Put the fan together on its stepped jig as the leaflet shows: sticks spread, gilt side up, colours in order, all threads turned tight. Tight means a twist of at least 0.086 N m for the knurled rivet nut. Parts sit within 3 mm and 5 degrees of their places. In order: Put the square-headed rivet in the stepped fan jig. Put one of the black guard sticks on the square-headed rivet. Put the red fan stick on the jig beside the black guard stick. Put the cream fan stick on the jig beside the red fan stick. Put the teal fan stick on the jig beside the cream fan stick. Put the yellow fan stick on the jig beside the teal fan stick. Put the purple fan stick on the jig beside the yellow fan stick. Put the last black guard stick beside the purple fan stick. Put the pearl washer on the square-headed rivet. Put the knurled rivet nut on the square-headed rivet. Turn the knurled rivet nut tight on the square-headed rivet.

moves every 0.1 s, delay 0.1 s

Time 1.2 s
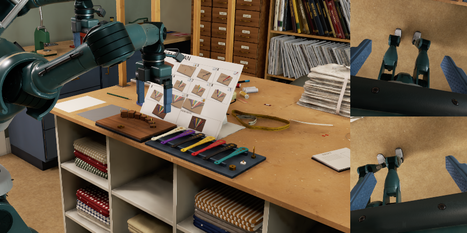C520 R485603563500600499568500426110e466543492 L421581643499600499568500427110e353538672

hold
B504500500
B516499500
B531497500
B545496500
B554495500
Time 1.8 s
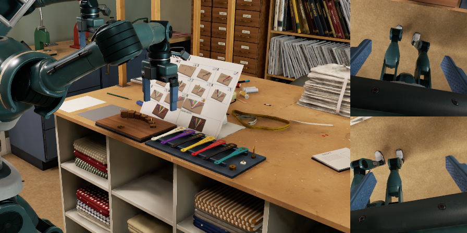C520 R491603568500600499568499426110e471543495 L428581648500600500568500427110e358538676

B558495500
B557495500
B550495500
B539496500
B525498500
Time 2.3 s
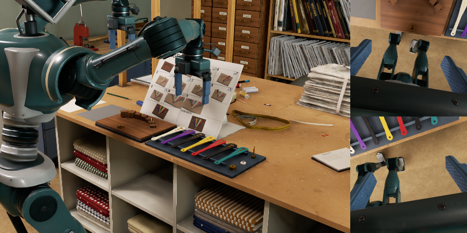C520 R517604588499600499568500426110e497543516 L453581668499600499568500427110e385538696

B511499500
hold
hold
hold
hold
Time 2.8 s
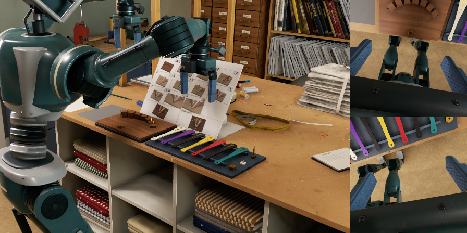C520 R518603589500600499568500426110e499543517 L455581668499600499568500427110e387538698

hold
hold
hold
hold
R503499498500501500500
R508498495501503499500
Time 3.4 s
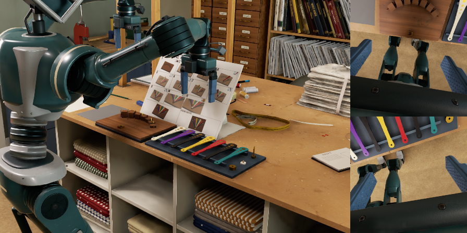C520 R518603589500600499568500426110e499543517 L455581669499600499568500427110e387538698

R513497491502504498500
R517496487503506498500e495506487
R522496483503507498500e494507485
R525496479504509498500e494511483
R528497475504510498500e494515481
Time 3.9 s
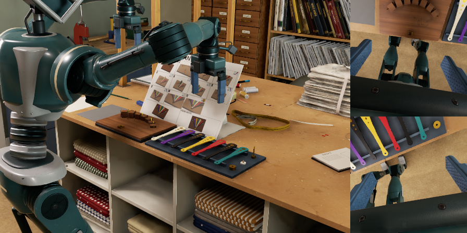C520 R527601583503600504560501420110e498546512 L455581669499600499568500427110e387538698

R529500471504511498500e494519480
R529503469505512498500e494523480
R529507468505512499500e494525481
R528511469505511500500e496529484
R526517471505511502500e498530488
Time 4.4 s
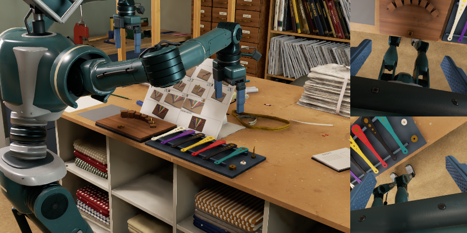C520 R542603567507599512542508410110e494557501 L455581669499600499568500427110e387538698

R523522474504510503500
R521527479504508503500
R519531487503506504500e505538501
R517533495503505504500e510539507
R514535503502503505500e512535513
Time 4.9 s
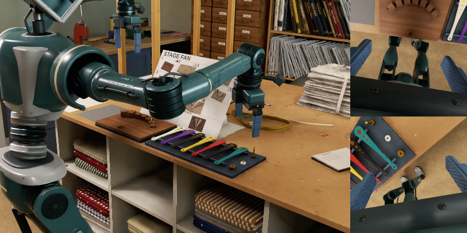C520 R554616557502598519527518405110e495575498 L455581669499600499568500427110e387538698

R512532511501500505500e514531519
R511528518499498504500e516527524
R510526524498497503500e516522527
R509521528497496502500e517517530
R508515531497495501500e516512531
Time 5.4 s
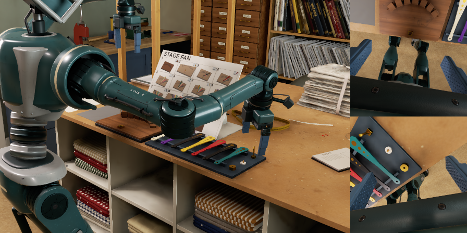C520 R560632565494598519528520406110e503591509 L455581669499600499568500427110e387538698

R508510532496494500500e515508532
R508505531495494499500e514503532
R507501530495494498500e513499530
R507497528495494497500e511496528
R506494524495494497500e510493526
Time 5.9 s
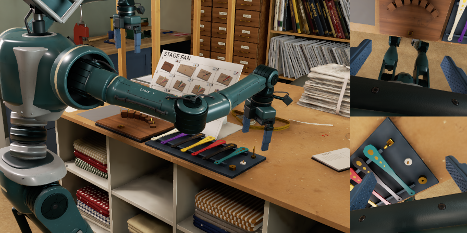C520 R564636582493599510538512408110e511594526 L455581669499600499568500427110e387538698

R506493521495495496500e508493523
R505493517495496496500e506493519
R504493514496497497500e505493516
R503494510497498498500
R502496507
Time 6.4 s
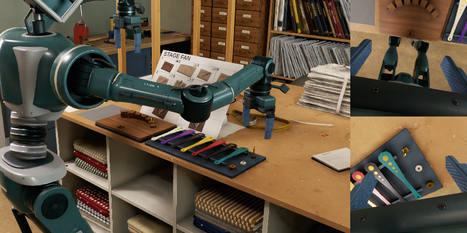C520 R566632591499600501545501411110e515591538 L455581669499600499568500427110e387538698

R501497503499499499500
R501499501
hold
hold
hold
R499505500501500500460
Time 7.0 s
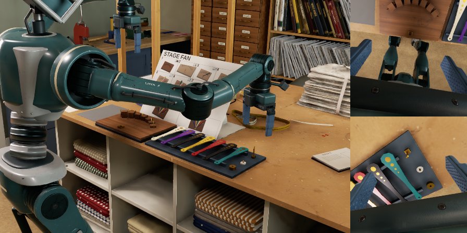C520 R567631593500600500547500412110e515590540 L455581669499600499568500427110e387538698

R499510500501500500460
R500513500500500500460
R500512500500500500460
R500512500500500500460
R500512500500500500460
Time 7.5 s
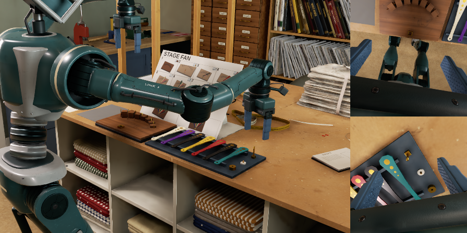C520 R567636593500600500547500412082e515592539 L455581669499600499568500427110e387538698

R500512500500500500460
R500512500500500500464
R500512500
R500510500
R500506500
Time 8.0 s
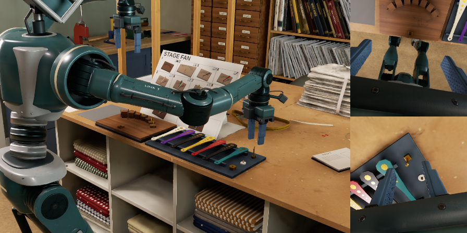C520 R567642593500600500547500412037e514594539 L455581669499600499568500427110e387538698

hold
hold
hold
R499508501500500500493
R498516501500500500488
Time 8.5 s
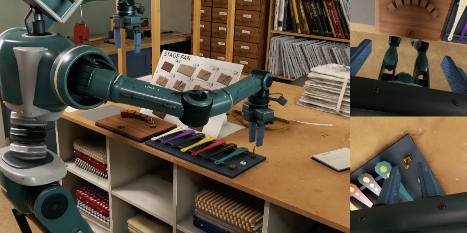C520 R567645593500600500547500412028e514595539 L455581669499600499568500427110e387538698

R498520501
R499516501
R499510500
hold
R500500500
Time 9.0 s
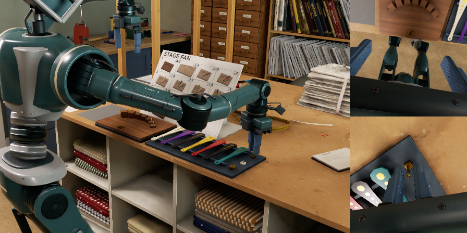C520 R566652593500600500547500412016e514597539 L455581669499600499568500427110e387538698

R500500500500501500484
hold
R500500500500500500500
hold
hold
hold
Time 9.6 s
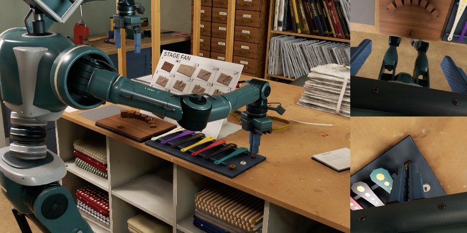C520 R566652593500600500546500411004e514598539 L455581669499600499568500427110e387538698

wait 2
R499490501 L494500506
R496480502 L486500514
R486473508 L476500523
R473473514 L470500530
R463481519 L466500534e461509513
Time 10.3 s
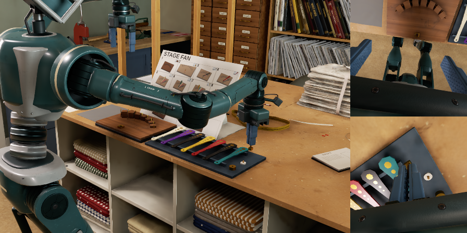C520 R560642596500600500546500411004e514595537 L446581678499600499568500427110e377541703

R456492522 L465500536e460509511
R452500524 L464499536
R452501525 L464500537
R452501525 L464500537
R452500526500500501500 L464500537
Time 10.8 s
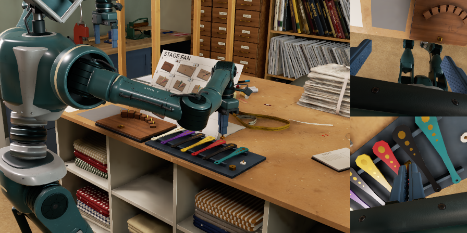C520 R538640607501600500546500411004e513596536 L428581695500600499568499427110e360546707

R452500525 L464500536e466513500
R452501524 L465500536e468512498
R453501524500500501500 L467499534
R453500525e502500524 L470500531
R452500525e502497528 L477500523
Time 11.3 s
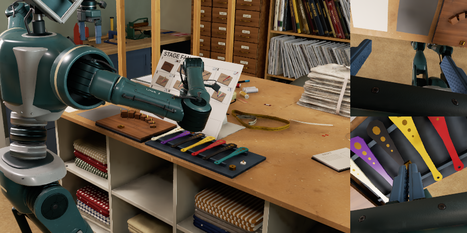C520 R513640620500600500546500411004e514601545 L410581714500600499568499427110e342554707

R453500525e502493530 L485500515
R453500524 L493500508
R453499525e498496535
R452500524500500501500e496495537 L500500500
R453500524e492497540 L500500499501500500500
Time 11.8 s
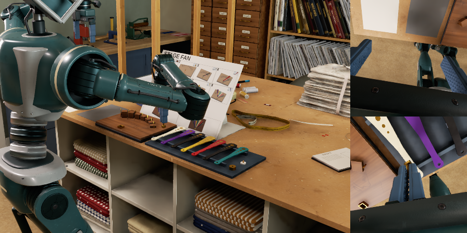C520 R487640634501600500546500411004e514599562 L404581719499600499568500427110e337557706

R452500525e490495542
R452500525e488493542 L500500500
R453500524e484495542
R453500524
R457502523
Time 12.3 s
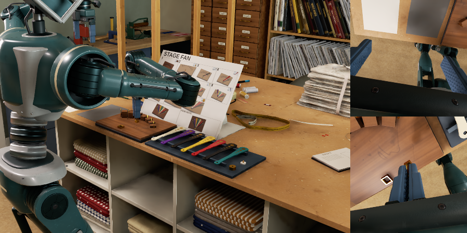C520 R462640647500600500546500411004e508596585 L404581719499600500568500427110e337557706

R462505520
R473509514
R484511508
R494507503
hold
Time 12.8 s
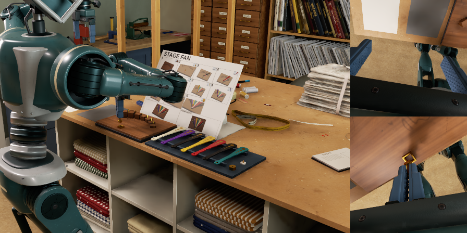C520 R447644654500600500546500411004e498598600 L404581719499600500568500427110e337557706

hold
R502505499
R504509499
R503510499499500500500
R501509499
R500508500
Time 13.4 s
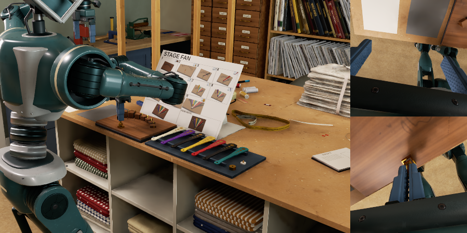C520 R448647654500600500546500411004e498599599 L404581719499600500568500427110e337557706

R500508500
hold
hold
hold
R501503500500500500511
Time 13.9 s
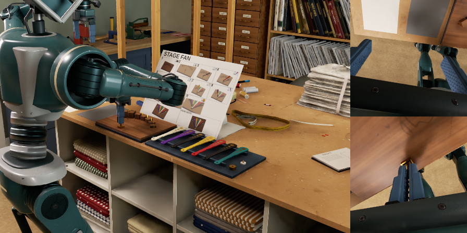C520 R448649654500600500546500411004e498600598 L404581719499600500568500427110e337557706

hold
hold
hold
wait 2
R500489500
R502479498500500500503
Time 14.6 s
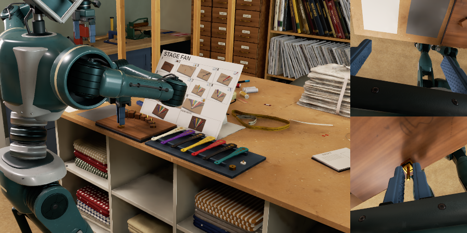C520 R448650654500600500546500411015e498601598 L404581719499600500568500427110e337557706

R512476491500497500500
R526480482500495500500
R538489476500494500500
R544498471500492500503
R546502469500491500500
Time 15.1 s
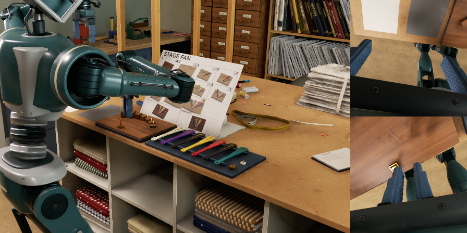C520 R458640647500600500551500414018e505595590 L404581719499600500568500427110e337557706

R547502468500492500503
R547502469500492500500
R547503469499492500500
R547503469499492500500
R547503469500492500504
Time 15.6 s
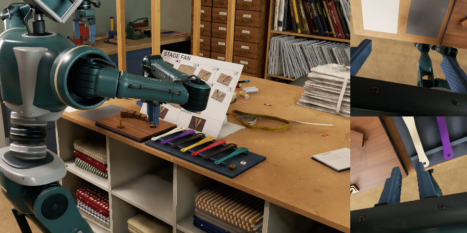C520 R483641631500600500564500423024e515593563 L404581719499600500568500427110e337557706

R544506470500492499500
R539511474500493499500
R527515483500495500500
R514515491500497500500
R505510497
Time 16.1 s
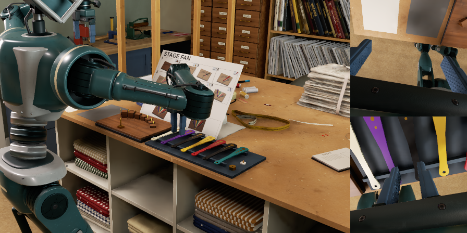C520 R504646617499600500573501432028e515592542 L404581719499600500568500427110e337557706

hold
hold
hold
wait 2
R501506499500500500496
R502512499500500500493
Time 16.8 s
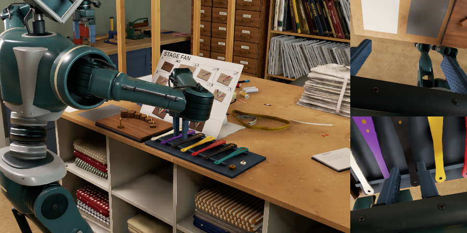C520 R505649616500600500574500433028e515593541 L404581719499600500568500427110e337557706

R502515499
R501512500
R501507500
hold
R500500500
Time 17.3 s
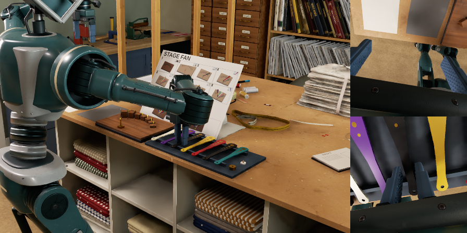C520 R506654616500600500574500433021e515595541 L404581719499600500568500427110e337557706

R500500500500500500479
hold
hold
hold
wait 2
R500490500
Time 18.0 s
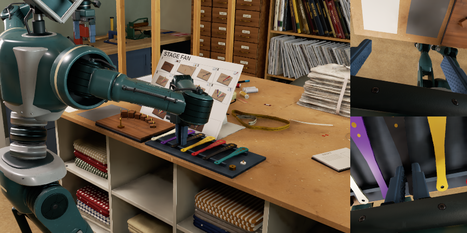C520 R506654616500600500574500433012e515595541 L404581719499600500568500427110e337557706

R498480501
R492470506500503500500
R484466513499507500500
R473475522499511500500
R465487530500515500500
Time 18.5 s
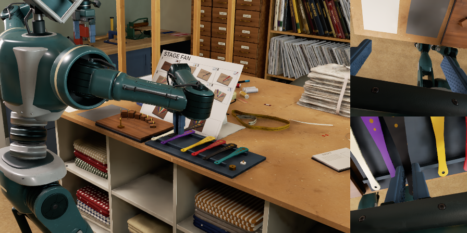C520 R501641620500600500569500428012e516591548 L404581719499600500568500427110e337557706

R460496533500517500500
R459499534500518500500
R459500534500518501500
R459500534500519501500
R459500534500518500500
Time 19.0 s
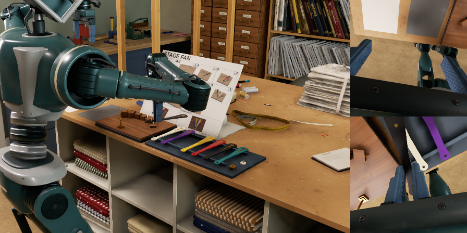C520 R482639635500600499546499411012e514593568 L404581719499600500568500427110e337557706

R460501534500518500500
R462502532501517500500
R466503527501515500500
R476507519501511500500
R487509511500506500500
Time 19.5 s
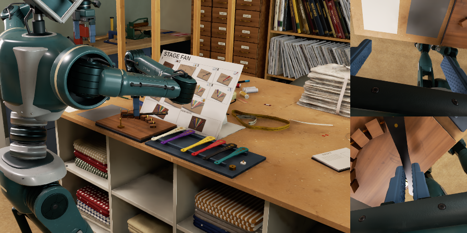C520 R461640652500600499516499401012e504596591 L404581719499600500568500427110e337557706

R495507505
hold
R500500500
hold
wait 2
R500502500
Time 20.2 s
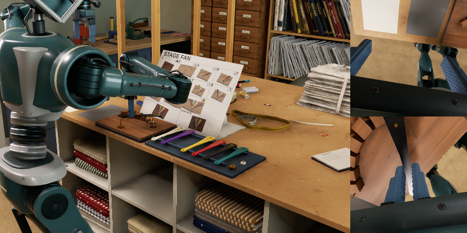C520 R458642655500600499511499401012e501597595 L404581719499600500568500427110e337557706

R500504499500501500500
R501507499
R501508500
R500512500
R500515500
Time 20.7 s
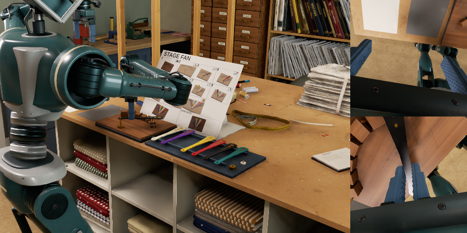C520 R458646655500600499510499400012e501598594 L404581719499600500568500427110e337557706

R500516500
R500513500501500500510
R500508500501500500507
R500503500
hold
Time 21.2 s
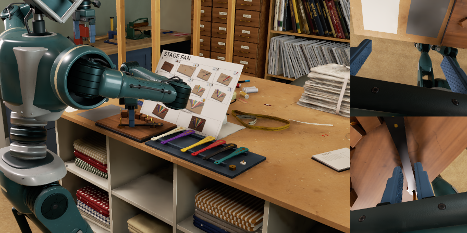C520 R458652655500600500510500400019e501601593 L404581719499600500568500427110e337557706

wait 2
R500490500
R501480499500499500500
R509473492500497500500
R520473483499494500503
R530483474500490500500
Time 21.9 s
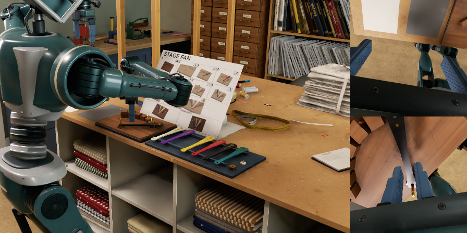C520 R459645654500600500512500401019e503598592 L404581719499600500568500427110e337557706

R537495468500488500500
R540501466500487500500
R541502465499487500500
R540501465499487500500
R540501466500487500500
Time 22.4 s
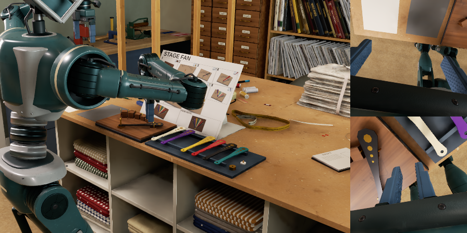C520 R479641638500600500533500405022e513594571 L404581719499600500568500427110e337557706

R540501466500487500503
R540502465500487500500
R541501465500487499500
R541501466500487499500
R541501466499487500500
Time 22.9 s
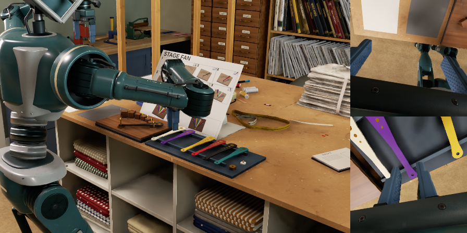C520 R500642619500600501554501416025e516591545 L404581719499600499568500427110e337557706

R540502466499487500503
R538506468500487499500
R533511472500489499500
R522514482500493500500
R511514491500496500500
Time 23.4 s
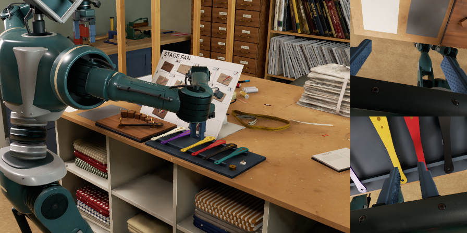C520 R522645601500600500573500432028e512588526 L404581719499600500568500427110e337557706

R504509497
R501503499
hold
hold
hold
R500506500500500500496
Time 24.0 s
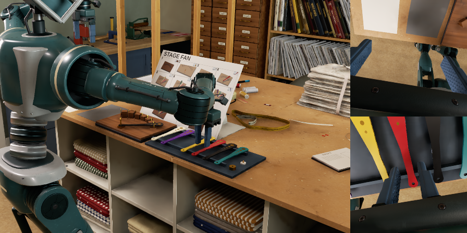C520 R523648600500600500574500433028e512589525 L404581719499600500568500427110e337557706

R500512500500500500493
R500514500
R500512500
R500507500
hold
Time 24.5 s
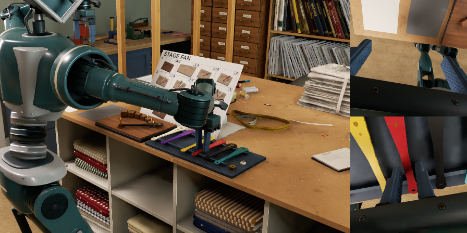C520 R523653600500600500574500433021e511591526 L404581719499600500568500427110e337557706

hold
R499500500500500500479
hold
R500500500
hold
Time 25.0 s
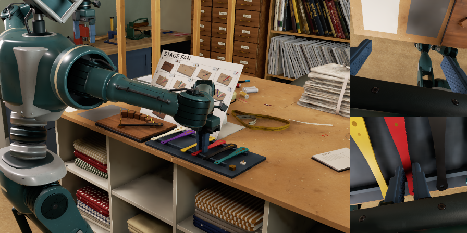C520 R523654600500600500574500433012e511591526 L404581719499600500568500427110e337557706

hold
hold
R500490500
R498479502
R492469508500502500500
R483466515499504500500
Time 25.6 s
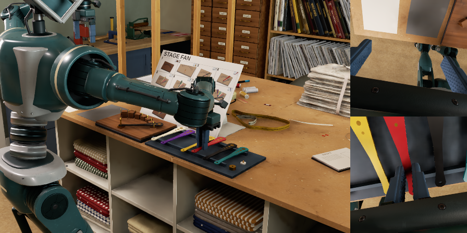C520 R523650600500600500574500433012e512590525 L404581719499600500568500427110e337557706

R472475524499506500500
R463488532500508500500
R459497536500508500500
R459500536500508501500
R459500536500509501500e504504543
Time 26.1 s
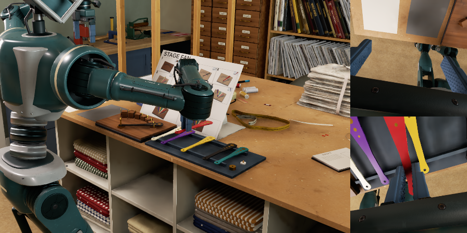C520 R508639613501600500566499425012e515590539 L404581719499600500568500427110e337557706

R459500536500509500500
R459500536500509500500
R459501536500509501500
R459500536501508500500
R459500536501508500500
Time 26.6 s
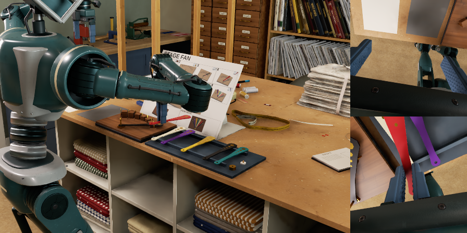C520 R486639632500600499553499415012e515593564 L404581719499600500568500427110e337557706

R459500536500509500500
R460500536500509501500
R462501534501508500500
R466503530501507500500
R475507521500505500500
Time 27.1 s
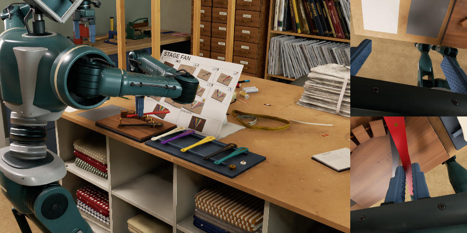C520 R464640651500600499539499408012e506594589 L404581719499600500568500427110e337557706

R485509512500503500500
R494507505
hold
hold
R500500500
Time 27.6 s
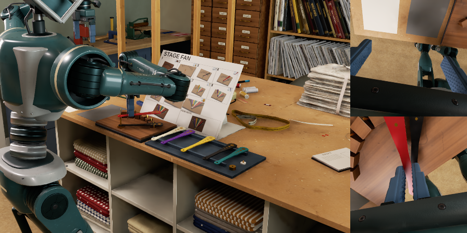C520 R457643658500600500534499406012e500596597 L404581719499600500568500427110e337557706

hold
R501502500
R502503500
R501505500
R500507500
R500511500
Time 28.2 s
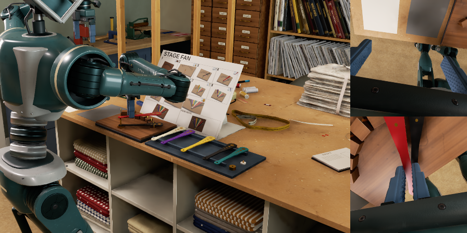C520 R457644658500600499534499406012e500596597 L404581719499600500568500427110e337557706

R501514500
R501515500
R500513500500500500510
R499508500500500501507
hold
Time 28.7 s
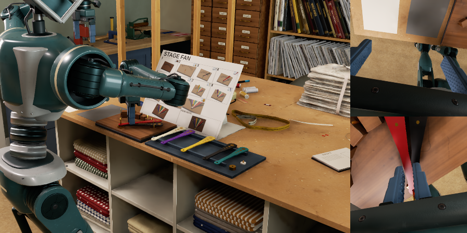C520 R457651658500600499534499406019e500600596 L404581719499600500568500427110e337557706

hold
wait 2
R500491500
R502481498501499500500
R511475491501495500500
R521476482500490500504
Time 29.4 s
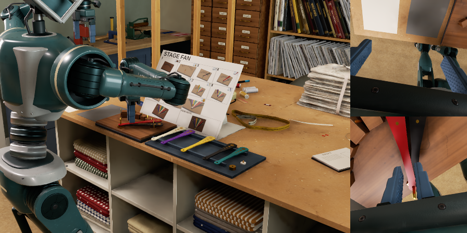C520 R458647657500600500535500406019e501598596 L404581719499600500568500427110e337557706

R531485474500486500500
R537496469500484500506
R539502467500482500500
R539504467500482500500
R536508469500483499500
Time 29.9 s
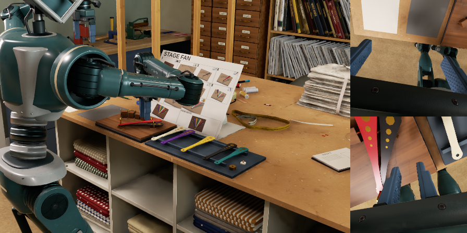C520 R474641644500600500557501418026e511594578 L404581719499600500568500427110e337557706

R532512473499485499500
R522514482499490500500
R511514491500495500503
R504510497
hold
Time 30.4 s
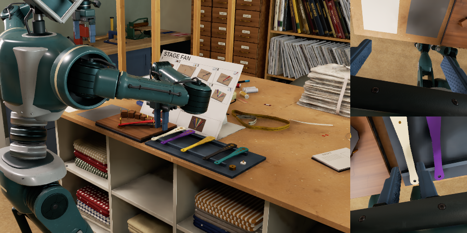C520 R488647632500600500574500433029e515594562 L404581719499600500568500427110e337557706

hold
hold
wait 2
R500506500499500500495
R500512500499500500492
R500514500500500500500
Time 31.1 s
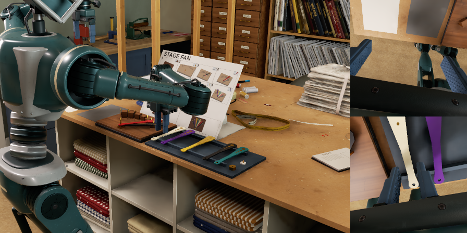C520 R488650632500600499574500433021e515596562 L404581719499600500568500427110e337557706

R500512500
hold
R500502500
hold
R500500499500500500479
hold
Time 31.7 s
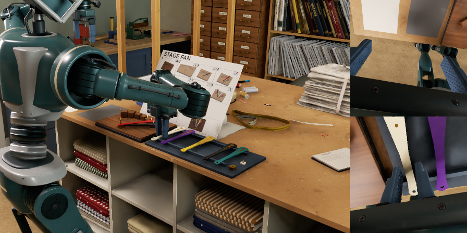C520 R488654632500600500574500433021e514597561 L404581719499600500568500427110e337557706

R500500500
hold
hold
hold
R499490500
R498479502
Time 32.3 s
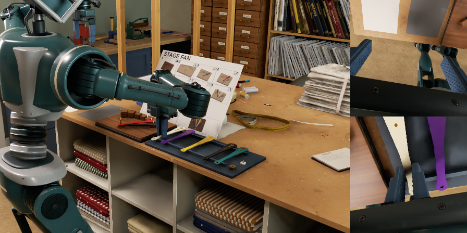C520 R488654632500600500574500433012e514597561 L404581719499600500568500427110e337557706

R491469508500502500500
R482466516500504500500
R471475526500507500500
R463489532500508500500
R459498536500509500500
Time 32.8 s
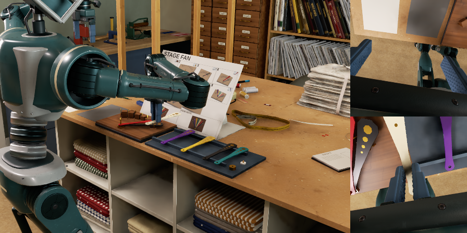C520 R481640638500600500570500429012e514592571 L404581719499600500568500427110e337557706

R459500536500509501500
R461501534500508501500
R465503530500507500500
R475507522501506500500
R485510513
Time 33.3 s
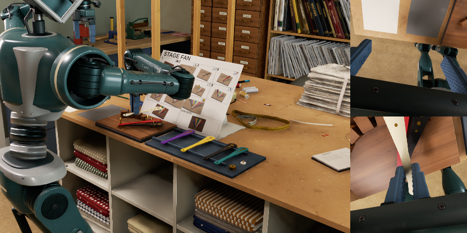C520 R460640656500600499558499419012e502593595 L404581719499600500568500427110e337557706

R494507506501501500500
hold
hold
hold
R501502500
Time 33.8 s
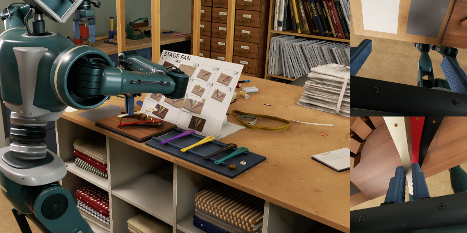C520 R456642660500600500556500417012e499594599 L404581719499600500568500427110e337557706

R502504500
R501505500
R501506500
R500510500
R500513500
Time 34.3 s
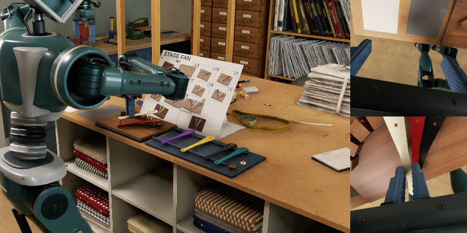C520 R456645660500600500556500417012e499595598 L404581719499600500568500427110e337557706

R500513500
R500512500500501500510
R500508499499501500507
hold
hold
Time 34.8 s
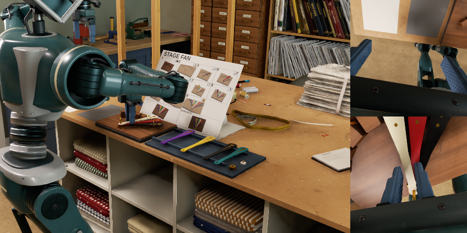C520 R456650660500600499555499417019e499598598 L404581719499600500568500427110e337557706

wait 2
R500490500
R503480498
R513476489501499500500
R524479478500498500500e519493475
R534487469500497500500
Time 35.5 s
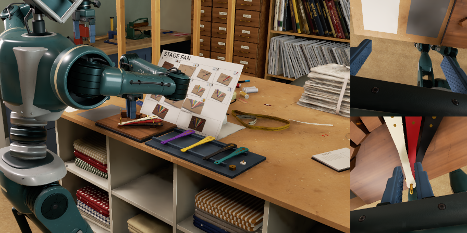C520 R460643657500600500556500417019e504594593 L404581719499600499568500427110e337557706

R539497465500496500503
R540501463500496500500
R540501463499497500500
R540501464499497500500
R541501464500497500500
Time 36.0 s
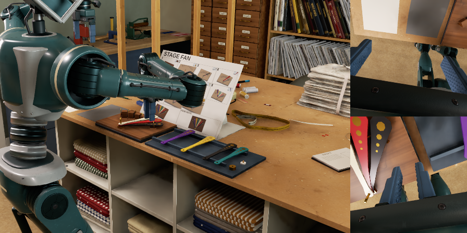C520 R478641640500600500561500421022e513593573 L404581719499600500568500427110e337557706

R541501463500496500500
R540501463499496500500
R540501463499497500503
R541501464500497499500
R542501463500497499500
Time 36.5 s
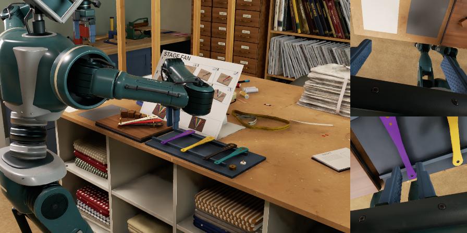C520 R500641620499600500566500425025e516590547 L404581719499600499568500427110e337557706

R541501463500497500500
R540501464500497500500
R541501463500497499500
R541501463500496499503
R541502463499496500500
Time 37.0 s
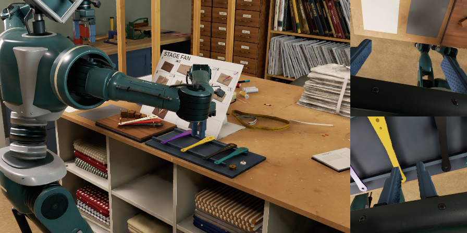C520 R522642601500600500570500429025e512587526 L404581719499600499568500427110e337557706

R538505466499497500500
R533509470500498499500
R522513480500498499500
R512514489
R505509496
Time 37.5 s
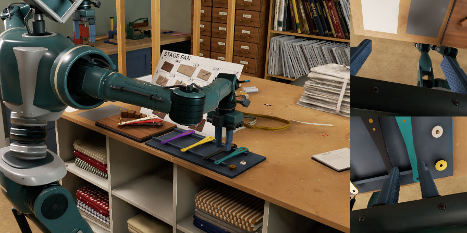C520 R540646584500600500574500433028e508586516 L404581719499600500568500427110e337557706

hold
hold
hold
hold
R500507501500500500496
R499513501500500500493
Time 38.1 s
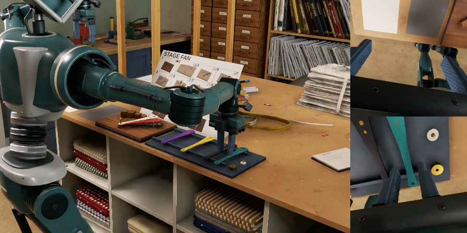C520 R541648583500600500574500433028e508586516 L404581719499600500568500427110e337557706

R499515500
R499512500
R499507501
hold
hold
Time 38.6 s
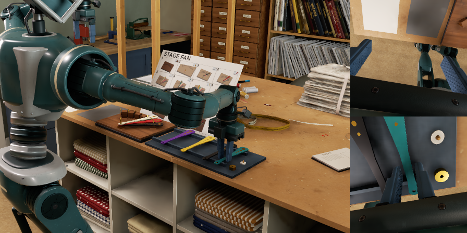C520 R541654584500600500574500433021e508588517 L404581719499600500568500427110e337557706

R500500500500500500479
hold
hold
hold
hold
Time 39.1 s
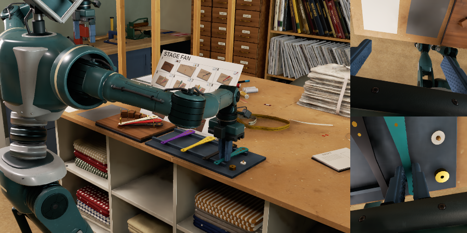C520 R541654584500600500574500433012e508588517 L404581719499600500568500427110e337557706

hold
R500489500
R499478501
R491468508
R481466517
R470476527e507494513
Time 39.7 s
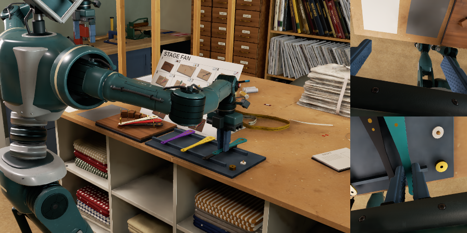C520 R538644586500600500574500433012e508586517 L404581719499600500568500427110e337557706

R462489535
R458498538
R458500538
R457500538
R458500538
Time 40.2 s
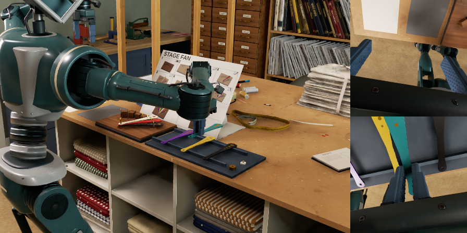C520 R518639604500600499574499433012e513586528 L404581719499600500568500427110e337557706

R459500538
R458501538
R458500538
R458500538
R458500538500500501500
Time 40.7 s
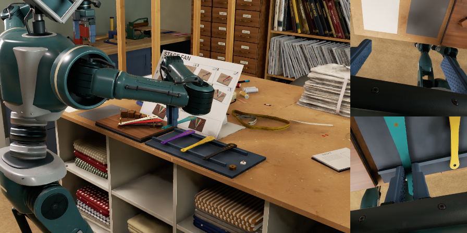C520 R495639625501600500574499433012e516591550 L404581719499600500568500427110e337557706

R458500538
R458500538
R458500538
R458500537
R459500537
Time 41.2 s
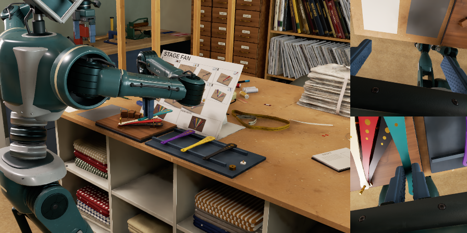C520 R473639645500600499574499433012e511593578 L404581719499600500568500427110e337557706

R460501536
R464503533
R474507524
R485509514
R494507505
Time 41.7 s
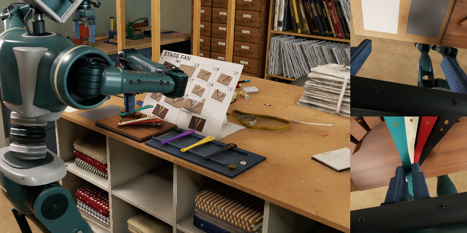C520 R455641661500600499574499433012e499594599 L404581719499600500568500427110e337557706

hold
hold
hold
R501501500
R502503501500499500500
R502505501
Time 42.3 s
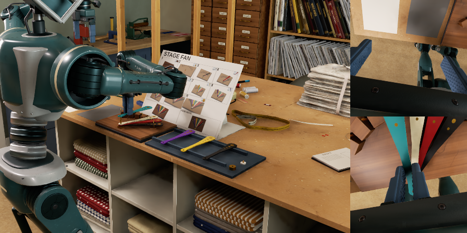C520 R454643662500600500574500433012e498595601 L404581719499600500568500427110e337557706

R500506500
R500509500
R500511500
R500512500
R500511500500500500510
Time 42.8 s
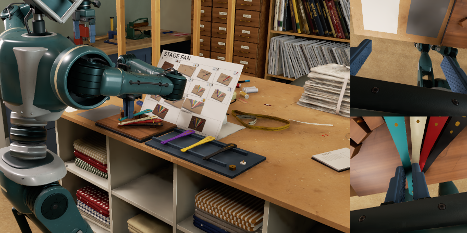C520 R454647662500600500575500434012e498596600 L404581719499600500568500427110e337557706

R500507500500500501507
hold
R500501500500500500500
hold
hold
R501490499
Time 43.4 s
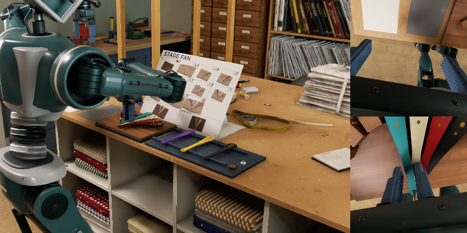C520 R455650662500600500574500433019e497598600 L404581719499600500568500427110e337557706

R503481497
R514477487
R526481476500500500503
R536489468
R539497464
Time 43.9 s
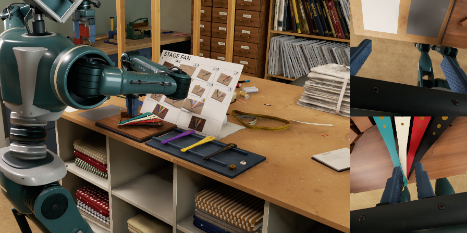C520 R462641655500600500574500433022e505593590 L404581719499600500568500427110e337557706

R540501463
R540502463
R541502463
R541502463500500500503
R541501463
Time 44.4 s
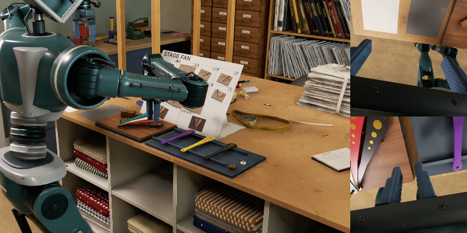C520 R482641637500600500575500433022e514592569 L404581719499600499568500427110e337557706

R541501463
R541501463
R541503463499500499503
R538506465
R534510469
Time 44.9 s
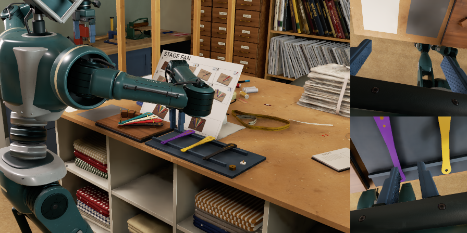C520 R504642617500600500575500433028e516590543 L404581719499600499568500427110e337557706

R523513480
R512515490
R504510496
hold
hold
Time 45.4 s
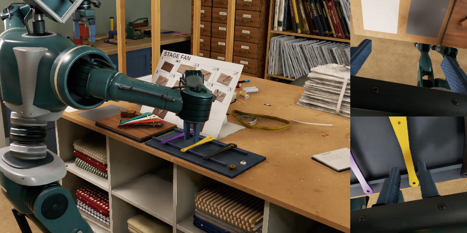C520 R514648608500600500575500433028e514590533 L404581719499600500568500427110e337557706

hold
R500506501500500500496
R501512500500500500493
R501514499
R500512500
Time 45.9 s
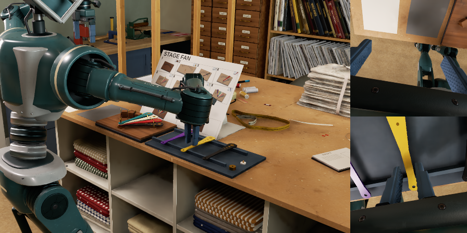C520 R515651608500600500575500433021e514591533 L404581719499600500568500427110e337557706

R500507500
R500502500
hold
R500500500500501500479
hold
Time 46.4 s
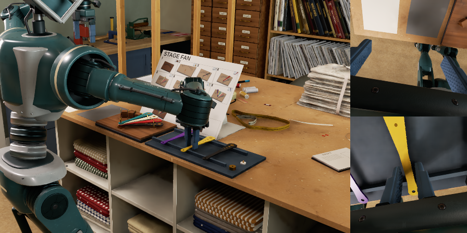C520 R515654608500600500575500433020e513592533 L404581719499600500568500427110e337557706

R500500500500500500500
hold
hold
hold
R500491501
R498480502
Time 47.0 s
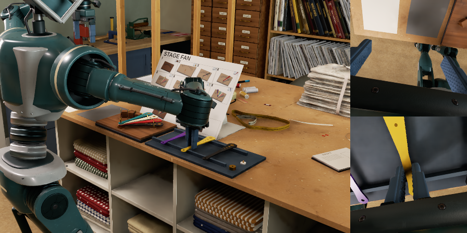C520 R514654608500600500574500433012e513592533 L404581719499600500568500427110e337557706

R493470506500499500500
R485467512500498500500
R475475523500497500500
R466488531500496501500
R462496535500496501500e505500540
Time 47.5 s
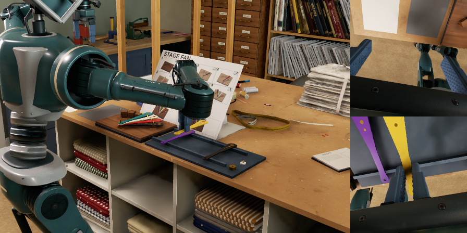C520 R506640615500600500576500436012e515589538 L404581719499600500568500427110e337557706

R461499535500496500500e502501544
R460500535500495500500
R460500535500495500500
R462500534500496500500
R461500535500496500500
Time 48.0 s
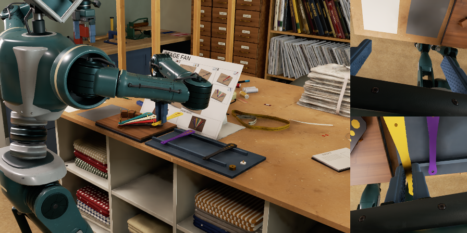C520 R486639634500600499582500442012e515591562 L404581719499600500568500427110e337556706

R461500535501496501500
R461500535501495501500
R462500534500495500500
R462500534500496500500
R463501533501496500500
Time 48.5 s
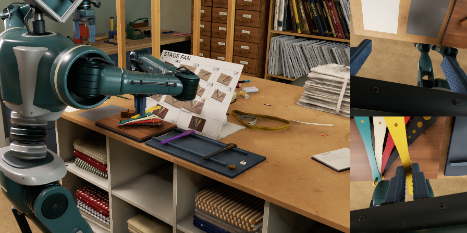C520 R465639652500600499586500449012e507592587 L404581719499600500568500427110e337557706

R468503529501496500500
R477507520
R487510512
R495507505
R499502501500499500500
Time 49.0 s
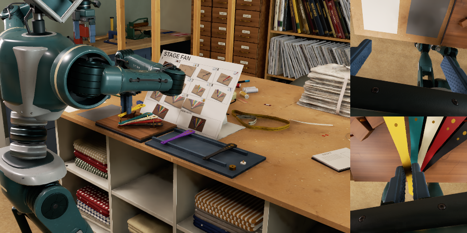C520 R452643663500600500588500453012e497593602 L404581719499600500568500427110e337557706

hold
hold
R501502500
R502504500
R502507500
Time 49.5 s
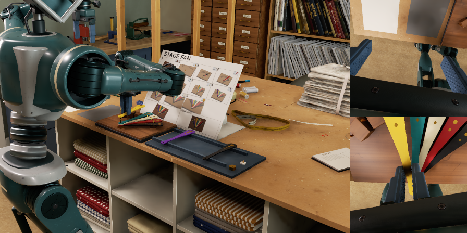C520 R452643663500600500588500453012e496593603 L404581719499600500568500427110e337557706

R501509500
R500512500
R500514500501500500510
R500511500501500500507
hold
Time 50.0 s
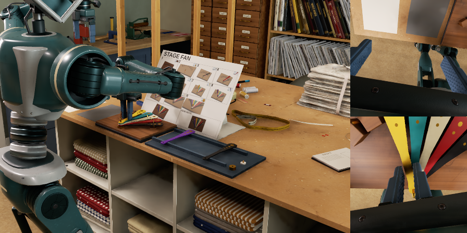C520 R453649663500600500588500453019e496595602 L404581719499600500568500427110e337556706

R500500500500500500500
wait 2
R501490499
R504481497500501500500
R515479486500503500500
R528484474500505500503
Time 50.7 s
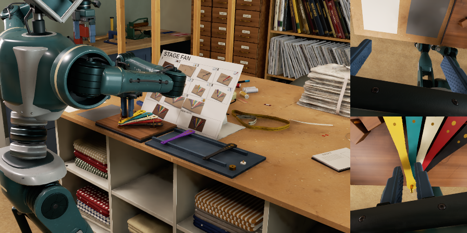C520 R455643661500600500588500452019e499593599 L404581719499600499568500427110e337557706

R538492466500506500500
R541498463500506500500
R542502463499506500500
R542503463499507500504
R542502463500507500500
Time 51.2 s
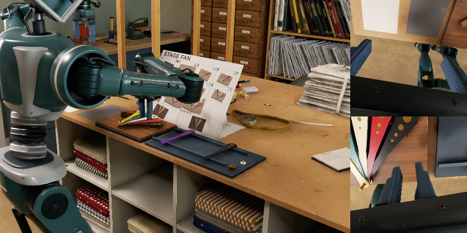C520 R475641644500600500582500443026e510592580 L404581719499600500568500427110e337557706

R542503462500507500500
R539506464499506500500
R534510469499505500500
R524514479500504500500
R513515489
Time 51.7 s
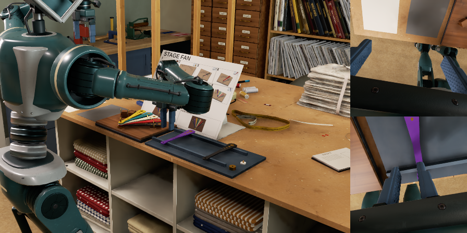C520 R495645626500600500575501434026e516591555 L404581719499600500568500427110e337557706

R505510496
hold
R500501500
hold
hold
hold
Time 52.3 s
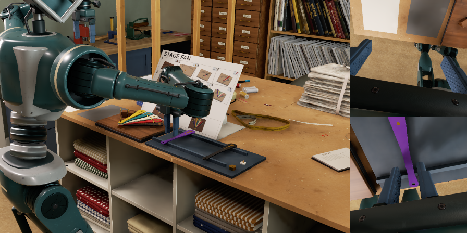C520 R497648624500600500575501433026e516593551 L404581719499600500568500427110e337557706

R500506500500500500497
R500512500
R500514500
R500511500
R500507500
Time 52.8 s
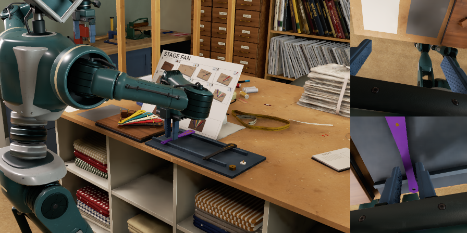C520 R497653624500600500575501433023e515594551 L404581719499600500568500427110e337557706

hold
R500500500500500500497
R500500500500501500477
hold
hold
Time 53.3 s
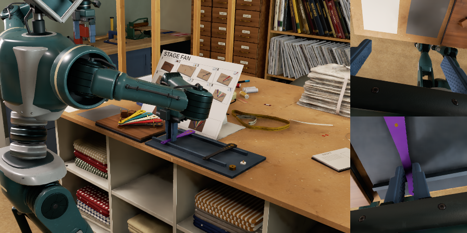C520 R497654624500600500574501433013e515595551 L404581719499600500568500427110e337557706

hold
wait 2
R500490500
R499480501500499500500
R493470506500497500500
R484467513500495500500
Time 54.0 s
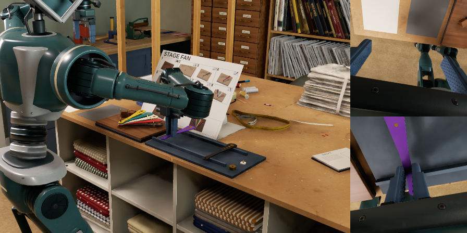C520 R496648624500600500575501433012e516593551 L404581719499600500568500427110e337557706

R473475523499492500500
R465488530499490500500
R461496534500489500500
R460499535500488500500
R460500534500488500500
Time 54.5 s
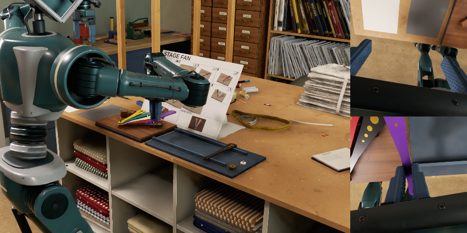C520 R480639638500600499585500447012e514591569 L404581719499600500568500427110e337557706

R460500534501488500500
R461500534501488500500
R460500534501488500500
R462502532500489500500
R467504529500490500500
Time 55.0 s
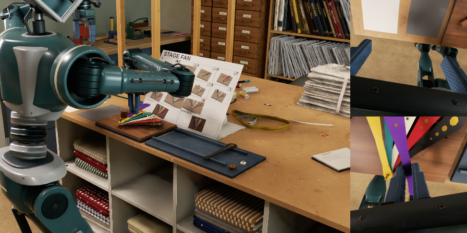C520 R459640656500600499594500467012e504591593 L404581719499600500568500427110e337556706

R477506520501493501500
R487508511501496501500
R495507505
hold
hold
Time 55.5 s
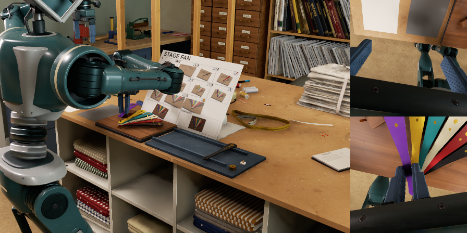C520 R450643664499600500597500476012e495592604 L404581719499600500568500427110e337557706

hold
R501502500
R501504501
R501506501
R500507500
R500510500
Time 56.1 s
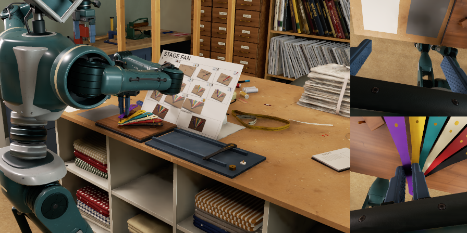C520 R450644664499600500597500476012e495593604 L404581719499600500568500427110e337557706

R500512500500500499510
R500508500500500499507
R500503500
hold
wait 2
R502490498
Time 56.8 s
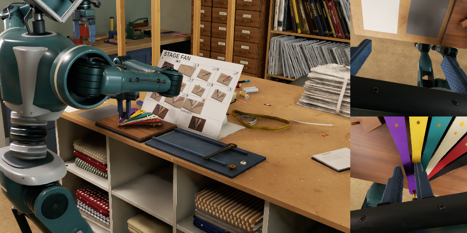C520 R450648664500600500597500476019e495594604 L404581719499600500568500427110e337557706

R506481495
R518480485500503501500
R530486473500505501503
R539493465500507500500e528501460
R542499462500507500500
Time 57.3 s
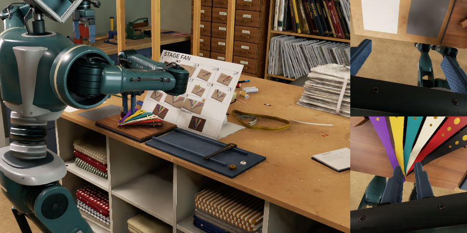C520 R457641658500600500596500472021e501591597 L404581719499600499568500427110e337557706

R542501462500507500500
R542501462499507500500
R543501462499508500500
R543501462500508500500
R542501463500507500503
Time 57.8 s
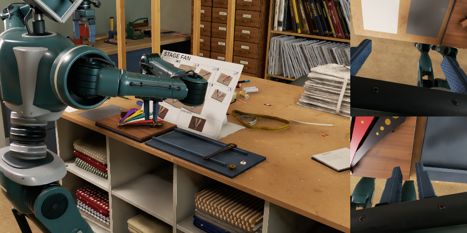C520 R480641638500600500591500459022e514591570 L404581719499600499568500427110e337557706

R542502462499507499500
R543502462499507499500
R543501462500507500500
R543500462500508500500
R542501462500508500500
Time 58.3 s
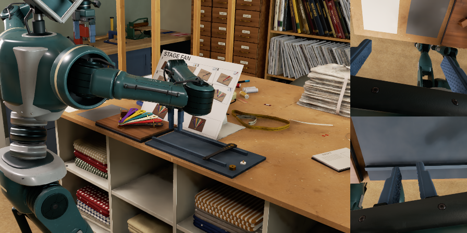C520 R505642616500600500584501446025e515589538 L404581719499600499568500427110e337557706

R543501462499507500500
R543502462500507499503
R541505465500507499500
R536509468500506499500
R525513478500504500500
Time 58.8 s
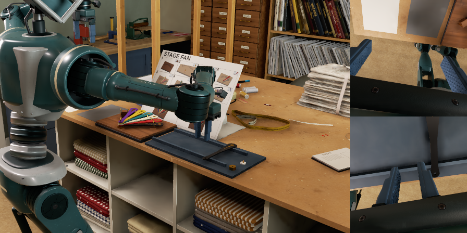C520 R525643598500600500577500436028e511586524 L404581719499600500568500427110e337557706

R513515488499502500500
R504510496
hold
hold
hold
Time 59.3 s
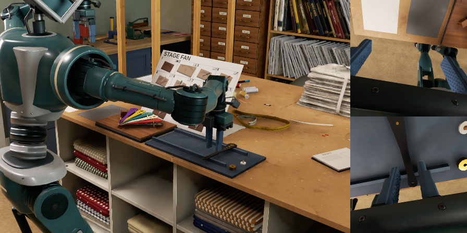C520 R532648591500600500575500433028e510587520 L404581719499600500568500427110e337557706

R500507501500501500496
R500513501500500500493
R500515500
R500512500
R500507500
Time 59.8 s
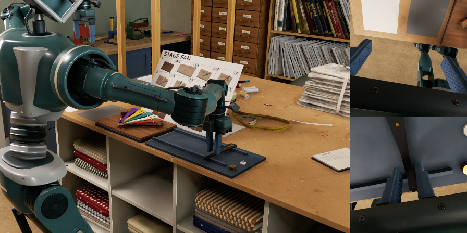C520 R532652592500600499575500433021e510588520 L404581719499600500568500427110e337557706

hold
hold
R500500500500500500479
hold
hold
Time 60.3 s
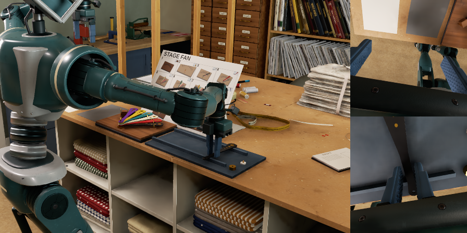C520 R532654592500600500575500433015e510589521 L404581719499600500568500427110e337557706

hold
hold
hold
R499490500
R498479501
R492468507501498500500
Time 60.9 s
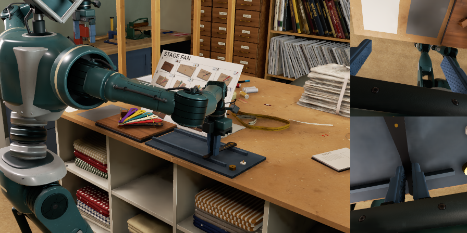C520 R532651592500600500575500434012e510588520 L404581719499600500568500427110e337557706

R483465514500496500500e504490506
R472475524500493500500
R464489532500491500500
R459497536500490500500
R458499536500490500500
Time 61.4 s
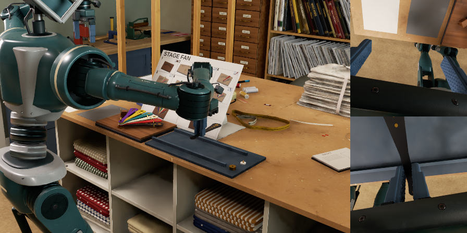C520 R519639603500600500582500442012e512586526 L404581719499600500568500427110e337557706

R458500536500490501500
R459500536500490501500
R459500536500490500500
R459500535500490500500e502502546
R458500535500490501500
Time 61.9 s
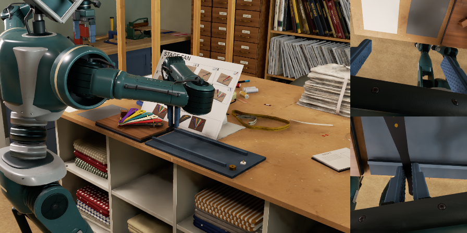C520 R497639622500600500591499458012e516589547 L404581719499600500568500427110e337557706

R458501536500489501500
R459500536500489500500
R459500536501490500500
R459500535501490500500
R459500535500490500500
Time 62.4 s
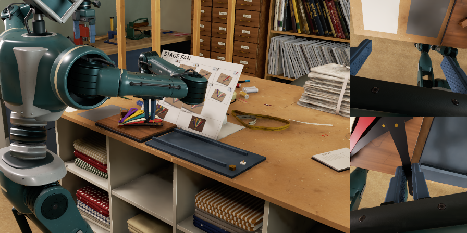C520 R474639641500600500597500477012e513591574 L404581719499600500568500427110e337557706

R459500536500490500500
R459500536501490501500
R461501533501490501500
R465503530501491500500
R476507522501494500500
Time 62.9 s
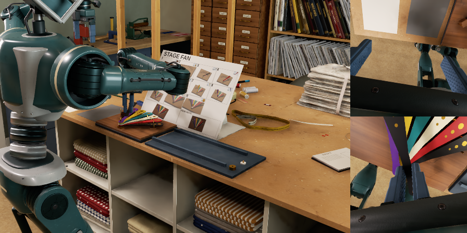C520 R453640659500600499600500495012e500591598 L404581719499600500568500427110e337557706

R486509512500496500500
R494507505
hold
hold
hold
R501502500
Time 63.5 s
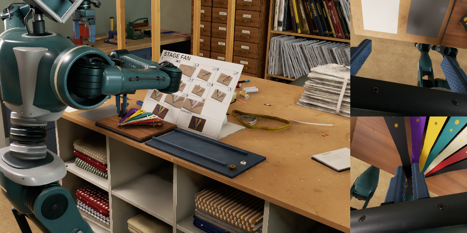C520 R447643664500600499600500500012e494592606 L404581719499600500568500427110e337557706

R501504500
R501505500
R501506500
R500509500
R500511500500500500510
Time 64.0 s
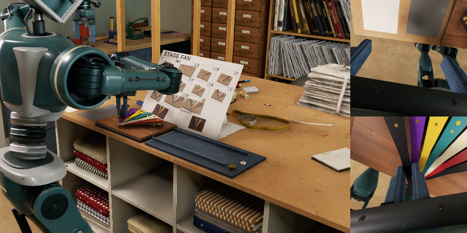C520 R448645665500600499600500500012e494593605 L404581719499600500568500427110e337557706

R500507500501500500507
hold
hold
hold
hold
R502491499500501500500
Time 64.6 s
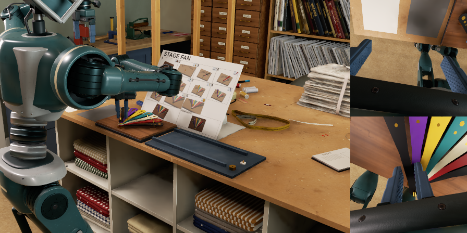C520 R448647664500600500600500500019e494594605 L404581719499600500568500427110e337557706

R506483496500502500500
R518482486500505500500
R530487476499509500503
R539493470499511500500
R542499468500512500500
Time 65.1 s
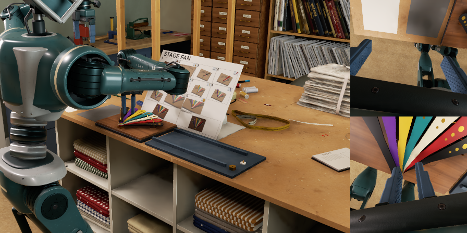C520 R457640657500600500600500490022e500591599 L404581719499600500568500427110e337557706

R543501467500512500500
R543501467500512500500
R543501467500513500500
R543501467499513500503
R543501467499512500500
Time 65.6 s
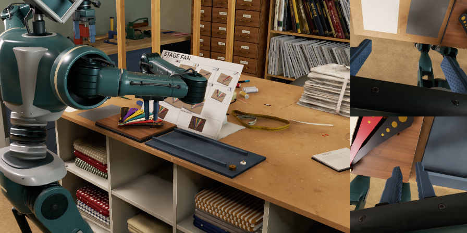C520 R480641640500600501595500468022e513590574 L404581719499600499568500427110e337557706

R543501467499512500500
R543501467500512500500
R543501467500512500503
R543501467500512499500
R543501467500513499500
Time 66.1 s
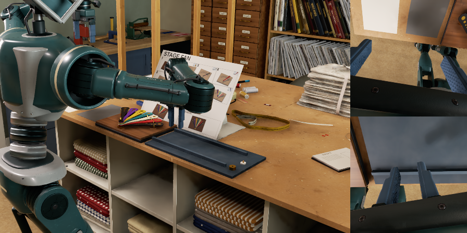C520 R503641622500600500585501447028e516589550 L404581719499600500568500427110e337557706

R543501467500513500500
R543500467499512500500
R543500467499512500500
R543501467500513499504
R543501467500513499500
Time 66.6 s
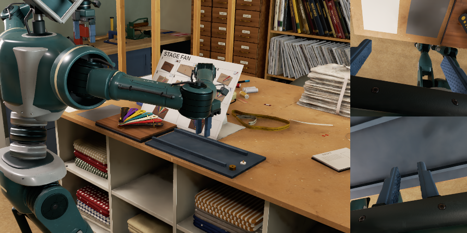C520 R526642605500600500571500429028e514587532 L404581719499600500568500427110e337557706

R543501467500512500504
R543501467500512500500
R542503467500512499500
R538509470500511499500
R532516476500509500500
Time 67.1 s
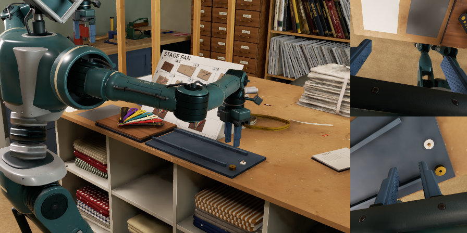C520 R549643587500600500553500415033e511586522 L404581719499600500568500427110e337557706

R520520485500506500500
R509518494
R502511499
hold
hold
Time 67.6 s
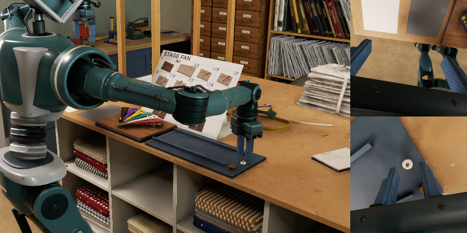C520 R556651582500600500547500412033e511588522 L404581719499600500568500427110e337557706

hold
R500506500500500500497
R500512501500500500493
R499515501
R499512501
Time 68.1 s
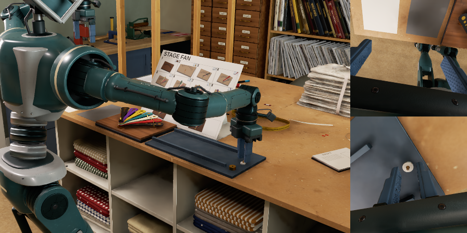C520 R556654582500600500547500412026e511588522 L404581719499600500568500427110e337557706

R499507500
R500502500
hold
R500500500500500500487
R500500500
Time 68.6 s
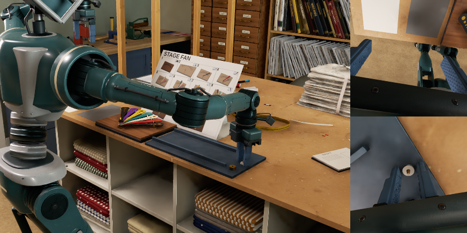C520 R556657582500600500547500412026e511589523 L404581719499600500568500427110e337557706

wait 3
R500500500500500500494
hold
hold
R500494500
R500486500
R500476500
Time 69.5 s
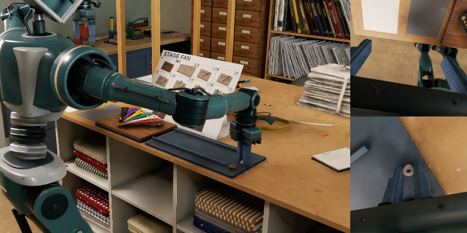C520 R556655582500600500547500412017e511589523 L404581719499600500568500427110e337557706

R498469501
R489463507
R478461515
R466474523e502492503
R458489529e503495506
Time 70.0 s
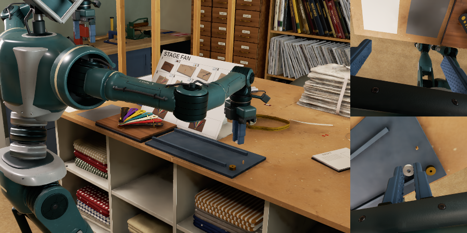C520 R550637586501600501547500411017e510585521 L404581719499600500568500427110e337557706

R454498531
R453500532
R452500532
R453501532
R453501532500500501500
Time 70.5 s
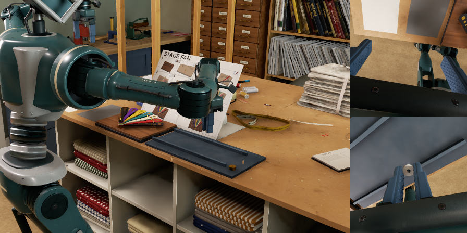C520 R525636603501600500547500411017e513585527 L404581719499600500568500427110e337557706

R453500531
R453500531
R453500531
R454500531e503503542
R454500531e501502544
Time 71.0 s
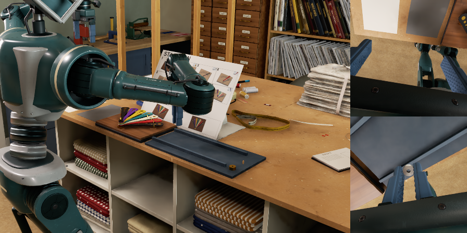C520 R500636619501600500546500411017e516588544 L404581719499600500568500427110e337557706

R453500532500500501500
R453500532
R454500532
R454500531
R453500531
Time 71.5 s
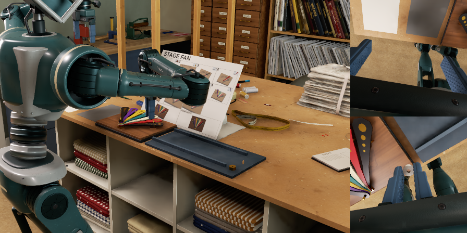C520 R475636636500600500546500411017e514590570 L404581719499600500568500427110e337557706

R453500531
R456501530
R460501527
R469501521
R480502514
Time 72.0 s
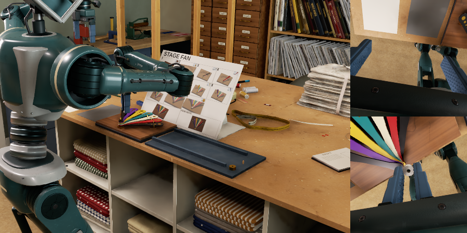C520 R452637652500600500546500411017e503591595 L404581719499600500568500427110e337557706

R490502506
hold
R500500500
hold
R500501500
R500507500
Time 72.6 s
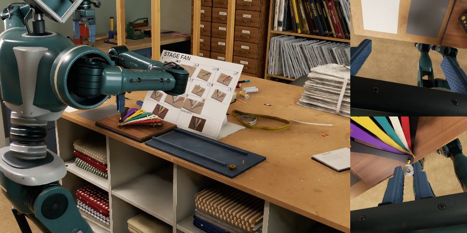C520 R448637654500600500546500411017e499591600 L404581719499600500568500427110e337557706

R500513500
R501514500
R501512500
R500510500
R500509500
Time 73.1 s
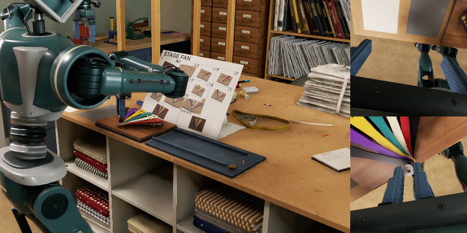C520 R448642654500600500546500411017e499594599 L404581719499600500568500427110e337557706

R500508500
R500507500
R500504500
hold
hold
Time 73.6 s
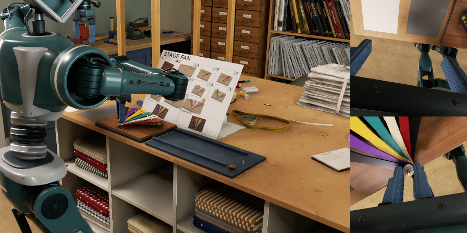C520 R448646654500600500546500411017e499596599 L404581719499600500568500427110e337557706

R500500500499500500510
R500500500499500500507
R500500500500500500500
hold
hold
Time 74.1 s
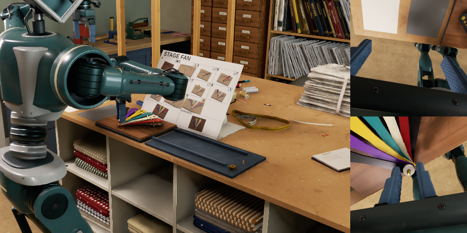C520 R448646654500600500546500411024e499596599 L404581719499600500568500427110e337557706

hold
R501490499
R504481497500501500500
R516482487500504500500
R529489474500507500503
R538495467500509500500
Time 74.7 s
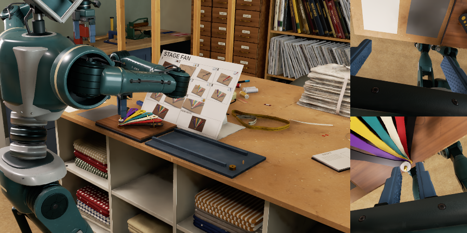C520 R451641652500600500544500410024e501593596 L404581719499600499568500427110e337557706

R541499465500510500500
R542502464499511500500
R542502464499511500500
R542502464500510500500
R542502464500510500503
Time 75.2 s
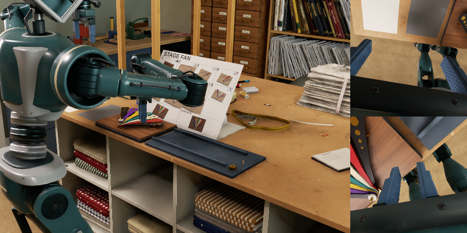C520 R472640633500600500527500404027e514592571 L404581719499600499568500427110e337557706

R542501464499510500500
R542501464499510499500
R542501464500510499500
R542502464500510500503
R543501464500510500500
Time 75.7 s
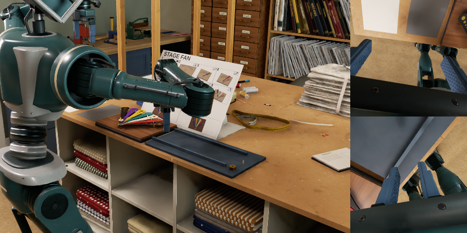C520 R495641614500600500509500400030e516590542 L404581719499600499568500427110e337557706

R543501464500510500500
R542501464500510499500
R542502463499511499500
R542501464499511500500
R543501464500510500503
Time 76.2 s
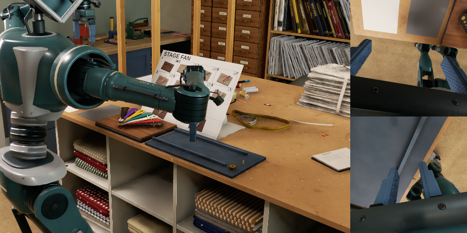C520 R517641595500600500489500401033e510586520 L404581719499600500568500427110e337557706

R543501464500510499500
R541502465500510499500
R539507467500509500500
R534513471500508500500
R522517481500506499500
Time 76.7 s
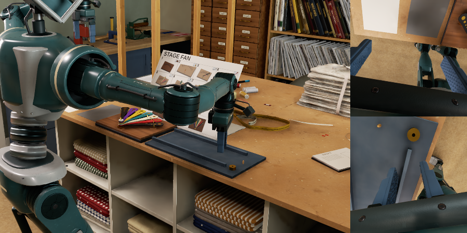C520 R540643576500600500472500404036e504583509 L404581719499600500568500427110e337557706

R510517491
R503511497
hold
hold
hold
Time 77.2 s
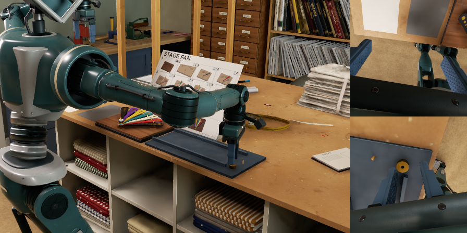C520 R546650571501600500467500406036e504584508 L404581719499600500568500427110e337557706

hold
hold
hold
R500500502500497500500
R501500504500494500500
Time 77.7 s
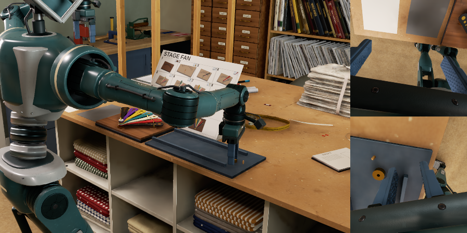C520 R546649571501600500467500406036e504584508 L404581719499600500568500427110e337557706

R501500506499492500500
R501500506499492500500
R501501506500491500500
R501501505500491500500
R501500506500491500500
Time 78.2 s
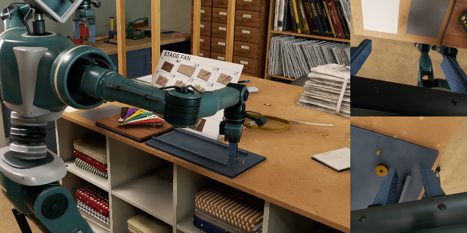C520 R546650573501600500480500402036e505585511 L404581719499600500568500427110e337557706

R501500506500491500500
R502500506500491500500
R502501506500491500500e503499505
R501500506500491500500e503499505
R501501506500491500500e503500505
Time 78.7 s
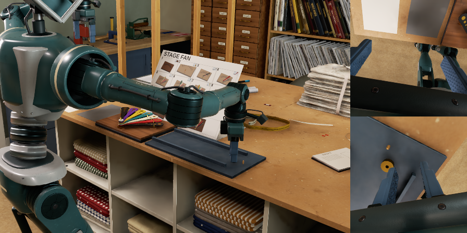C520 R547650577500600500497500400036e507586513 L404581719499600500568500427110e337557706

R501501505500491500500
R501500505500492500500
R501500506500491500500
R501500506500491500500
R501500506500491500500
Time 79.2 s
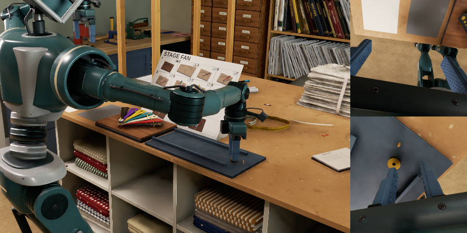C520 R547650580500600500513500401036e508586516 L404581719499600500568500427110e337557706

R502500506500491500500
R501501506500491500500
R501501506500491500500
R501501505500492500500
R502502505500492500500
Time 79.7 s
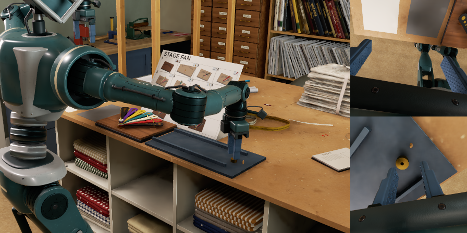C520 R548650583500600500531500405036e509587519 L404581719499600500568500427110e337557706

R501505505500492500500
R501509505500492500494
R501512503
R500514501
R500510499
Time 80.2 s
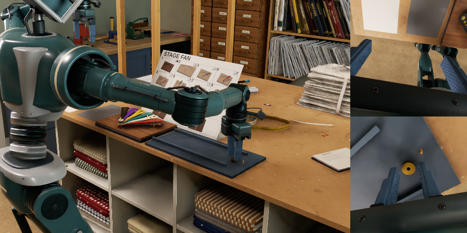C520 R549654585500600500542500409030e510588521 L404581719499600500568500427110e337557706

hold
R500500500
R499500500500500500487
hold
R500500500
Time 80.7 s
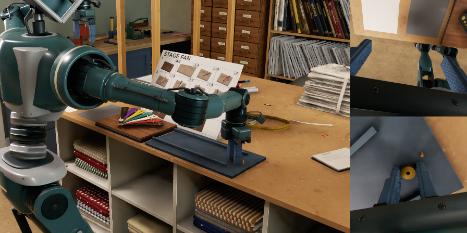C520 R549656585500600500542500409021e510589521 L404581719499600500568500427110e337557706

R500500500500500500494
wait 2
R500490500
R500478500
R498463502500499500500
R494456504500497500500
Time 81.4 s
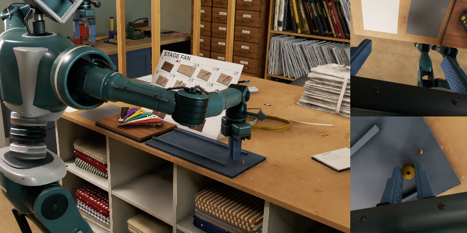C520 R548652585500600500542500409020e510588521 L404581719499600500568500427110e337557706

R481462513500491500500
R468473522500486500500
R461486527499483500500
R459495528499481500500e506497514
R458500529500481501500e506499516
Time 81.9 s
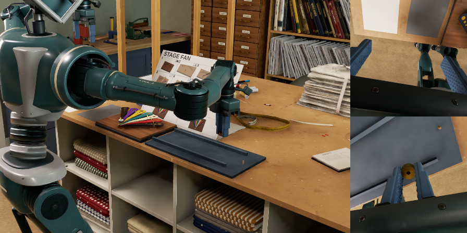C520 R537635593501600500558499418020e511584522 L404581719499600500568500427110e337557706

R458501529500481501500
R458501529500481501500
R458500529500481500500
R459500529500481500500
R458500529500481501500
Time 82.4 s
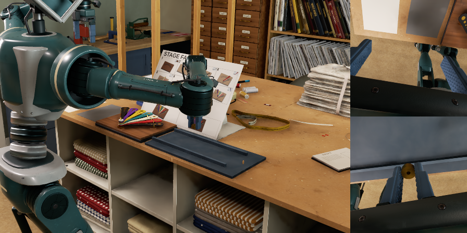C520 R514635608500600499583499444020e515586533 L404581719499600500568500427110e337557706

R458500529500481501500
R458500529500481500500
R458500529500481500500
R458500529500481501500e499500542
R458500529501481501500
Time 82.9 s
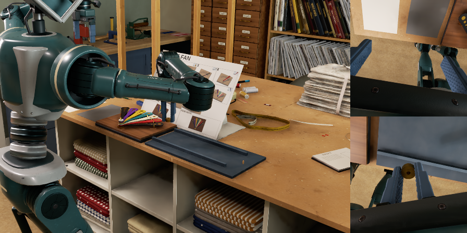C520 R490635625500600499598499480020e516588558 L404581719499600500568500427110e337557706

R459500529501481500500
R458500529500481500500
R458500528500481500500
R459500528500481501500
R459500529500481501500
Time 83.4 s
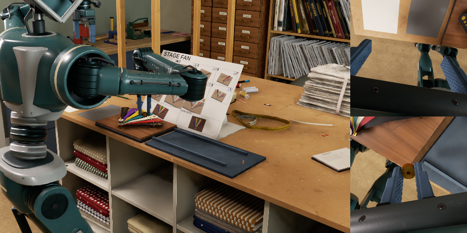C520 R470635639500600499599500511020e512588578 L404581719499600500568500427110e337557706

R460500527501482500500
R464500525501484500500
R473501519500488500500
R482502512500492500500
R491502506501496500500
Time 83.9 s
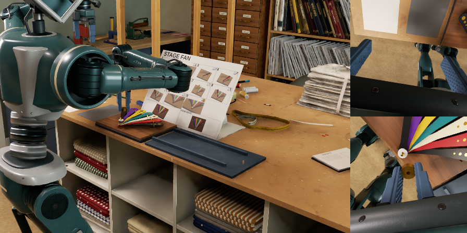C520 R450636653500600499591500541020e501588598 L404581719499600500568500427110e337557706

hold
hold
hold
R501506500
R501512500
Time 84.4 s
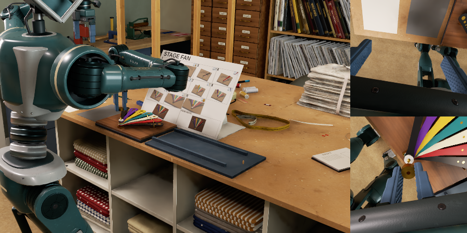C520 R448636654500600500590500544020e500588600 L404581719499600500568500427110e337557706

R500515499
R500514499
R500510499
R500507500
R500506500
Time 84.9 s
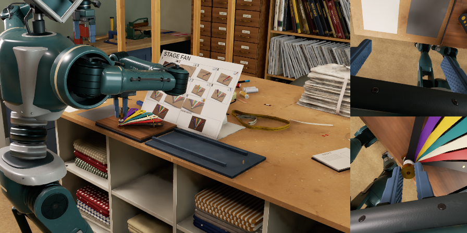C520 R448643654500600500590500544020e500591599 L404581719499600500568500427110e337557706

R500506500
hold
hold
R500501500500522501500
R500501500499545501500
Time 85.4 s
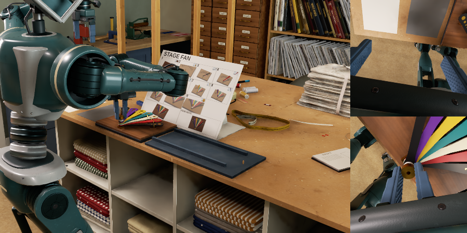C520 R448644654500600500591500541020e499592599 L404581719499600500568500427110e337557706

R500501500499555500500
R500501500499555500500
R500501500500555500500e498511499
R500501500500555500500
R500501500499555500500
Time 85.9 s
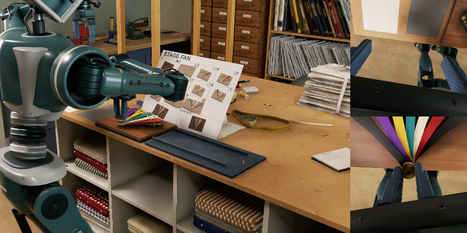C520 R448644654500600500585500447020e499596599 L404581719499600500568500427110e337557706

R500501500499555500500
R500501500500556500500e496512499
R500501500500556500500e498505500
R500501500499555500500e500498501
R500501501499555500500
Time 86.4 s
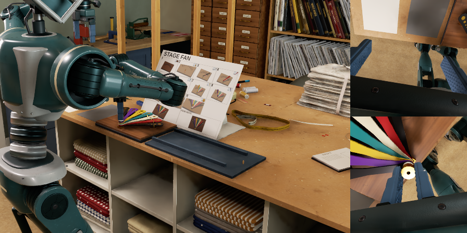C520 R448644654500600500500500400020e498600598 L404581719499600500568500427110e337557706

R500501500500555500500
R500501500500555500500e501497500
R501501500500555500500
R501501501499555500500
R501501501499555500500e500498501
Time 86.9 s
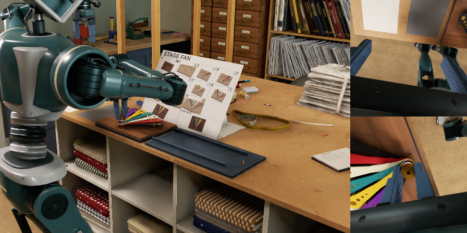C520 R448644654500600500415500447020e498600599 L404581719499600500568500427110e337557706

R501501500500555500500
R501501500500555499500
R501501500499555499500e499503500
R501501500499554500500e501495501
R501501500500555500500
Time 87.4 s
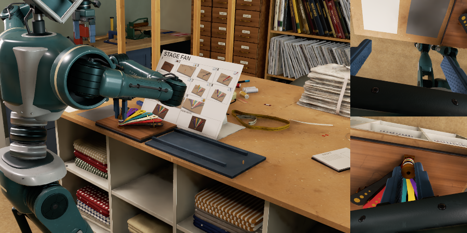C520 R448645654500600499410500543020e497600599 L404581719499600500568500427110e337557706

R501501500500554499500
R501501500499555499500e500500500
R501501500499555500500e502495500
R501501499500555500500
R501501499500555500500
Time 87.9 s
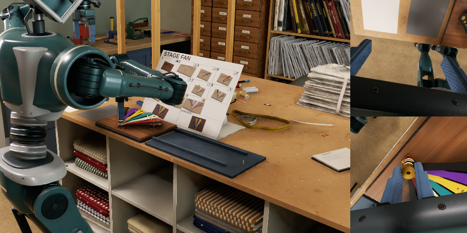C520 R448645654500600499488501599020e498599599 L404581719499600500568500427110e337557706

R501501500499551500500
R501501500499532500500
hold
R501501500500502499500
hold
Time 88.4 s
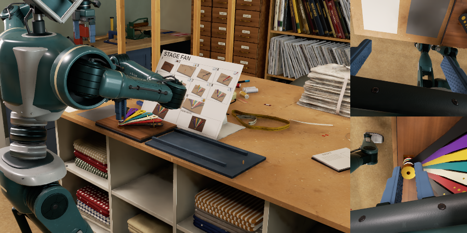C520 R448645654499600500545501589020e497602598 L404581719499600500568500427110e337557706

hold
R501501500500499500510
R501501500500499500507
hold
hold
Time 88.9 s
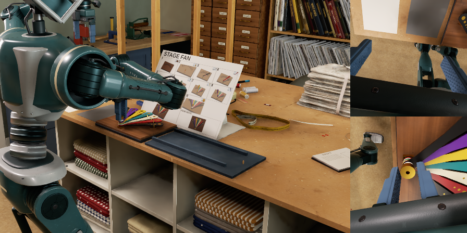C520 R448645654499600500546501589027e497603598 L404581719499600500568500427110e337557706

R500499500500496500500
R500499500500478500500
R500500500500459500500
R500500500500449500500
R500500500501447500500
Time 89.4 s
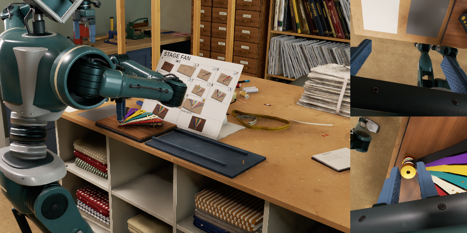C520 R448645654500600499507501600027e498601598 L404581719499600500568500427110e337557706

R500500500501447500500
R499500500501447500500
R500500500500447500500
R500499500500447500500
R500500500501447500500
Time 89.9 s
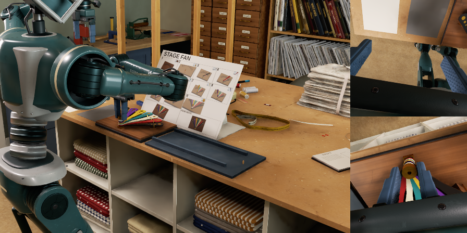C520 R448645654500600499421501561027e499596599 L404581719499600500568500427110e337557706

R500500500501447500500
R500500500500447500500
R500500500500446500500
R500500500501447500500
R500500500501447500500
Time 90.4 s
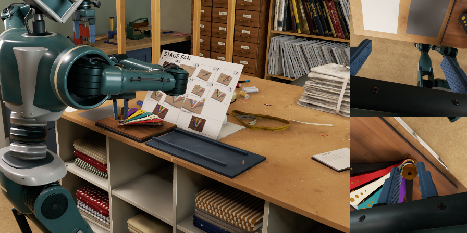C520 R448645654501600499405500468027e499592599 L404581719499600500568500427110e337557706

R500499500500446500500
R500499500500447500500
R499500501500447500500
R500500500500447500500
R500500500500446500500
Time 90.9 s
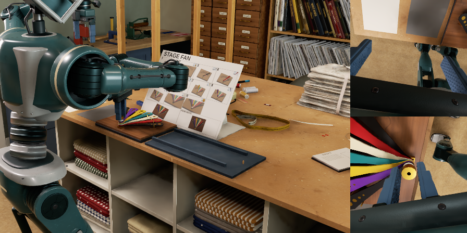C520 R448645654501600500474500403027e500589600 L404581719499600500568500427110e337557706

R500500500501447500500
R499500500501447501500
R500500500500447500500
R500500500500447500500
R500500500500451500500
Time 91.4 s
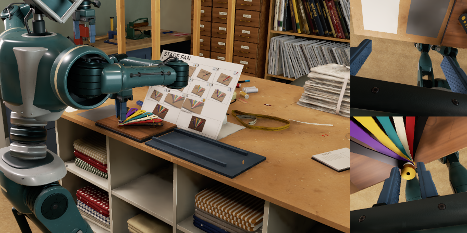C520 R448645654500600500566500425027e500586600 L404581719499600500568500427110e337557706

R500500500500469500500
R500500500500488500500
hold
R500500500500500500489
hold
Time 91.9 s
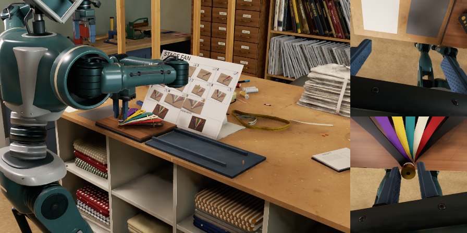C520 R448645654500600500589500455027e500585600 L404581719499600500568500427110e337557706

hold
hold
R500500500500504500500
R500500500500522500495
R500500500500542500500
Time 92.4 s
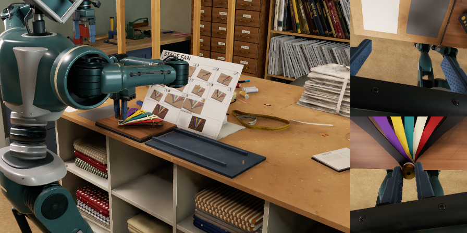C520 R448645654500600500583500444020e500585600 L404581719499600500568500427110e337557706

R500500500500552500500
R500500500500553500500
R501500500499554500500
R501500500499554500500
R501500500500554500500
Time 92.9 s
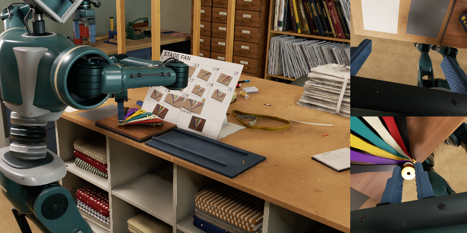C520 R448645654500600499500499400020e500588600 L404581719499600500568500427110e337557706

R500500500500554499500
R501500500500554500500
R501500500499554500500
R501500500499554500500
R500500500499553499500
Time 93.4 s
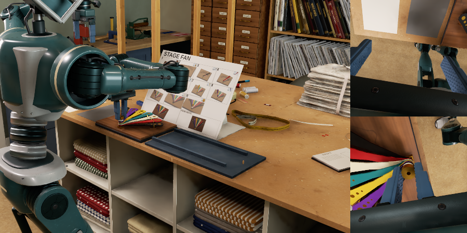C520 R448645654500600499422499438020e500590599 L404581719499600500568500427110e337557706

R500500500500553499500
R501500500500554499500
R501500500500554500500
R501500500499554500500e498510499
R501500500499554500500
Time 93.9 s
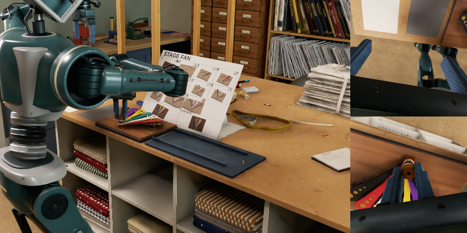C520 R448645654500600500405500530020e499593599 L404581719499600500568500427110e337557706

R501500500499554499500
R501500500499554499500
R501500500499554499500
R500501500500553499500
R500501500500553499500
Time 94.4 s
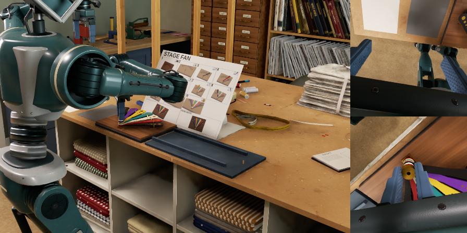C520 R448645654500600499473501596020e498597599 L404581719499600500568500427110e337557706

R500500500500554500500
R500500500499550500500
R501500500499531500500
R500500500500512500500
hold
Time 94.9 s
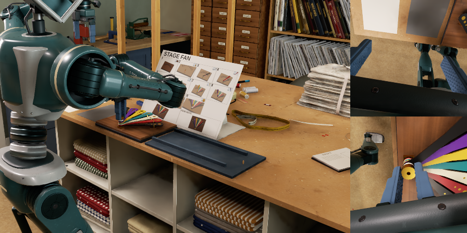C520 R448645654500600499548501588020e497602598 L404581719499600500568500427110e337557706

hold
R501500500500500500510
R501500500500500500507
hold
hold
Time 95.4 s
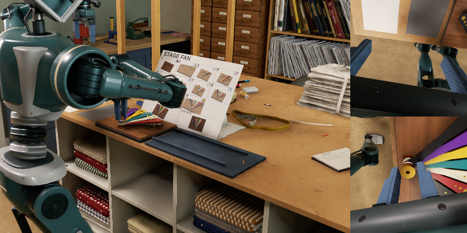C520 R448645654500600499549501587027e497602598 L404581719499600500568500427110e337557706

R499500500500496500500
R499500500500478500500
R500500500500459500500
R500500500500449500500
R500500500501447500500
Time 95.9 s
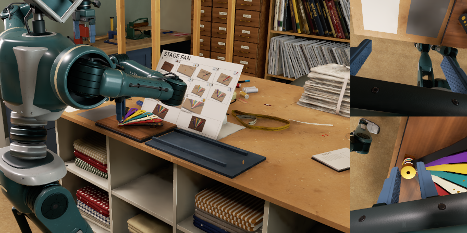C520 R448645654500600499510501599027e498600599 L404581719499600500568500427110e337557706

R500500500501447500500
R500500500500447500500
R500500500500446500500
R500500500501446500500
R500500500501447500500
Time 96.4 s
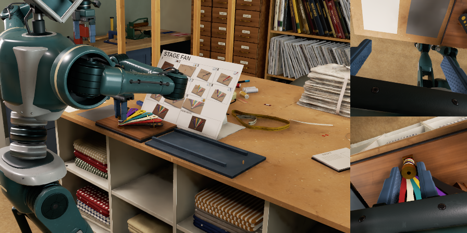C520 R448645654500600499423501563027e499595599 L404581719499600500568500427110e337557706

R500500500500447500500
R500500500500446500500
R500499500501446500500
R500500500501447500500
R500500500500447500500
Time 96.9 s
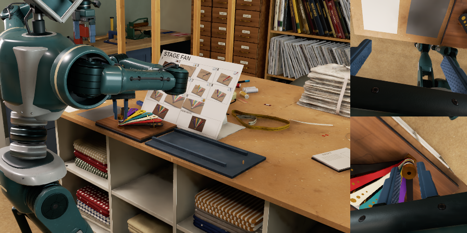C520 R448645654501600500404501471027e499591599 L404581719499600500568500427110e337557706

R500500500500447500500
R500500500500447500500
R500500500500447500500
R500500500500447500500
R500500500500447500500
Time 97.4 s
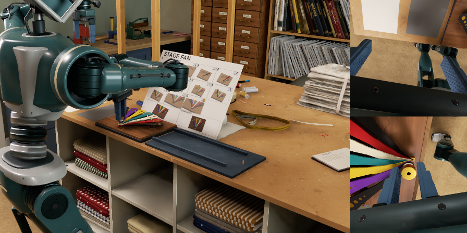C520 R448645654501600500471500404027e500588600 L404581719499600500568500427110e337557706

R500500500500447501500
R500500500500447501500
R500500500501447500500
R500500500501446500500
R500500500501450500500
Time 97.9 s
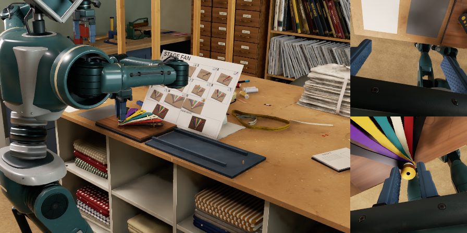C520 R448645654500600500563500422027e500586600 L404581719499600500568500427110e337557706

R500500500500469500500
R500500500500488500500
hold
R500500500500500500489
hold
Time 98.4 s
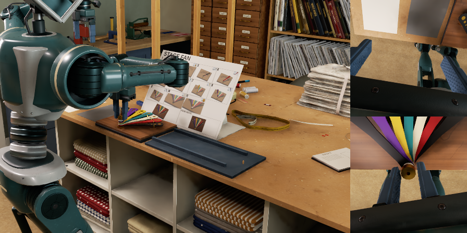C520 R448645654500600500588500452027e500585600 L404581719499600500568500427110e337557706

hold
hold
R500500500500504500500
R500500500500522500495
R500500500499542500500
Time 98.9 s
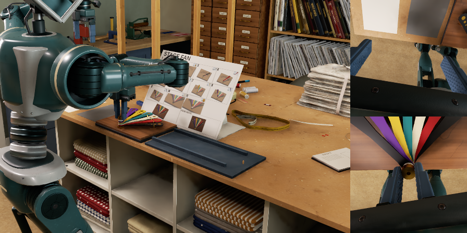C520 R448645654500600500585500447020e500585600 L404581719499600500568500427110e337557706

R500500500499551500500
R500500500500553500500
R500500500500553500500
R500500500500553500500
R500500500500554500500
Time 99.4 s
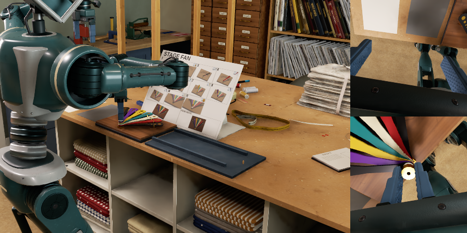C520 R448645654500600500507500400020e500587600 L404581719499600500568500427110e337557706

R500500500500554500500
R501500500500553500500
R501500500499553500500
R501500500499554500500
R500500500500553500500
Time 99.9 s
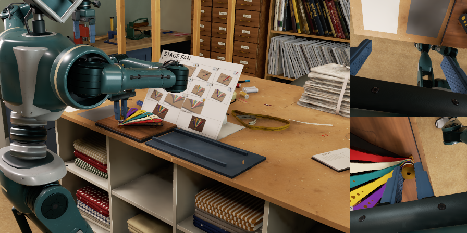C520 R448645654500600499421500439020e500589600 L404581719499600500568500427110e337557706

R500500500500553499500
R501500500500553500500e498509500
R501500500499554500500
R501500500499553500500
R501500500499554499500
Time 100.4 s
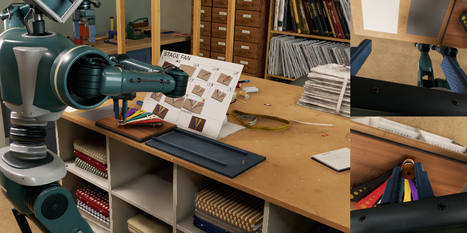C520 R448645654500600499405500532020e499593599 L404581719499600500568500427110e337557706

R501500500500553499500
R501500500500553499500
R501500500499553500500
R500501500499553500500
R500501500499553499500
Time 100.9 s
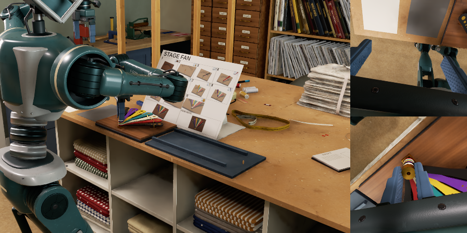C520 R448645654499600499483501599020e498598599 L404581719499600500568500427110e337557706

R500500500499554499500
R500500500500550500500
R500500500500531500500
R501500500500511500500
R501500500500502500500
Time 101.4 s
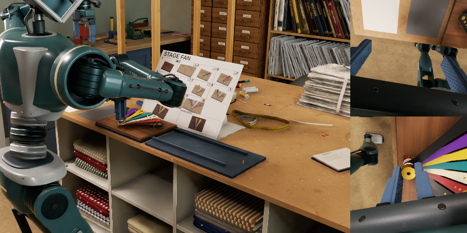C520 R448645654500600499548501588020e497601598 L404581719499600500568500427110e337557706

hold
hold
R500500500500500499510
R500500500500500499507
hold
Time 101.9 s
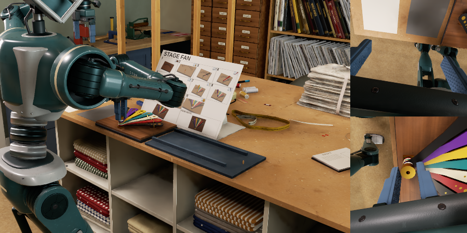C520 R448645654500600499549501587030e497601598 L404581719499600500568500427110e337557706

hold
R500500500500496500500
R500500500500478500500
R500500500500458500500
R500500500500449500500
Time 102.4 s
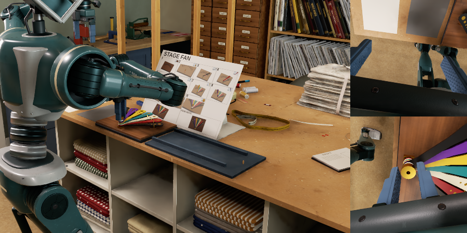C520 R448645654500600499529501596027e498600599 L404581719499600500568500427110e337557706

R500500500500448500500
R500500500500447500500
R501500500501447500500
R500500500500447501500
R500500500500447500500
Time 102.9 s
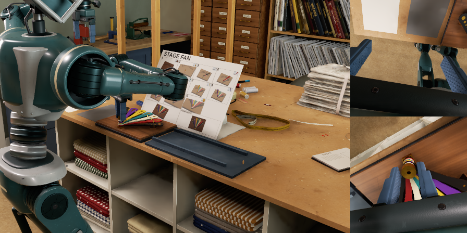C520 R448645654500600499430501571027e499595599 L404581719499600500568500427110e337557706

R500500500501447500500
R500500500501446500500
R500499500500446500500
R500500500500446500500
R500500500500447500500
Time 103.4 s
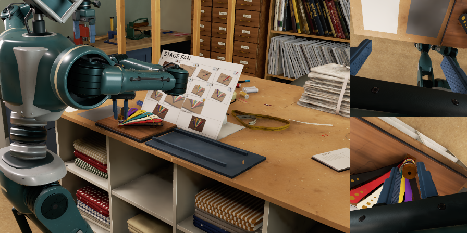C520 R448645654501600499401501490027e499592599 L404581719499600500568500427110e337557706

R500500500500447500500
R500500500501447500500
R500500500501447501500
R500500500500446500500
R500500500500447500500
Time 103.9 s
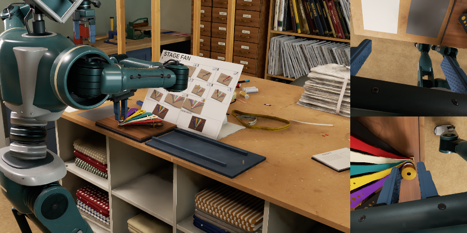C520 R448645654500600500462500408027e500588600 L404581719499600500568500427110e337557706

R499500500500447500500
R500500500500447500500
R500500500500446500500
R500500500501447500500
R500500500501447500500
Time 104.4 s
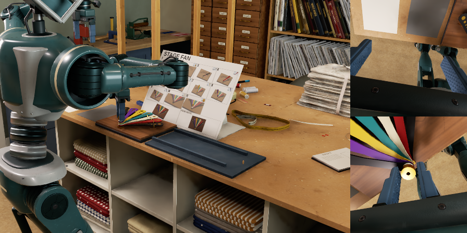C520 R448645654500600500547500412027e500586600 L404581719499600500568500427110e337557706

R500500500500447500500
R500500500500446500500
R500500500500447500500
R500500500500447500500
R500500500500451500500
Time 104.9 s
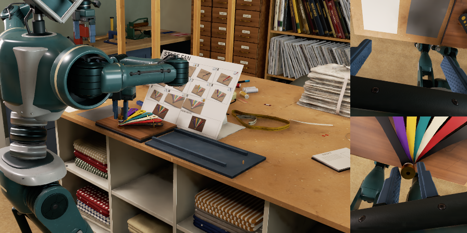C520 R448645654500600499599500490027e500584600 L404581719499600500568500427110e337557706

R500499501501468500500
hold
R500500500
R500500500500500500489
hold
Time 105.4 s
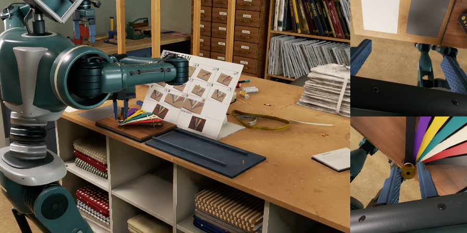C520 R448645654500600500596500528027e500583600 L404581719499600500568500427110e337557706

R500500500
hold
R500500500500504500500
R500500500499522500495
R500500500499542500500
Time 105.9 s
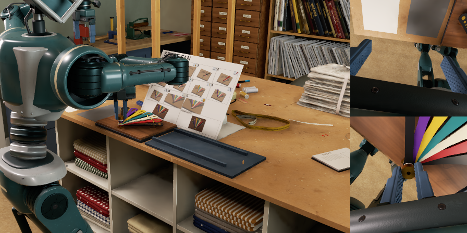C520 R448645654500600500598500522020e500583600 L404581719499600500568500427110e337557706

R500500500500551500500
R500500500500553500500
R500500500500554500500
R500500500500554500500
R500500500500553500500
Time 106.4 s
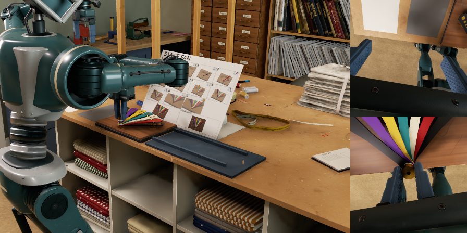C520 R448645654500600500575500434020e500585600 L404581719499600500568500427110e337557706

R500500500500553501500
R500500500500553501500
R500500500500553500500
R500500500500553500500
R500501500500554500500
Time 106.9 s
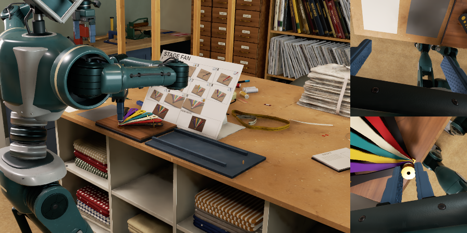C520 R448645654500600500488500401020e500587600 L404581719499600500568500427110e337557706

R500501500500554500500
R500500501499554500500
R501500501499553500500
R501501500500553500500e499509499
R501501500501553500500
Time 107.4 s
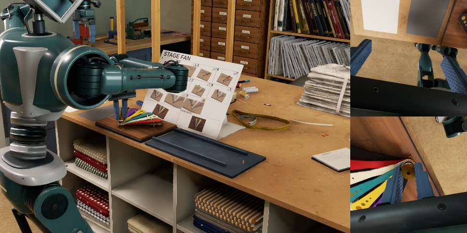C520 R448645654500600499411500455020e500589600 L404581719499600500568500427110e337557706

R501500500500553499500
R501501500499554499500
R501501500499553499500
R501501500500553500500
R501501500500554500500
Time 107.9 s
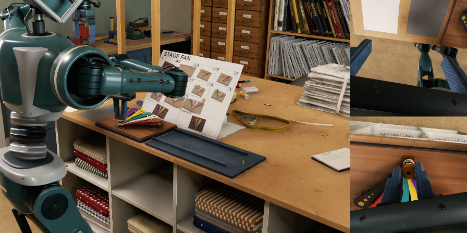C520 R448645654500600499418500557020e499594599 L404581719499600500568500427110e337557706

R501501500499554499500
R501501500499553499500
R501501500499553499500
R501501500500553500500
R501501500500553500500
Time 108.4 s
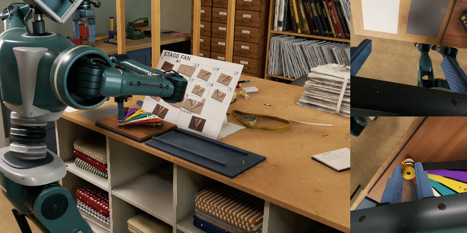C520 R448645654500600499503501600020e498598599 L404581719499600500568500427110e337557706

R501501500499550500500
R500501500499532499500
hold
hold
hold
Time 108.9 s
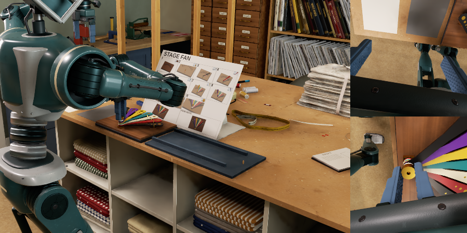C520 R448645654500600499549501587020e497601599 L404581719499600500568500427110e337557706

R501501500500500500510
R501501500500500500507
R500500500
hold
R499499500500488500500
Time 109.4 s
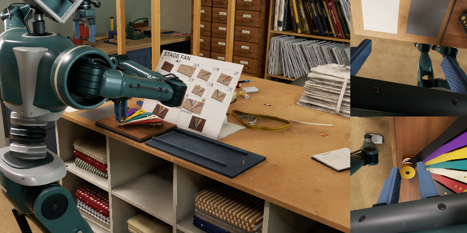C520 R448645654500600499549501587027e498601598 L404581719499600500568500427110e337557706

R499500500500467500500
R500500500500452500500
R500500500501448500500
R500500500501447501500
R500500500500446500500
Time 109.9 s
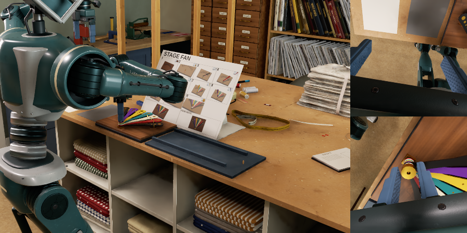C520 R448645654500600499481501598027e498598599 L404581719499600500568500427110e337557706

R500500500500446500500
R500500500500447500500
R501499500501447500500
R500500500501447500500
R500500500500447500500
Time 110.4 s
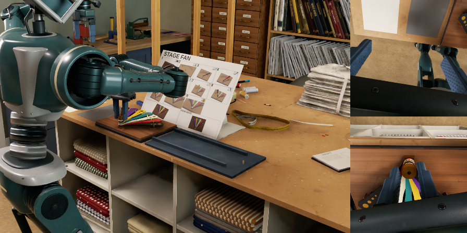C520 R448645654501600500408501538027e499593599 L404581719499600500568500427110e337557706

R500500500500447500500
R500500500500447500500
R500500500500446500500
R500500500501446501500
R500500500501447501500
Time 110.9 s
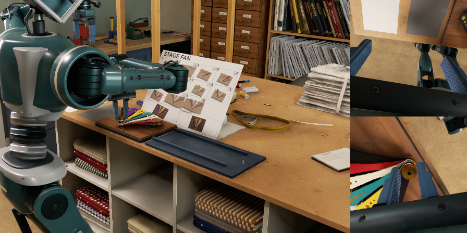C520 R448645654501600499417500444027e500590600 L404581719499600500568500427110e337557706

R500500500500459500500
R500500500500479500500
R500500501500494500500
hold
R500500500500500500489
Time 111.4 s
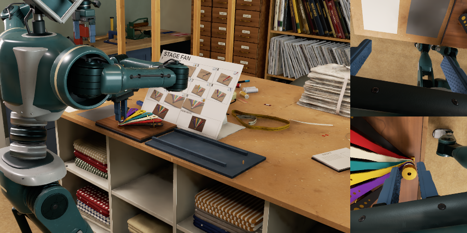C520 R448645654500600500452500412027e500588600 L404581719499600500568500427110e337557706

hold
hold
hold
R500500500500510500500
R500500500500527500495
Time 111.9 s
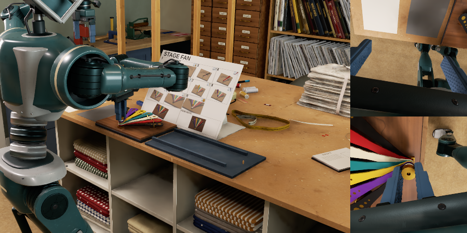C520 R448645654500600500451500413020e500588600 L404581719499600500568500427110e337557706

R500500500500539500500
R500500500500542500500
R500500500500543500500
R500500500500544500500
R500500500500534500500
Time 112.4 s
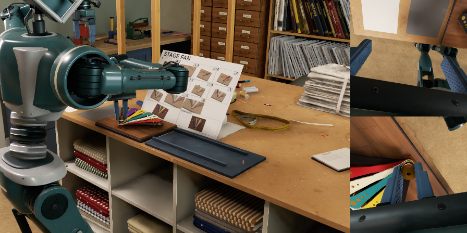C520 R448645654500600500406500467020e500590599 L404581719499600500568500427110e337557706

R500500501500517500500
hold
hold
R500500500500500500510
R500500500500500500507
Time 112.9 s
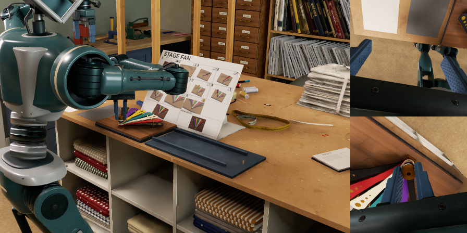C520 R448645654500600499401500489020e500591599 L404581719499600500568500427110e337557706

hold
hold
R500500500500496500500
R500500500500478500500
R500500500500459500500
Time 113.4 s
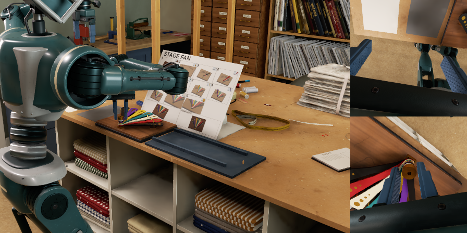C520 R448645654500600499403500476027e500591600 L404581719499600500568500427110e337557706

R500500500501449500500
R500500500501446500500
R500500500500447500500
R500500500500447500500
R500500501500447500500
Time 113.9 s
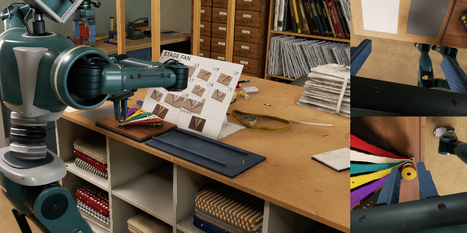C520 R448645654500600500455500411027e500588600 L404581719499600500568500427110e337557706

R500500500501446500500
R500500500501447500500
R500500500500447500500
R500500500500447500500
R500500500500446500500
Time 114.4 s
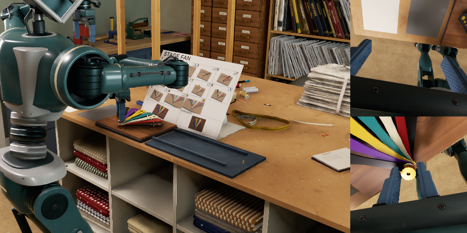C520 R448645654500600500549500413027e500586600 L404581719499600500568500427110e337557706

R500500500500446500500
R500500500500447500500
R500500500500447500500
R500500500501451500500
R500500500501469500500
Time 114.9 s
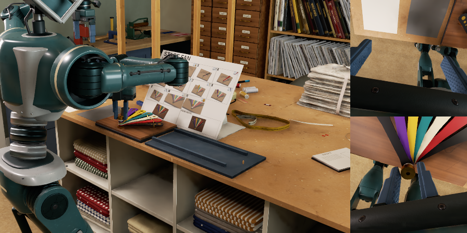C520 R448645654500600499600500492027e500584600 L404581719499600500568500427110e337557706

R500500500500488500500
hold
R500499500500500500489
hold
R500500500
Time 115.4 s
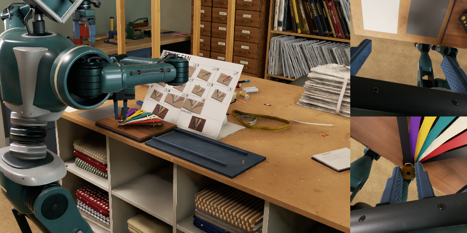C520 R448645654500600500599500511020e500584600 L404581719499600500568500427110e337557706

hold
R500500500500499500495
R500500500500489500500
R500500500500480500500
R500501501500489500500
R500503501500506500500
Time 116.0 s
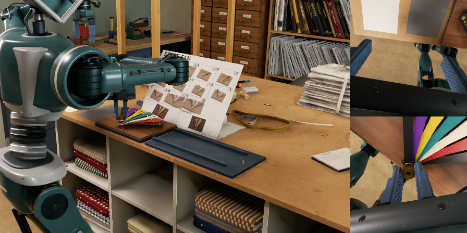C520 R448645654500600500596500528020e500583600 L404581719499600500568500427110e337557706

R500503501500527500500
R500503501500543500500
R500503501500552500500
R500503501500554500500
R500503501500553500500
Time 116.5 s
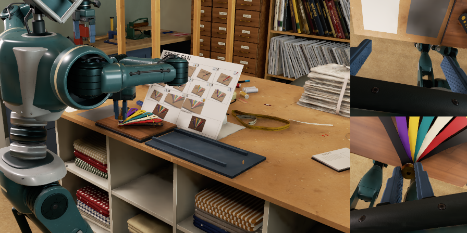C520 R448645654500600500597500475020e500584600 L404581719499600500568500427110e337557706

R500503501500553501500
R500503501500554501500
R500503501500554500500
R500503501500554500500
R500503501500553500500
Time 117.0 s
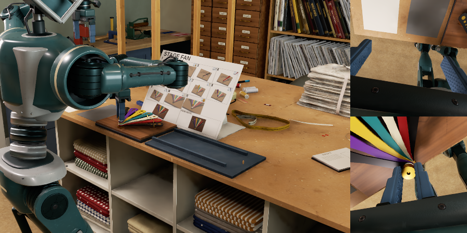C520 R448645654500600500534499406020e500586600 L404581719499600500568500427110e337557706

R501503501500553500500
R501503501500553500500
R501503501500553500500
R500503501500554500500
R501503501500554500500
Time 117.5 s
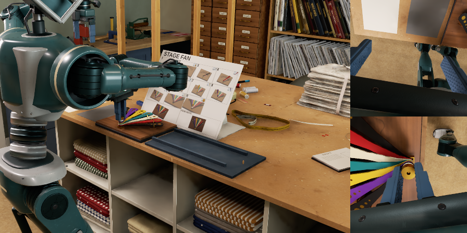C520 R448645654501600499442500418020e500589600 L404581719499600500568500427110e337557706

R501503501500553500500e499512498
R501503501500553500500
R501503501500554500500
R501503501500556500500
R501503501500557500500
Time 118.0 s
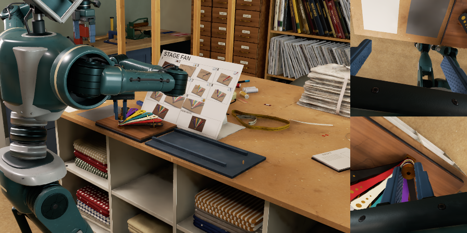C520 R448645654500600499400501501020e499593600 L404581719499600500568500427110e337557706

R501503500499557500500
R501503500499553500500
R501503500500535500500
R501503500500515500500
hold
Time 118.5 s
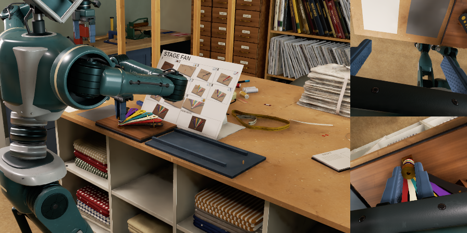C520 R448645654500600499438500578020e498597599 L404581719499600500568500427110e337557706

hold
R501503500500501500510
hold
hold
hold
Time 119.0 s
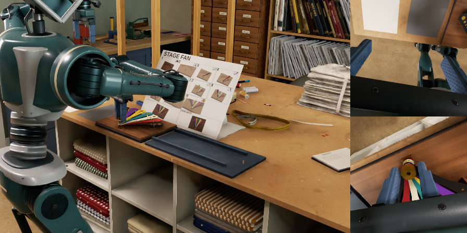C520 R448646654500600499440500580030e499597599 L404581719499600500568500427110e337557706

R500498500500501499506
R500491500
R500481499500500500515
R504470495500498501500
R511463490500495500519e511475493
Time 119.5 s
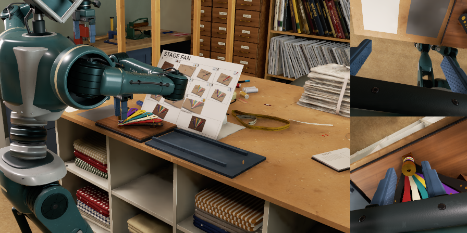C520 R448642654500600499441501581045e499595599 L404581719499600500568500427110e337557706

R522470480500490500500e519476480
R532480472500486500515e524487466
R537489467500485500500
R538493466500484500513
R538494465499484500500
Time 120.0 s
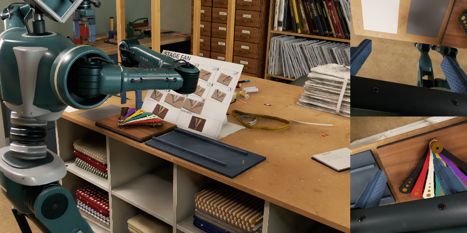C520 R461629643500600500427500568075e509587586 L404581719499600500568500427110e337556706

R538493466499484499513
R538494466500484499500
R538494466500484500512
R535495467500484500500
R531495471500486500505
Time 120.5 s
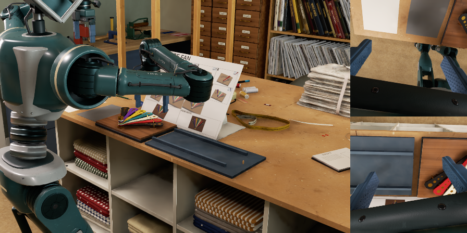C520 R483625623500600500409500541106e517585554 L404581719499600500568500427110e337557706

R524496478499490499500
R517497486499493499500
R508498494
R503500498500499500500
hold
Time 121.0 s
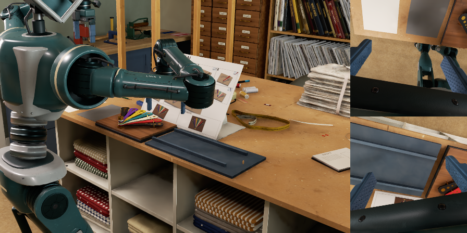C520 R492623614501600499404501527110e517584545 L404581719499600500568500427110e337557706

R500500500
hold
hold
hold
hold
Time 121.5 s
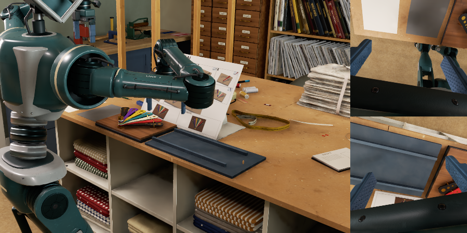C520 R493623614501600499404501527110e517584545 L404581719499600500568500427110e337557706

hold
hold
hold
hold
hold
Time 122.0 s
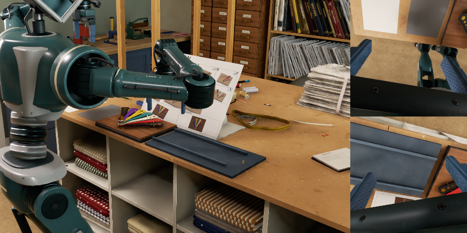C520 R493623614501600499404501527110e517584545 L404581719499600500568500427110e337557706

done
